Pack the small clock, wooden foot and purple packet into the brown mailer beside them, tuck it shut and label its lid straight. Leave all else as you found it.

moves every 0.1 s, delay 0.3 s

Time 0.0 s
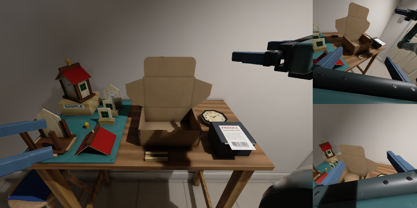C533 R557520339460516590590488542110e610580291 L446554300576522561564489424110e403607230 E477532

hold
R500498500 L500498500
R500494500e500493500 L500493500e500493500
R500487500e499488500 L500487500e501487499
R500481500e499482500 L500482500e501481499
R500477500e501476500 L500477500e499478501
R500474500e503472501 L500473500e497475503
R500474500e502474501 L500475500e498476503
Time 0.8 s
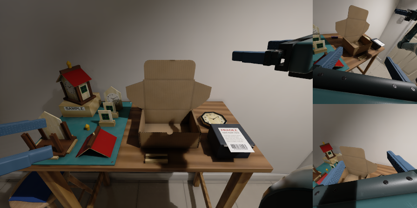C533 R557520339460516590590488542110e610581291 L446554300576522561564489424110e403608230 E477532

R500477500e501477500 L500478500e500478501
R500480500e500480500 L500480500e500480499
R500480500e500480500 L500479500e500480500
R500480500e500480500 L500480500e500480500
R500480500e500480500 L500480500e500480500
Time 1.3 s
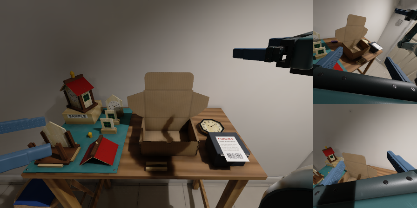C533 R557518339460516590590488542110e611579291 L446552300576522561564489424110e402607231 E477532

R500481500e499481500 L500481500e500480499
R500480500e499481500 L500480500e500480500
R500480500e500481500 L500480500e501480500
R500479500e500479500 L500479500e501479500
R500480500e499481499 L500480500e501480499
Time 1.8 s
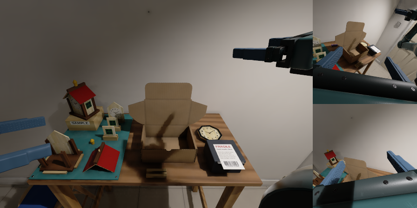C533 R557518339460516590590488542110e611579291 L446552300576522561564489424110e402607231 E477532

R500484500e497486499 L500484500e502482496
R500490500e496492499 L500490500e503488495
hold
hold
hold
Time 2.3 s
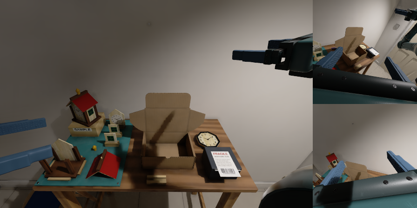C533 R557519339460516590590488542110e610580291 L446553300576522561564489424110e402608230 E477532

hold
hold
R500500500
R498502501499499499500
R494505503498498498500
R489510506496497497500
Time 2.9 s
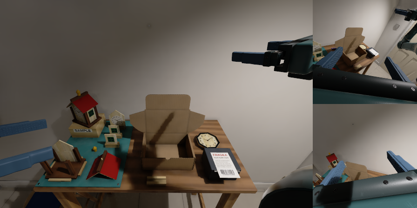C533 R557520339460516590590488542110e609580291 L446554300576522561564489424110e403607230 E477532

R484516509495495495500e500498502
R479522511493493493500e500498503
R475529511491491492500e500496502
R472536510489490490500e501495502
R470542509488489489500e501495503
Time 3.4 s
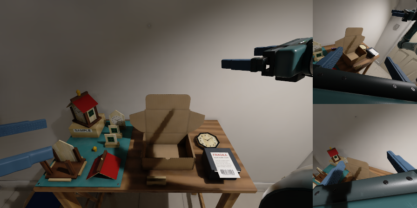C533 R551525342456525586586485548110e610579291 L446554300576522561564489424110e403607230 E477532

R470547507487489489500e501495502
R472552504486489489500e501495502
R474556500485489489500e501495502
R477558495485489489500e501496502
R481557492486489489500e501496501
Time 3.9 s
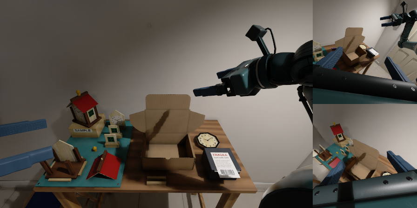C533 R536548347449551569572482567110e610577292 L446554300576522561564489424110e403607230 E477532

R485557488486490490500e501496500
R489553486487492491500e502496500
R493548485488493492500e502496500
R496541485489493493500e501497500
R498533486491495494500e502498500
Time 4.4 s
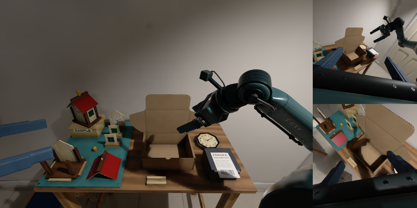C533 R525580343451577541554490583110e611575293 L446554300576522561564489424110e403607230 E477532

R500525489493496496500e501498500
R500517492496497497500e501499500
R500509496498499498500e501499500
hold
R500500500
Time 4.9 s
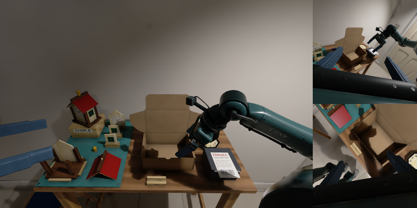C533 R524598336457588522545499589110e612573293 L446554300576522561564489424110e403607230 E477532

hold
hold
B501499498
B507497488
B515492472
B523488456
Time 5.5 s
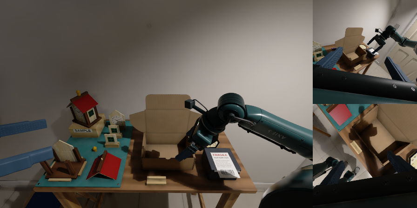C533 R524600335458588521545500589110e612573293 L446554300576522561564489424110e403607229 E477532

R501501502 B529484444
B534481436
B536480432
B535480433
B532482439
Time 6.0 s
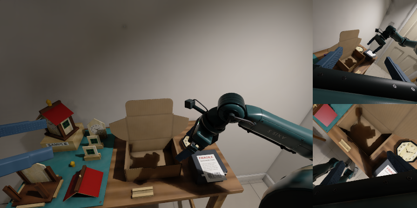C533 R524600335458588521545499589110e610573294 L446554300576522561564489424110e403607225 E477532

B527485448
B520489460
B512493476
R500499499500500500500 B504498491
hold
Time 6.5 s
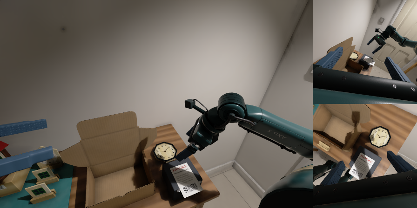C533 R524600335458588521545500589110e610573293 L446554300576522561564489424110e402607226 E477532

hold
hold
hold
E504504
E523522
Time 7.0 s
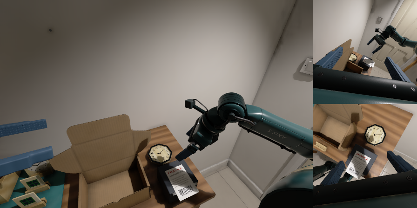C532 R524600336458588521545500589110e612573293 L446554300576522561564489424110e403607230 E477532

E550549
E571570
E573572
E554553
hold
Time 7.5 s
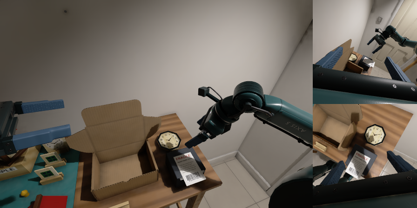C539 R537597332461588526555500583110e619570279 L455551307583522551554489417110e404604242 E484539

hold
hold
hold
hold
hold
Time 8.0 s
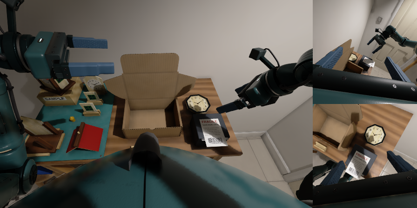C552 R560592324468588534573500569110e628565253 L475546317593522531534489406110e410599266 E497552

L495508511500501504460
L489517523501503509460
L485524532502504513460
L482528537502504516460
L481530540502504517460
L481531540502504516460e496482519
L482532540502504516467e499483519
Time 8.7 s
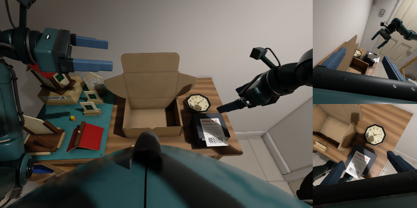C552 R560592323468588534573500568110e628565253 L471553326591532527531494405091e407596269 E497552

L484532539502504516500e501482519
L488534538501504515500e504485518
L495537535501503513500
L500541533502503512500
L503543531502503511500
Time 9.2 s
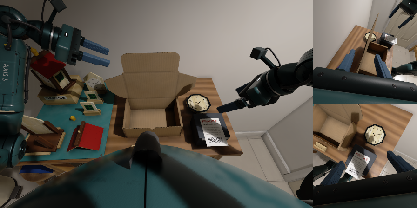C552 R560592323468588534573500568110e628565253 L461570348579557521522505403046e404586279 E497552

L504546527502502511500
L505547523502502511500
L504549521502503512500
L504550519502503513500
L504550518502503513500e522499510
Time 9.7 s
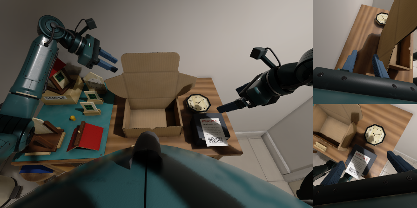C552 R560592323468588534573500568110e628565253 L460592365566573517513511402040e410581287 E497552

L504549518502503512500
L503543516502502510500
L502533513502502509500
L502518507
hold
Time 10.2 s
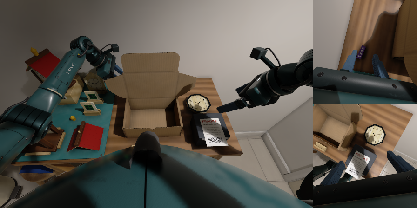C552 R560592323468588534573500568110e628565253 L462619375549586515503516401040e420579293 E497552

hold
hold
L502505501500499500500
L504511502500498500500
L506515503500497500500
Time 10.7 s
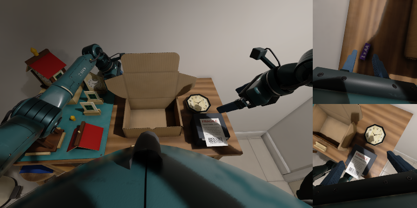C552 R560592323468588534573500568110e628565253 L462628378542589516500518402040e425578296 E497552

L505517503
L504516502500498500500
L502514501
L501512500
L502509500
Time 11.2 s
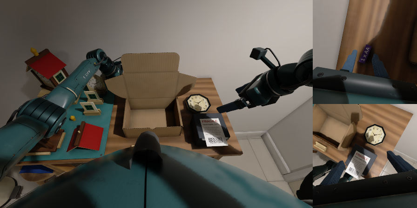C552 R560592323468588534573500568110e628565253 L464634379542589517503517402040e428578296 E497552

L501505500
hold
hold
L500500501500500500475
hold
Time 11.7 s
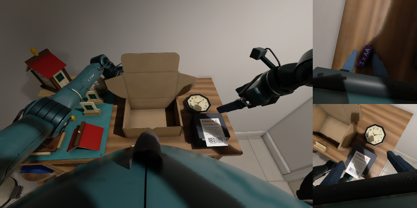C552 R560592323468588534573500568110e628565253 L465640380542589518504518402040e431578297 E497552

L500499500
hold
hold
hold
hold
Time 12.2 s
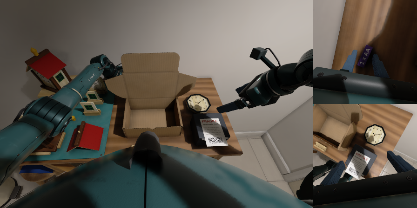C552 R560592323468588534573500568110e628565253 L465640380542589518504518402040e431578297 E497552

hold
hold
L500501500
L500501500500500500496
hold
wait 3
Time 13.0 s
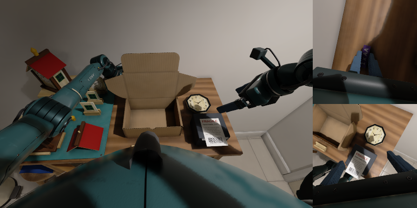C552 R560592323468588534573500568110e628565253 L465640380542589518504518402019e431578297 E497552

L499492500
L498482499
L496473498500499500500
L494468496499497500500
L489462491498492500500e479505491
L484458486498487500500e474508487
L480457482497484500500e473505486
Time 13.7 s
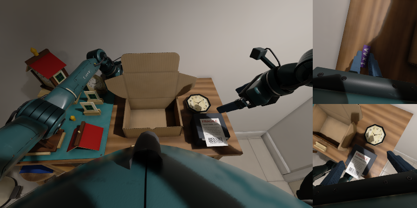C552 R560592323468588534573500568110e628565253 L464631379541589518506517402018e427578296 E497552

L480459480496483499500
L480465479496483499500
L480471476496482500500
L479478472496482500500
L479485469496482500500
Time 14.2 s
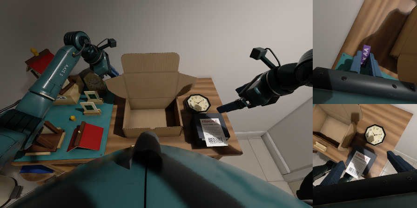C552 R560592323468588534573500568110e628565253 L455609370536590524532513406018e413581289 E497552

L479493467496482500500e482511477
L480499465496482500500
L485504464496483499500
L490506465496482499500e483506474
L499507469496482500500e486502481
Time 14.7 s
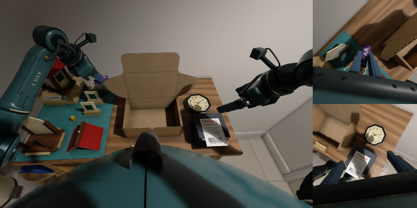C552 R560592323468588534573500568110e628565253 L443600354526592529561508422018e402584279 E497552

L508507473496482500500e489499488
L517508477496482500500e494497496
L525508480497483500500e499496504
L532508482497482500500e505496512
L536508484496482499500e511497518
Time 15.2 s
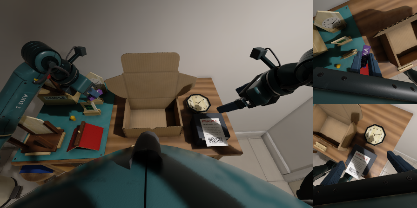C552 R560592323468588534573500568110e628565253 L442603337516594531584503446018e394587267 E497552

L537508485496482499500e516497521
L538508484496482499500e520498522
L538508484497482499500e523498523
L536508485497483500500e525497523
L531507487497485500500e523497520
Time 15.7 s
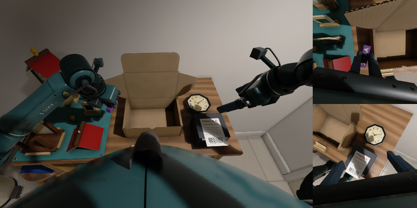C552 R560592323468588534573500568110e628565253 L460608328506596528597501477018e397585274 E497552

L525505489497488500500e520497516
L514503494498493499500e512498509
L505501498
hold
L500500500500500500500
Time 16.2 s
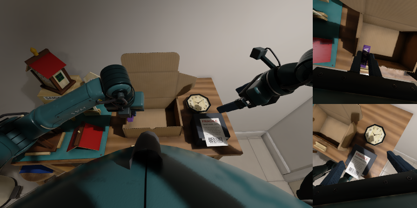C552 R560592323468588534573500568110e628565253 L477611321498597524600501504018e410583285 E497552

L500501500
L500509502497500500500e497496501
L499518503495500500500e494492503
L499526504493500500500e493490504
L499530504492500499500e496495502
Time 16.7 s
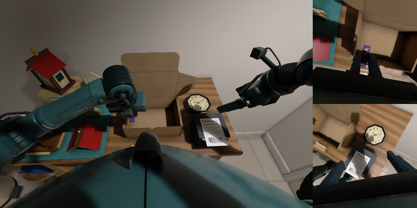C552 R560592323468588534573500568110e628565253 L478612320499597523600500505018e411583286 E497552

L498531504494500499500
L499530502496500499500
L500527501
L500523500
L500518500
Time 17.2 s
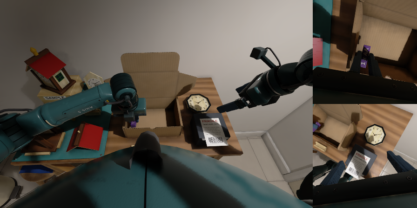C552 R560592323468588534573500568110e628565253 L477627322499599511600500505018e409581286 E497552

L500514500
L500510500
L499508500
hold
L498506501499500501510
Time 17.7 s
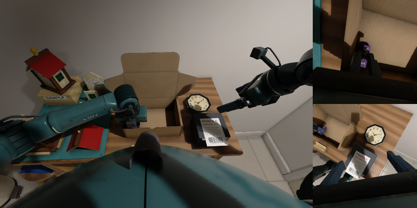C552 R560592323468588534573500568110e628565253 L477637323500599511600500505018e409585284 E497552

L498505501499500501509
hold
hold
hold
hold
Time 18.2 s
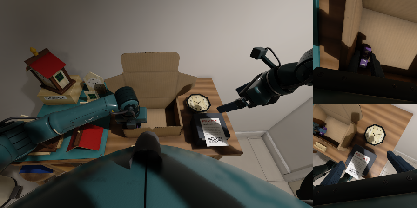C552 R560592323468588534573500568110e628565253 L477639323499599510600500505027e410585283 E497552

L500493500
L500485500
L500476499
L501469498
L501461496
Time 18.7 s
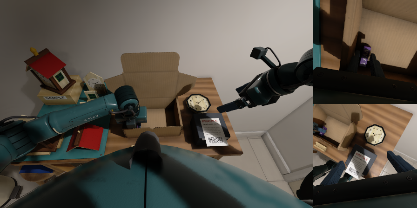C552 R560592323468588534573500568110e628565253 L477637323499599510600500505027e409585284 E497552

L501458494500501500528
L504467485502506500500e497487507
L509481476503511499500e494486506
L512495471503514499500e495492502
L513503469504516499500
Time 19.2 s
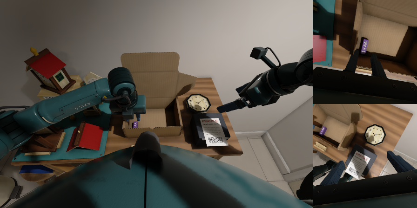C552 R560592323468588534573500568110e628565253 L477618320500599511600500503037e408579288 E497552

L513507469504517498500
L512508471504517498500
L509507478504517499500
L506507484504517499500
L502507489504518498500
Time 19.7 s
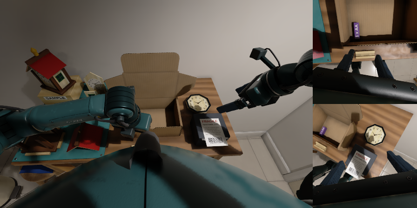C552 R560592323468588534573500568110e628565253 L484618304506598518597498475055e407578288 E497552

L500507492504517498500
L499507495505517498500
L499507497505517498500
L497507498504517499500
L496506500504517499500
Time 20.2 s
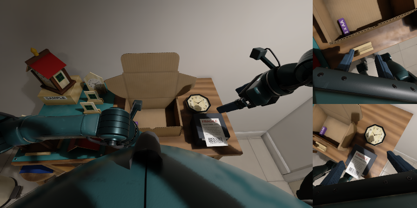C552 R560592323468588534573500568110e628565253 L486621297516596523583499445055e403578285 E497552

L495506501505517498500
L495507501505516498500
L496507501504517499500
L496506502504517499500
L495507502504516498500
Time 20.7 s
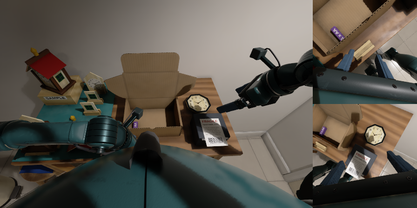C552 R560592323468588534573500568110e628565253 L484625297526593524561503421055e395575280 E497552

L495507501504516498500
L496505500504514499500
L497504501503512499500
L498503501502507499500
L499501500
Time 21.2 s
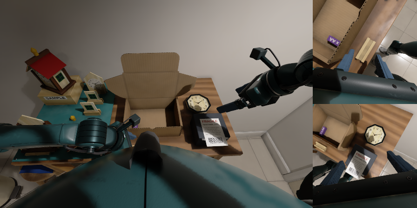C552 R560592323468588534573500568110e628565253 L482629297536591522534509406055e388571275 E497552

hold
hold
L501505501
L502510502
L502514502499500501500
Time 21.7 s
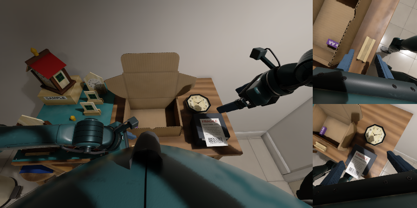C552 R560592323468588534573500568110e628565253 L481630297539590521526511404055e386570274 E497552

L502516502
L502515501500501500500
L501513501
L501511501500500500500
L501509500
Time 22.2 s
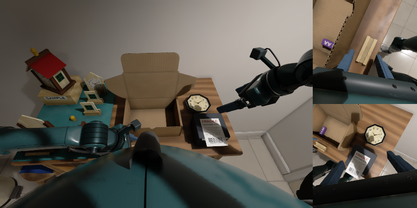C552 R560592323468588534573500568110e628565253 L482636298538590520526510404055e388572274 E497552

L501505500
hold
L500500500500500500474
hold
hold
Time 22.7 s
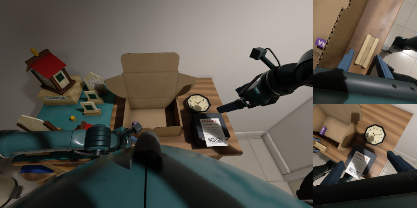C552 R560592323468588534573500568110e628565253 L482641298538590520526510404055e389575274 E497552

hold
hold
hold
hold
L500500500500500500496
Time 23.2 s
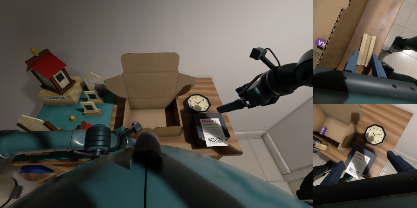C552 R560592323468588534573500568110e628565253 L482641298538590520526510404032e389575274 E497552

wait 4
L499491500
L498481499
L499472499500499500500
L502467500499496500500
L511461502498491500500
L521456504498486500500e523496528
L527454505497483501500
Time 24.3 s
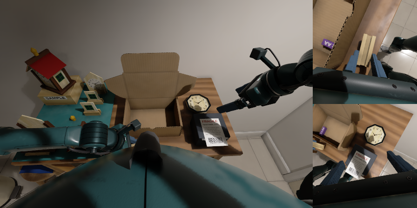C552 R560592323468588534573500568110e628565253 L482633298538590520526510404032e387572274 E497552

L528456506497482501500
L526462507497482500500
L523471508497482500500
L519481510497481500500
L516490511497481500500
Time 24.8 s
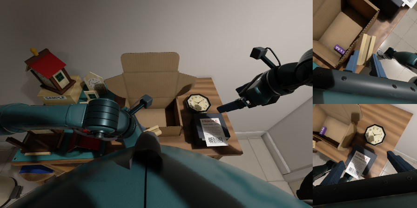C552 R560592323468588534573500568110e628565253 L492609300531592525550507414032e400569289 E497552

L514496513497482500500
L513500513497482500500
L511504514497482500500
L510508514497482500500
L509510514497482500500
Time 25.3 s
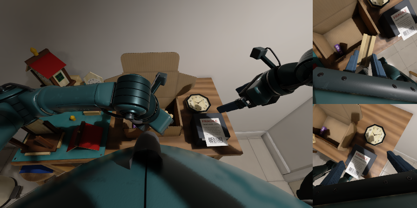C552 R560592323468588534573500568110e628565253 L502600306521593529577503436032e418569298 E497552

L508511514497481500500e516496505
L508511515497482501500e514490507
L508511515497482500500e516496504
L508512514497482500500
L508512514497482500500
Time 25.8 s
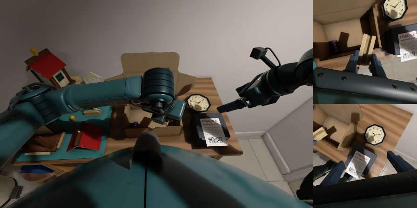C552 R560592323468588534573500568110e628565253 L508604314510595529594500466032e429570301 E497552

L507510512498484500500
L505508509498488500500
L503504505499493500500
L501501502
hold
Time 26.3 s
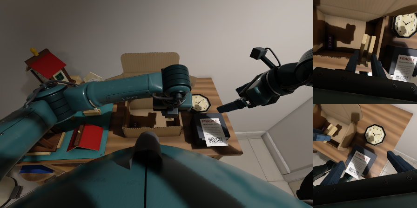C552 R560592323468588534573500568110e628565253 L512611321500597525600500499032e438571302 E497552

hold
L500509501497500500500
L500519503494500500500
L500526505492500500500
L499530505492500499500
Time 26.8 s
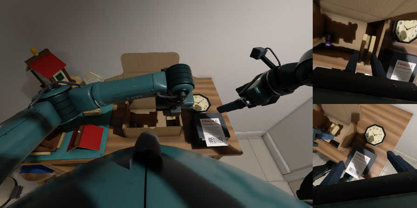C552 R560592323468588534573500568110e628565253 L513612323499597524600500505032e439571302 E497552

L499531504494501499500
L499530502497501500500
L500526501499500500500
L500524500
L500518500
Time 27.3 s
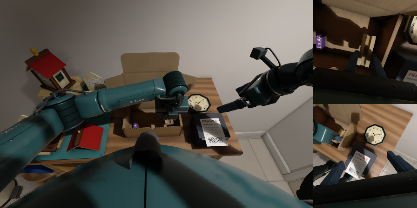C552 R560592323468588534573500568110e628565253 L512627325499599511600500505032e440576299 E497552

L500514500
L500510500
L500509500
hold
L500502500500500500510
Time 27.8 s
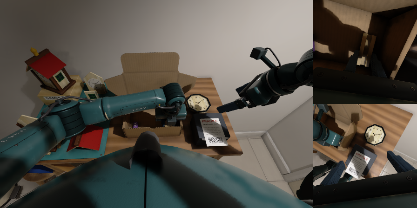C552 R560592323468588534573500568110e628565253 L512638325499599511600500505032e441580297 E497552

L500501500500500500509
hold
hold
hold
hold
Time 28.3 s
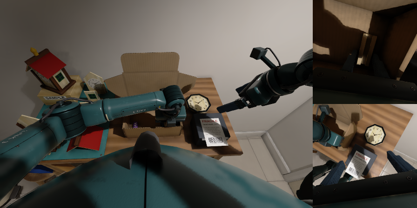C552 R560592323468588534573500568110e628565253 L512640325499599511600500505041e441581296 E497552

R499509510499499499460 L500493500
R498518521498497498460 L500484500
R497526530498496498460 L500475500
R497530534498496497460 L500467498
R497532536498495496460 L500458496
R497531536498495496460 L497456495499499500491
R497532536497496497460 L483466492496496497500
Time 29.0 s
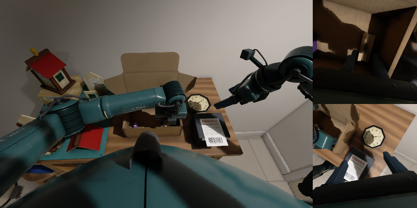C552 R559599331469590531571500571087e623572259 L512633325500599511600500505041e440578297 E497552

R498532537497496497463 L467479489493492493500
R497531536498496497500 L457491487492490491500
R497530535498496496500 L452499485491489490500
R498527531498496497500 L452502485490489490500
R499521525499497498500 L453501487490489489500
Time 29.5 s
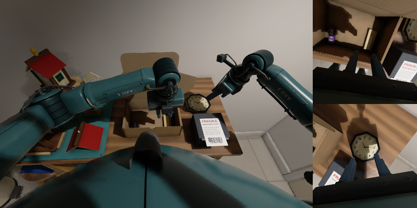C552 R558616351472593523564500577042e609581275 L505614321504600506599495511032e431574299 E497552

R500512514 L459498490490488489500
R500504505 L465495493490488490500
L472492497490489490500
L478490500490489490500
L482488503490488489500
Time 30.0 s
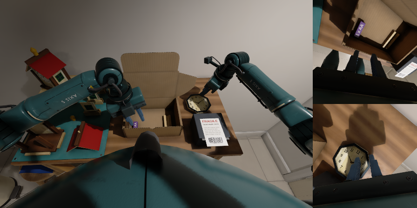C552 R557629366475595518559501581023e598583286 L481613314525597492592479534032e402578284 E497552

L485487504490489489500
L487486505490489490500
L490485506490488490500
L492483507490488489500
L493482508491489489500e496502492
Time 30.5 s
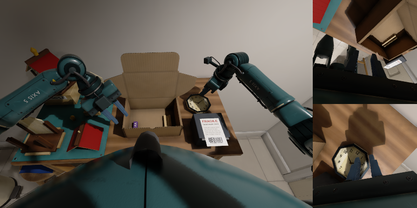C552 R557629366475595519559500581023e598583286 L469607314546587482577471557032e390576273 E497552

L494482510491489490500
L496482510490489490500
L497481511490488489500
L497481512491488489500
L497480512491488489500
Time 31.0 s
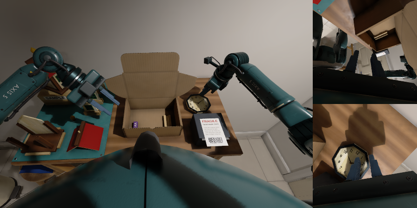C552 R557629366475595519559500580023e598583286 L464598318566572480556470577032e386576269 E497552

L497480512491489489500
L497480512490489490500
L498480512490489490500
L497480512491488489500
L497480512491488489500
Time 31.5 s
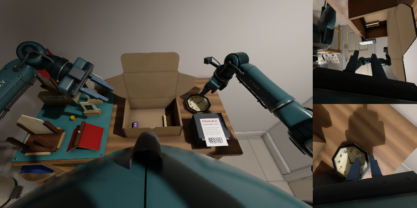C552 R557629366475595519559500580023e598583286 L462587325583554486531477592032e385577267 E497552

L496480513491489489500
L497480513491489489500
L497483511492490491500
L497487508494492493500
L499493505496496496500
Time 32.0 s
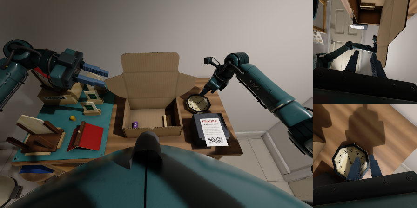C552 R557629366475595519559500580023e598583286 L461576331594534497507490599032e384577265 E497552

L500497502
hold
hold
hold
hold
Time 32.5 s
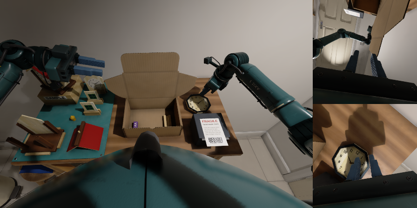C552 R557629366475595519559500580023e598583286 L459571335597524505495500600032e384577264 E497552

hold
hold
L500500499
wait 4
R501502500
R501504500
R501505500
R501505500500501499500
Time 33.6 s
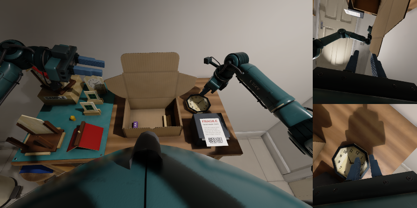C552 R557629366475595519559500580023e598583286 L459571335597524505495500600032e384577263 E497552

R502505501
R501505501
R501505500
R501505500
R501505500
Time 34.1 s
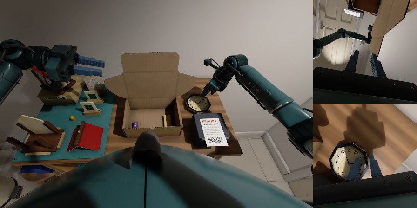C552 R558632366476595519560499580023e598583286 L459571335597524505495500600032e384577263 E497552

R500505500
R500505500
R500505500
R500505500
R500500500
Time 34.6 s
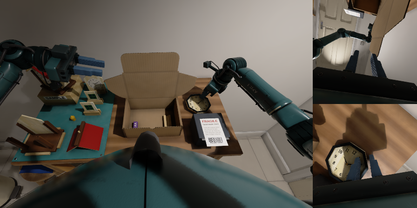C552 R558634366476595519560500580023e597584285 L459571335597524505495500600032e384577263 E497552

hold
hold
hold
hold
hold
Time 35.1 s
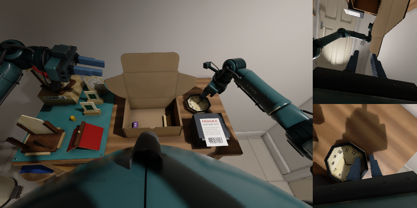C552 R558635366476595519560500580023e597584285 L459571335597524505495500600032e384577263 E497552

R499500500500500500476
hold
hold
hold
hold
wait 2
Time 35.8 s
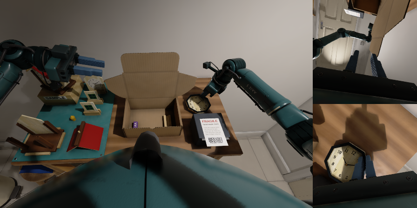C552 R558635366476595519560500580006e597584285 L459571335597524505495500600032e384577263 E497552

hold
R500494500
R500487500
R501481500
R501478498
R504474494499501500500
R506471489499502500500
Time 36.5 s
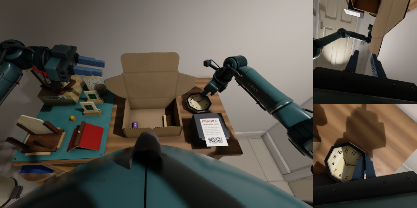C552 R558631366476595519560499580006e598584286 L459571335597524505495500600032e384577263 E497552

R510469480500503500500
R510470471500504501500
R504475464500507501500
R494482460499511500500
R484489461499513500500e509504482
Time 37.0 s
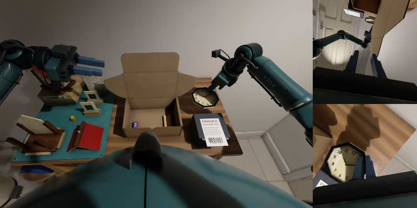C552 R561616359477595520563499578006e604579283 L459571335597524505495500600032e384577263 E497552

R476493463499515500500
R467496470499517501500
R460497480499517501500
R456499487499517500500
R454499492499517500500e466514525
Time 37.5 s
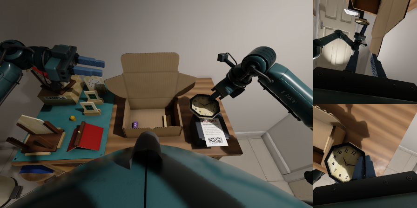C552 R554609339482595525579499561006e612579273 L459571335597524505495500600032e384577263 E497552

R454498494500517500500e469503530
R454498494500517500500e471493533
R454499494499517501500e470488534
R456499494499517501500e468486532
R461499494500515501500e469486528
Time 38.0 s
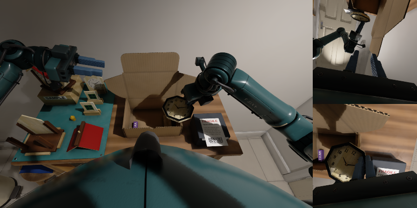C552 R530608333491595529595499532006e598586283 L459571335597524505495500600032e384577263 E497552

R470499495500512500500e475487521
R483500497e485491512
R494499499500502501500
R500500500
hold
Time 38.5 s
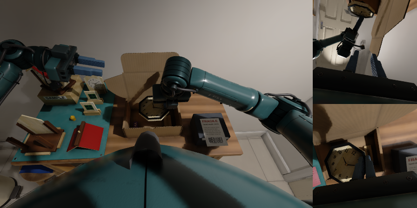C552 R510608330499595531600499506006e581579299 L460570335597524505495500600032e384577263 E497552

hold
hold
R499508502e501496502
R497518504e502494503
R497525506500500500500e501500499
R497529505
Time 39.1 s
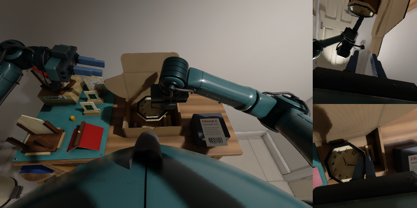C552 R509608330498595531600500505006e580578300 L459571335597524505495500600032e384577263 E497552

R497530503
R499529502
R500526501
R500522500
R500517499
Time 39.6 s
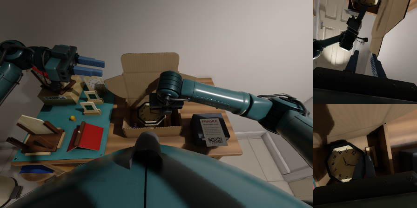C552 R508621333499595531600500505006e580579299 L459571335597524505495500600032e384577263 E497552

R500513499
R500510500
R500507500
R499503500
R500501500500500500513
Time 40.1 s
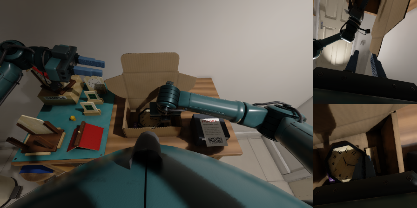C552 R508633333498595531600500505006e581583296 L459571335597524505495500600032e384577263 E497552

hold
hold
hold
hold
hold
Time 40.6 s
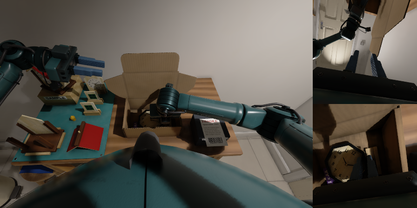C552 R508635333498595531600500505017e580584296 L459571335597524505495500600032e384577263 E497552

R500493500
R500485500
R500474499
R501466497500500500540
R504459497501501501540
R510458496501503503540
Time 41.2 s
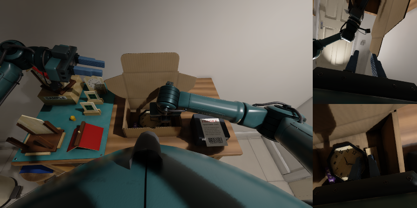C552 R508632333498595531600500505019e581583296 L459571335597524505495500600032e384577263 E497552

R522467498503506508540
R534480501505510512540
R539486502506511513540
R539487503506511513538
R539487503506511514500
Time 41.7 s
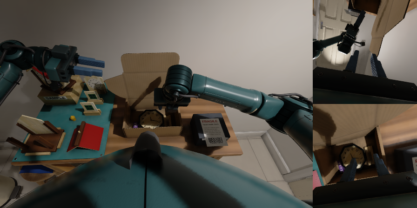C552 R513612331494594534600506501048e588577297 L460571335597524505495500600032e384577263 E497552

R539487503506511514500
R540486503506511514500
R539487503506510513500e539470457
R534488502505509512500e531467462
R526490502504507510500
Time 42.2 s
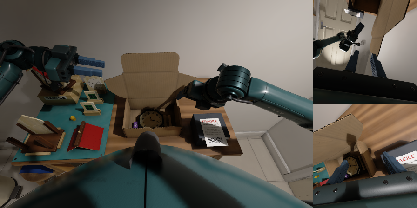C552 R534604332479586547593533482093e613572278 L459571335597524505495500600032e384577263 E497552

R515495501502504505500
hold
hold
hold
B499500500
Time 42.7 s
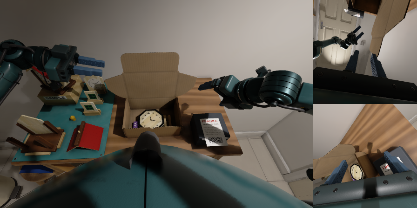C552 R550598334470576557581552473095e628558261 L459570335597524505495500600032e383577264 E497552

B490500499
B476500499
B466501498
B465501498
B475500499
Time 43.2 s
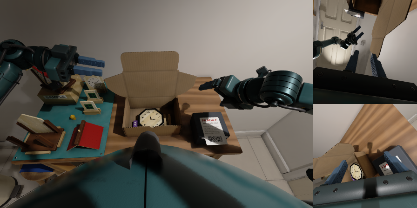C553 R550598333471577557581551473095e628558261 L459571335597524505495501600032e384577263 E497552

hold
hold
hold
hold
R500499499
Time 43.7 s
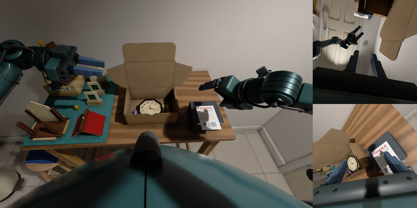C552 R550598334471576558581552473095e628558261 L459570335597524505495500600032e383577264 E497552

hold
hold
L503501509
L506501519
L509501527
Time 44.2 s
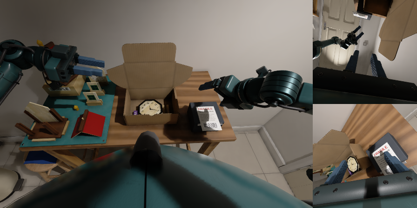C552 R550598334471577557581551473095e628558261 L459570335597524505495500600032e384577263 E497552

L510502532
L510502533
L510502533500499500500
L511502533
L513502532
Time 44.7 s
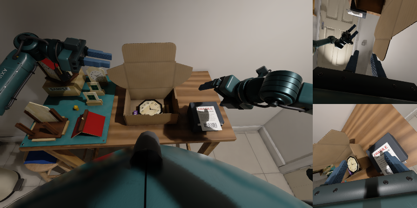C552 R550598334471577557581551473095e628558261 L463571348597524505495500600032e390577273 E497552

L517503524
L521505514
L520504507
L516503503
L510502501
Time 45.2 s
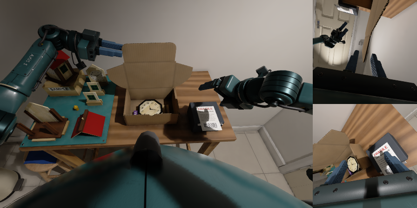C552 R550598334471577557581551473095e628558260 L471573363597524505495500600032e402574287 E497552

hold
hold
L499500499500500500468
hold
L500500500
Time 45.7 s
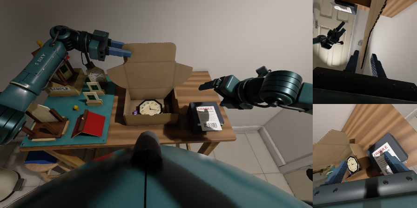C552 R550598334471576557581551473095e628558261 L477574364597524505494500600032e406574290 E497552

hold
hold
hold
hold
hold
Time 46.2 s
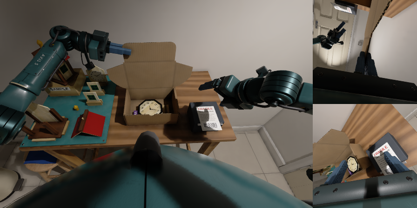C552 R550598334471577557581551473095e628558261 L477574364597524505495500600003e406574290 E497552

hold
hold
L500500501
hold
L500500501
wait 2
R498499510500504503500 L500500496506500500500
R496497520499508505500 L501500491511499500500
R495496529499511507500 L500501488515499501500
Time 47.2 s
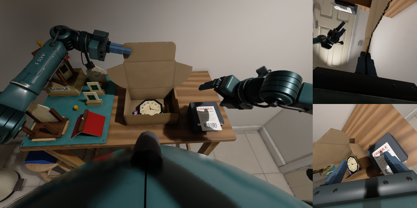C552 R550598334471576557581551473095e628558261 L477574365597524505495500600002e406574290 E497552

R494495533499513509500 L500502486517500501500
R494495535499514509500 L501503485518500501500e492515482
R494495536499515509500 L501503485519500501500
R494494536499515509500 L500504486519500501500
R494495535499514509500 L500504487519500501500
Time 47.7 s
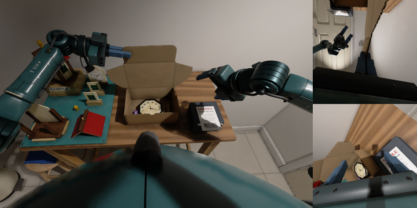C552 R548596345472574561570559461095e623565268 L477574360596524511494480598002e402578284 E497552

R494495535499514509500 L501505487520501501500
R494495535499514509500e478507522 L501505488519501501500
R494495535499514509500 L501505491519500501500
R494495534499514509500 L500505493519500501500
R495496529499512508500 L500505495519500501500
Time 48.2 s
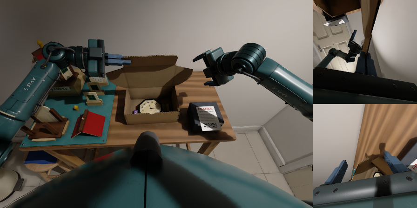C552 R544594365476571566546568443095e611574280 L478576352596521519495447585002e398585274 E497552

R496497523499509506500 L500505496519500501500
R498498513500505503500 L501505496520500501500
L501505496520500501500
R500500500 L500506496519500501500
L500506497519500501500
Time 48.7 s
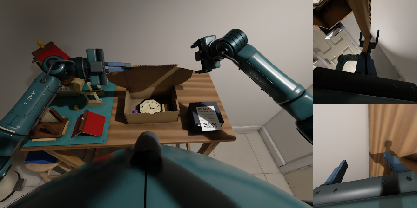C552 R541591381481570569521572433095e599577290 L478579348596515525496422562002e398591267 E497552

L500506498519500501500
L500506498519500501500
R500500500 L501507498519500501500e513513492
L501507499519500501500
L500507500519500501500
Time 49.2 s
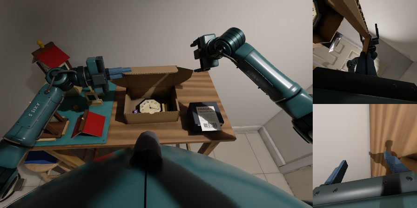C552 R541591382481569569519572433095e599577291 L478582346595507529498405531002e401596261 E497552

L500507500519500501500
L500507501519500501500
L500507501519500501500
L500507501519500501500
L500506502519500501500
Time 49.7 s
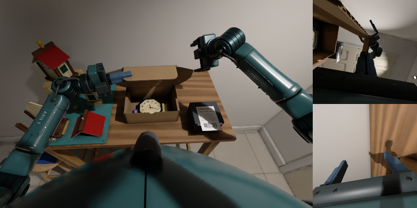C552 R541591382481569570519572433095e598577291 L478586346595499530500400496002e407602258 E497552

L500506503519500501500
L500506503518499501540
L500503502514499501540
L500498501508500501540
L499492499497500500540
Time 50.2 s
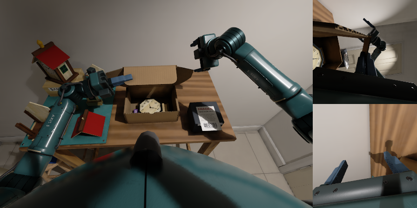C552 R541591382481569570519572433095e599577291 L478589347596491528502407462002e414605258 E497552

L498488497486500499540
L495486497482500499540
L491486498482500499540e485493499
L486486501482498499540
L481486504483495500538
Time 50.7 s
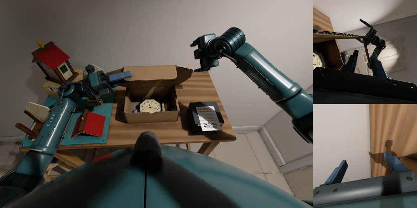C552 R541591382481569570519572433095e598577291 L478587347595490528502409459039e413605258 E497552

L476487508486491503500
L472488512489488505500
L471488513491486505500
L471488514491485505500
L473491513491485506500
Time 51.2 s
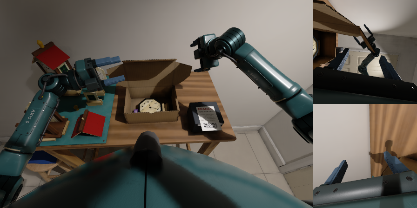C552 R541591382481569570519572433095e599577291 L469580348593501537505401490084e402599257 E497552

L475494514491485506500e480481500
L480498514490486505500
L484501515490485505500
L487505515490485506500
L490508514490485506500
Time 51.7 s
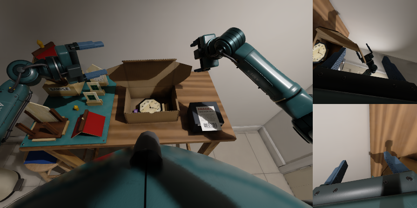C552 R541591382481569570519572433095e599577291 L454575355579519559516402511095e389589255 E497552

L493510514490486506500
L495511515491485506500
L496513516491485505500
L497514515490485505500
L498515515490485506500
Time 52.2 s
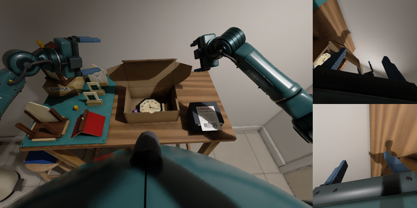C552 R541591382481569570519572433095e599577291 L447578363557539572520408534095e385582260 E497552

L499515514491485506500
L499515514490485506500
L499515513490485506500
L499513511492487505500
L499510509494490504500
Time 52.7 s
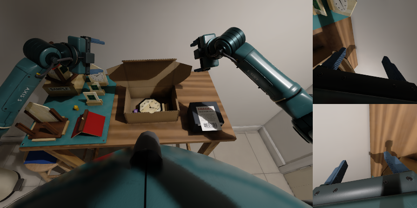C552 R541591382482569570519572433095e599577291 L446585372531557576517418555095e393584270 E497552

L500505505497495502500
hold
hold
hold
R495500503 L505501503499500501500
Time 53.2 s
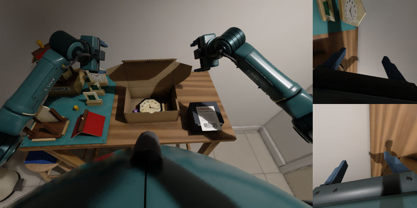C552 R541591382482569570519572433095e598577291 L445591377511569572510427568095e402583280 E497552

R490500506499500500500 L509501505498499501500
R487500507 L511501502499499500500
R486500504500499500500 L510501497
R490500494 L509500490
R494500486501500501500 L508500485501500500500
R492500481501499502500 L512501482501501499500
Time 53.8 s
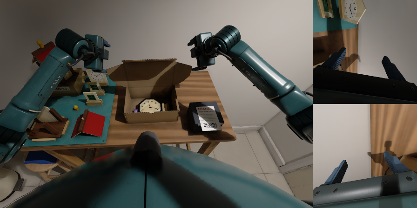C552 R537591384481570569519571433095e595577293 L448592378509570571510429569095e405583282 E497552

R488500479 L516501481
R483500478501499502500 L521501482501502498500
R484500480501499502500e502504495 L520501484502502498500
R483500482502498502500e502504496 L520501485503502498500
R482499484504497502500 L521500488504502498500
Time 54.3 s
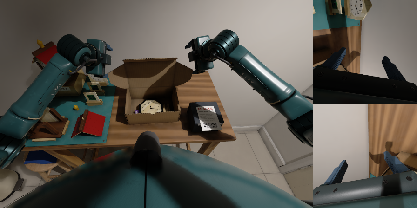C552 R534591378480569569521572434095e597578291 L452592370509569571512428568095e404586279 E497552

R481498486505497503500 L520499491505502497500
R482498489505498505500 L518498493505502495500
R487499493503498509500 L513499495505503490500
R492500496502497513500 L508501497504505487500
R493501497502492513500 L507501498504509489500
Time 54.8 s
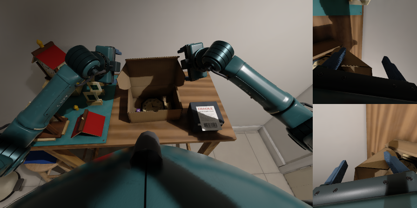C552 R525590368475564572522577439095e597581288 L463591363514564575513424563095e406590276 E497552

R492500496503487510500 L509500498504513492500
R492499496503484507500 L508499497503516495500
R492500496502483505500e515487497 L508500497502517496500e483489496
R493500497501483504500 L507500498501517495500e484486499
R494499498500483504500 L506500499500516495500
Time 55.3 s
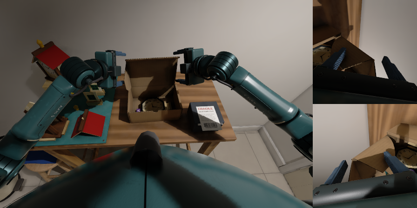C552 R520590365455554571514583446095e601584282 L468591362535554576507417556095e402593269 E497552

R495499499499485504500 L505499500499514496500
R497500499499488503500 L504500499499511497500
R498500499499493502500 L502499499500506498500
L501500500500502499500
hold
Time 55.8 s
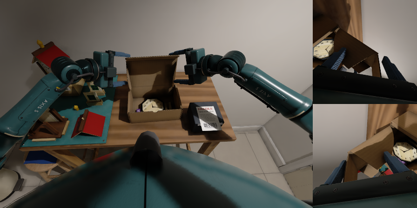C552 R516591364431549554523585452095e606578283 L472591360560550562516416551095e395587269 E497552

hold
R501502498502496499487 L504503496501503501487
R503504495504492498489 L507506492503507503489
R505507493505488497500 L509508489505510504500
R505509492505486497500 L510509487505511504500
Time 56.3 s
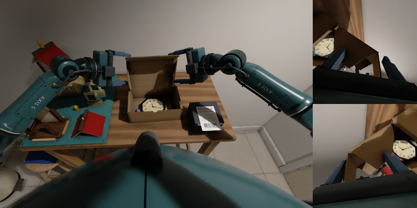C552 R516591364427549549525585453095e606577283 L472591360565549559518415550095e394586269 E497552

R502508491506486497500 L509509487505513504500
R498507489507486497500 L508509488506514505500
R497508488507485498500 L506510489507514504500
R497509487507485498497 L506512488507515503497
R497512486508486498500 L505514487506515504500
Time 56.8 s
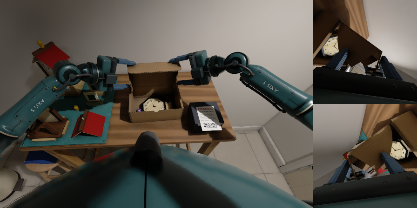C552 R517593360420548537538587468084e608577282 L476594354572548550532413538084e393586268 E497552

R497515486508486498500 L505517487506514505500
R499517486508486498500 L504519487507513505500
R501517487509487498495 L501518488508512504495
R504514490510489499500 L497516490508510504500
R508513492509491499500 L492514492508508504500
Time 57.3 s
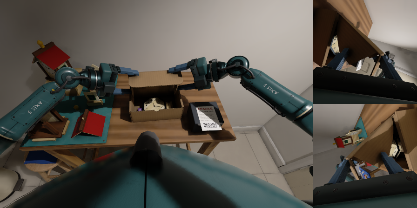C552 R517597353414546522546589493082e607580280 L478598348581546538543411514082e392586266 E497552

R509510495507494498500 L490511494506507504500
R508507497505495498500 L492508496505505503500
R504504499503497499500 L495505498
hold
R500500500
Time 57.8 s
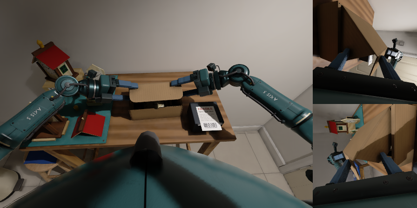C552 R519604347412545513547587517077e608583276 L477605342584545529549413492077e391588262 E497552

hold
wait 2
L494497501500500500517
L488493503500501501500
L488492510503504502500
L491495517507508502500
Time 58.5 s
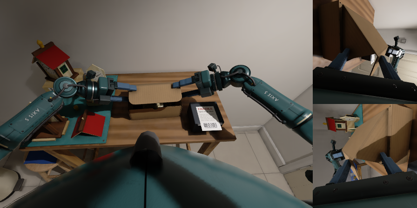C552 R521605346412545512547586521077e608583276 L476606341584545529550414489077e391588261 E497552

L497500520509511503500
L502504522511512504500
L504506523511513504500
L504506523511513504500
L504506523511513505500
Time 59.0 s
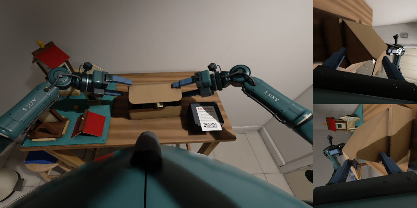C552 R521605346412545511547586521077e608583276 L471604347586546523551417476094e392586266 E497552

L505507523511512505500
L508509524509510503500
L512511524506506502500
L517511519503503502500
L520511512
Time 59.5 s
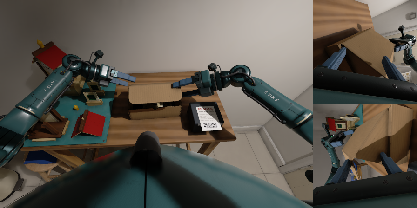C552 R521605346412545511547586521077e608583276 L473607360586549512547429447094e404584281 E497552

L521511506
L518510500
L512509496
R501500500 L505507494
R503494501 L501504496
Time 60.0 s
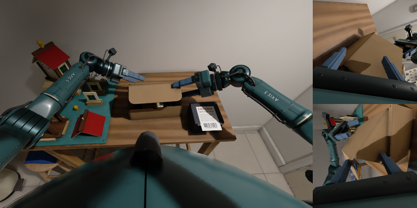C552 R521605346412545511547586521077e608583276 L482613368586550509545434440094e417581291 E497552

R508488503
R521487503
R531489502501500500460
R530487499507501497460
R520483494512502494460
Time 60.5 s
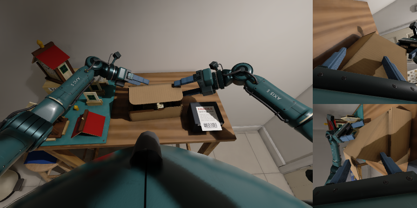C552 R522603347412546512547586521077e609581276 L486616367586550509545434441094e418583289 E497552

R509481491515502492460
R501481490516502492460
R496482490516503492460 L500501500
R490483488516503492464 L500501500500500500500
R477487485512502494500
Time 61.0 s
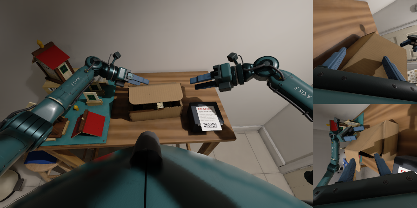C552 R534594345416550521554578532044e618574269 L486616367586550509545433441094e418583289 E497552

R464491484507501496500
R455495484503500498500
R454499485
R454502486
R456504489
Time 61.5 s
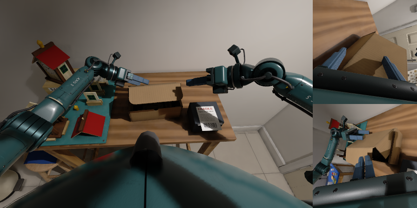C552 R525587338424553537565561547000e621570267 L486616367586550509545433441094e418583289 E497552

R459506493
R461507495
R466507497
R473506497
R486503498
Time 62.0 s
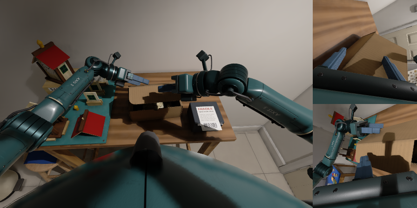C552 R500588331424553537565560547000e606582279 L486616367586550509545433441094e418583289 E497552

R496501499
hold
hold
R501505500 L500499497
R502510500500499501500 L500498494501499500500
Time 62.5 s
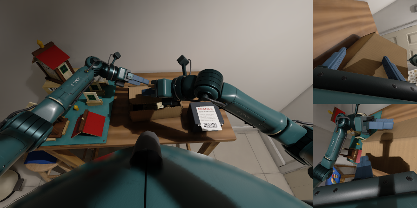C552 R489591330424553537565560547000e596588283 L486616367586550509545433441094e418583289 E497552

R502515499 L500498495
R501517499500499500500
R500518501
R500518503 L500500501
R500519504
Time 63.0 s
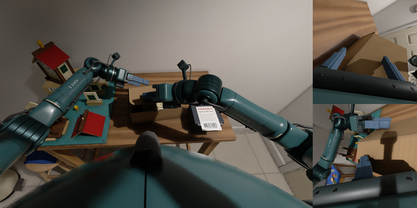C552 R489595330423552536564560548000e597589281 L486615365586550510546434441094e416585288 E497552

R500518505
R500517506
R499516508
R498513512e497499505
R498510515
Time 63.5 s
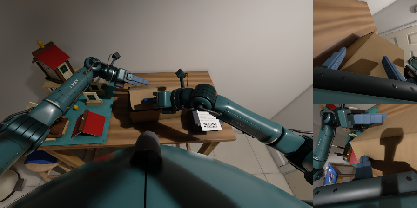C552 R489605332423552536563560548000e597591278 L486615365586550510546434441094e416584288 E497552

R498507516
R499505513
R500504507 L501502499
R500505502 L501505499
R500507499 L501508499
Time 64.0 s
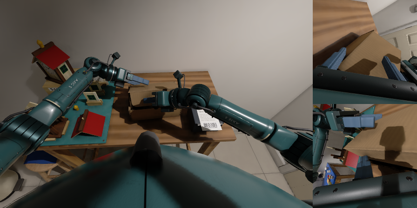C552 R488610338423552536563560548000e595591280 L485615365586550511546434440095e416584288 E497552

R500509498 L500510499
R501508497 L500511499
R501507497 L501510498
R500506497 L501509498
R501505497 L500509498
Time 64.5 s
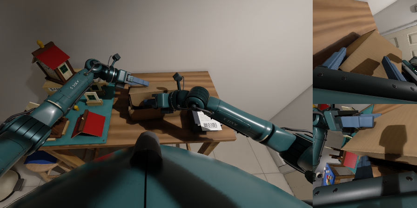C552 R488613338423553536563560548000e594592279 L485618366586550511546434440094e416585288 E497552

R503500492 L500508498
R507495486500500500524
R515489483500501502500 L500508498
R522483484498502504500 L500509498
R532477496497504507500e532480486 L500511497
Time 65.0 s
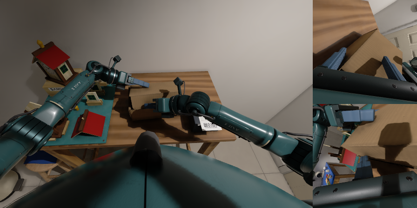C552 R490615334423553536564560548000e596593277 L486619366586550511546434440094e417585288 E497552

R540472508496506511500e537471487 L499510499
R544470514495507512500 L499509499
R545470514495507513500 L500508499
R545473510495507514500 L500509499
R547478506494508514500e526470472 L500509500
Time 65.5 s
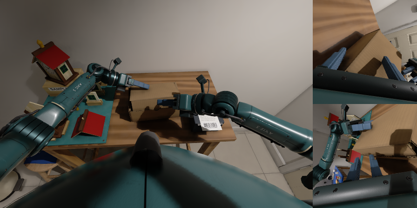C552 R506603331419544539558570540024e610585269 L486622365586549510545433441095e418586288 E497552

R542486501495508513500e518484466 L499508500
R536494495495507513500e511495463 L499507500
R531500490495506512500e505504461 L499507500
R528505486495506511500e500510458 L499508500
R525509483496506511500e495515456 L499507501
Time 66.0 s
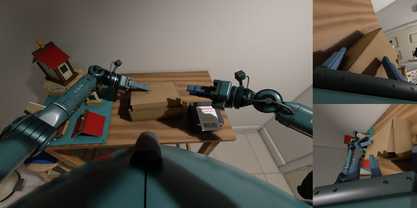C552 R530592334417528547544586525024e626569255 L486624365587549510545433441095e419586288 E497552

R525513479496507512500e488520449 L499507501
R529519472494508514500e478525439 L499507501
R532523466494509515500 L499507501
R533524464494509515500 L499507501
R530523467494508514500 L499507501
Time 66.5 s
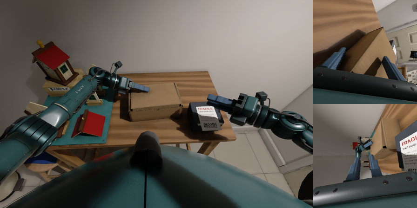C552 R545596325418514555526596513024e625574232 L486626365587549510545433441095e420587288 E497552

R525520472495506513500 L499507501
R517515480497504510500 L499506501
R507508490498502505500
hold
hold
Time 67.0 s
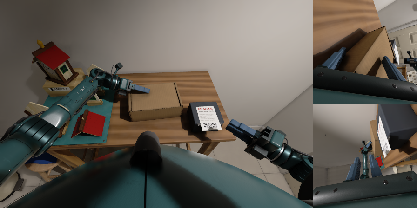C552 R561607308425501566502600501024e609582202 L486628365587549510545433441095e421587288 E497552

hold
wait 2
R499500502
hold
R500501501
hold
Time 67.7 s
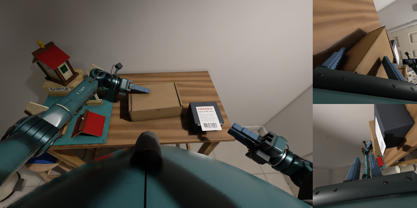C552 R562608307426500567500600500024e607583199 L486628365587549510544433441095e421587288 E497552

hold
R498507501 L499501502
R496516502 L499497503
R495522503 L498491504
R493524503 L498486503
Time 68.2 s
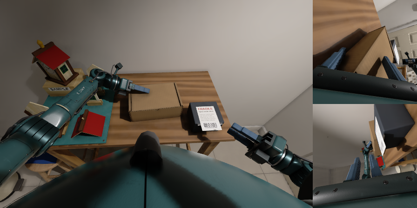C552 R562608307426500567500600500024e607583199 L486628365587549510545433441095e421587288 E497552

R491523505 L497480502
R490518507 L495474501
R489511509 L494472501
R489505509 L494473501
R491502509 L495477500
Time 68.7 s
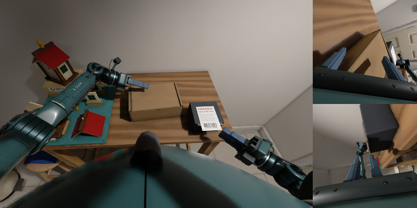C552 R558620309426499567499600500024e603590203 L485621366586550510546434441094e419585288 E497552

R493501507 L496481500
R496500504 L498489500
hold
L500500500
R500500500500500500476
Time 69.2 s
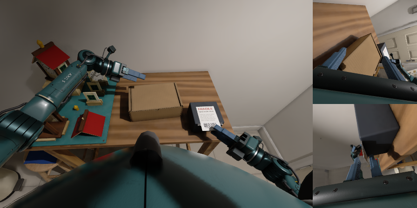C552 R553622314426500567500600500024e601594207 L482608366586550511546434441094e413581289 E497552

hold
hold
hold
hold
hold
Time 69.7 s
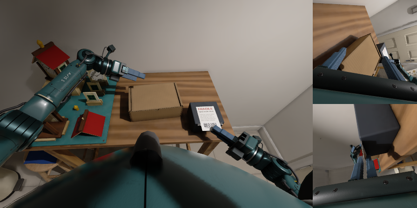C552 R553622314426500567500600500005e601594207 L482608366586550510546434441094e413581289 E497552

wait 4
R501500499
hold
hold
R501497497 L501499499500498503460
R501493495 L502498498501496506460
R501489492500500499500 L503497497501495509460
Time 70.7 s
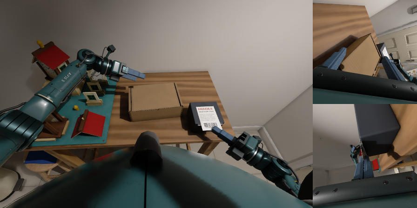C552 R553622314426500567500600500000e601594207 L482608366586550510546434441094e413581289 E497552

R501486493 L504497497501495510460
R500480495 L504496498502494511460
R497474497 L504496498502494512460
R486477505500499501500 L503496498501494512460
R474485513500498501500 L503497497501494511460
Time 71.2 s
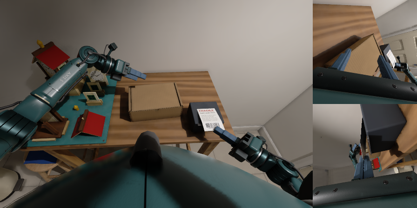C552 R554618311426501567501600500000e603590204 L483607365578560517557441443066e409580288 E497552

R466491520500498500500 L503497497501494511462e501495504
R463496521499499500500 L503496497501494511500
R462498522499499500500 L504495498501494511500
R462499522499498500500 L503496497501494512500
R461499522 L503496497501494512500
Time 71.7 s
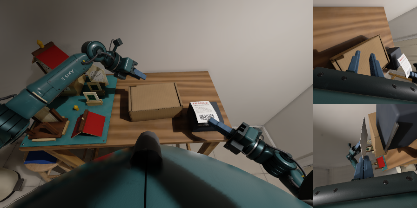C552 R544608315424500565500600500000e607590209 L485605364561575527575457450021e407576289 E497552

R462499522498498499500 L503496497501494511500
R462499522 L503496497501494511500
R462499522499499500500 L503495497502494511500
R462499521499498500500 L502496497501494511500
R461499521 L502495496501494511500
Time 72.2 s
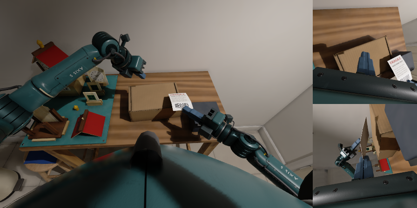C552 R523607327422502563500600498000e607596231 L486603363540585534588476459000e410571294 E497552

R467500519498499499500 L502496497501495510500
R474500515 L502497497501496508500
R486500508499499500500 L501498499500498505500
R494500502500499500500
hold
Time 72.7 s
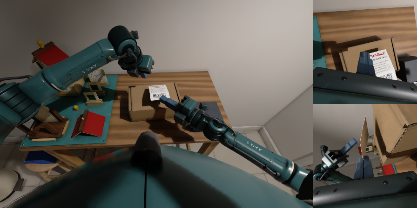C552 R502606338421503561501600496000e602598255 L488600361517590540595496468000e416566299 E497552

hold
R500501501497500500500 L504505501
R500503502495500499500 L507510502
R500504503493500499500 L510514504
R500504503491500499500 L512517505
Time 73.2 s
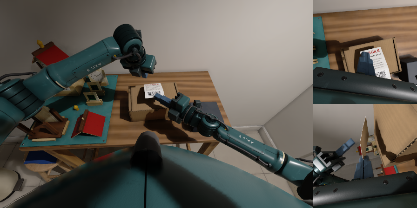C552 R499606340421504561501600495000e601598260 L488600361513591540595500470000e418565300 E497552

R500504502491500499500 L513517505
R501505502491500499500 L512516505
R501506502491500499500 L510516504
R501506501492500499500 L507516502
R500506500494500499500 L504514501
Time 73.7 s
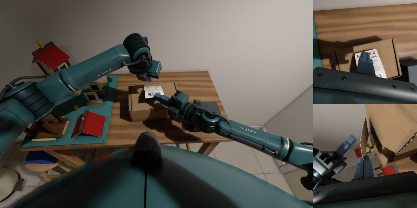C552 R499608342421513560502598482000e605589270 L494607363513591540595500470000e424568300 E497552

R500505500495500499500 L502512501
R500505500495501499500 L501512501
R500505500495501499500 L500512500
R500505500496500499500 L500510500
R500503500 L500507500
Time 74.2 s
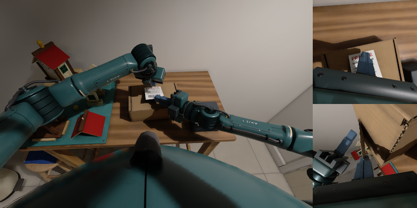C552 R499611342422522558504595469000e607583277 L497615364513591540595500470000e427571300 E497552

R500502500499500500500 L500504500
R500501500499500500500
hold
hold
hold
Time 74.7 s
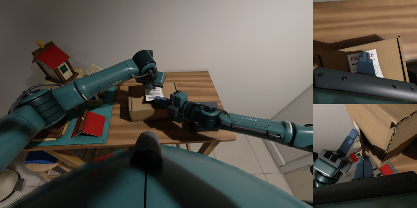C552 R499613342422527557504593463000e607581279 L497620364513591540595500470000e428573299 E497552

L500502500
L500503500
L500504500
hold
hold
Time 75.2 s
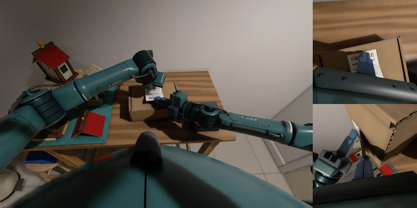C552 R499613342422527557505593463000e607580279 L497620364513591540595500470000e428573299 E497552

L499504500
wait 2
R500498499500500500512
R500496499
hold
R501498498
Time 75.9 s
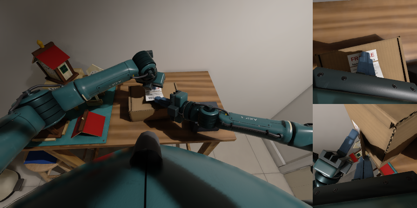C552 R499613343423527557505593463000e607580279 L497620364513590541595500470000e428573299 E497552

R505498495
R510496491500499500538
R516494490500500500500
R519491490
R525486491 L500498500
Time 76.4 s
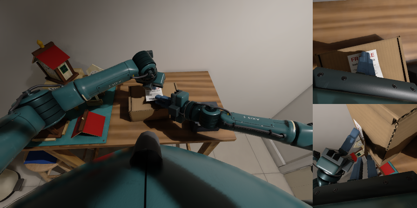C552 R501612341422527557505593463016e608579279 L497620364513590541595500470000e428573299 E497552

R530480493 L500493497
R532476495 L502491486
R532475495 L503496476
R531476495 L503504478
R531476496 L502509486
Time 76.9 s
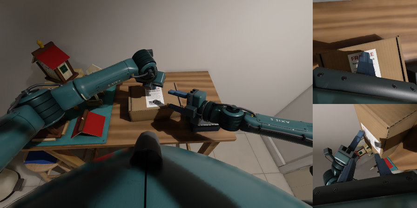C552 R514604336423527557505593462050e619571271 L497618362513591540595500470000e427573299 E497552

R532476496 L501511493
R531476496 L500509498
R527479497 L500507499
R522484498 L500506499
R512492500 L500501498
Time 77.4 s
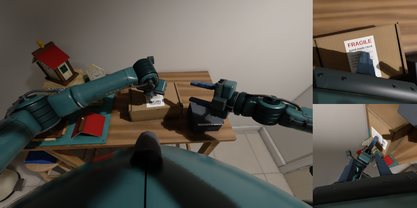C552 R532590333423527557505593463050e630555259 L498620355513590541595500470000e425575297 E497552

L500495496
L502492487
L503494477
L503502478
R500500500 L502508487
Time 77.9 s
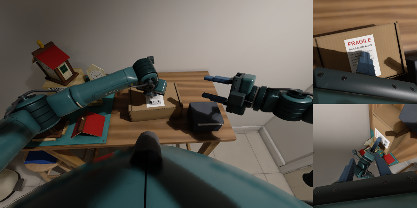C552 R539585332422527557505593463050e633548251 L498619353513591541595500470000e424575297 E497552

L501510494
L500509498
L500506500
hold
hold
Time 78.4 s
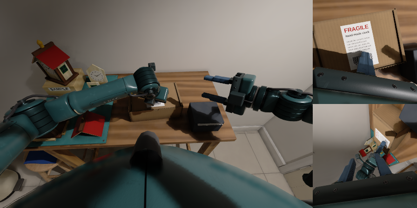C552 R539585332422527557505593463050e633548251 L500621345513590541595500470000e423578295 E497552

hold
L500498500
L499489499499500500540
L497476498500500500540
L491470494500500500540
L483471488500500500540
L475475482
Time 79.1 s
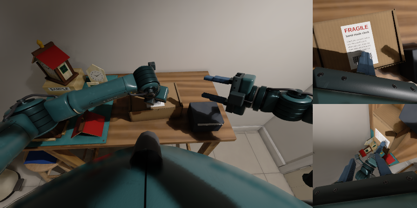C552 R539585332422527557505593463050e633548251 L499619345513591540595500470001e422577295 E497552

L471476480
L471477479
L471477479
L472478480
L475481482
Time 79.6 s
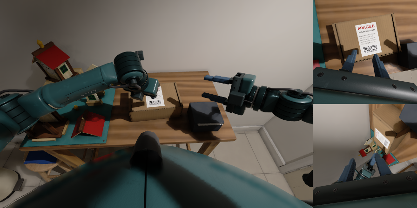C552 R539585332422527557505593463050e633548251 L489604338513590541595500470046e412572294 E497552

L480485486
L489492492
hold
L500500500
hold
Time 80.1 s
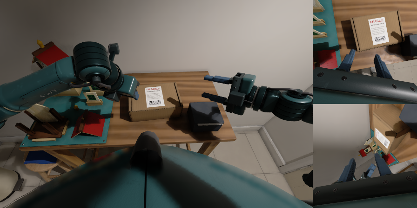C552 R539585332422527557505593463050e633548251 L475593328513590541595500470050e399567288 E497552

hold
hold
hold
hold
hold
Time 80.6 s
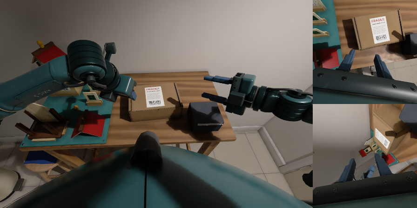C552 R539585332422527557505593463050e633548251 L474592327513591540595500470050e398567288 E497552

hold
hold
hold
hold
hold
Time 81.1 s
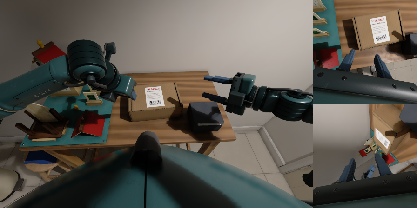C552 R539585332422527557505593463050e633548251 L474592327513591540595500470050e398567288 E497552

done
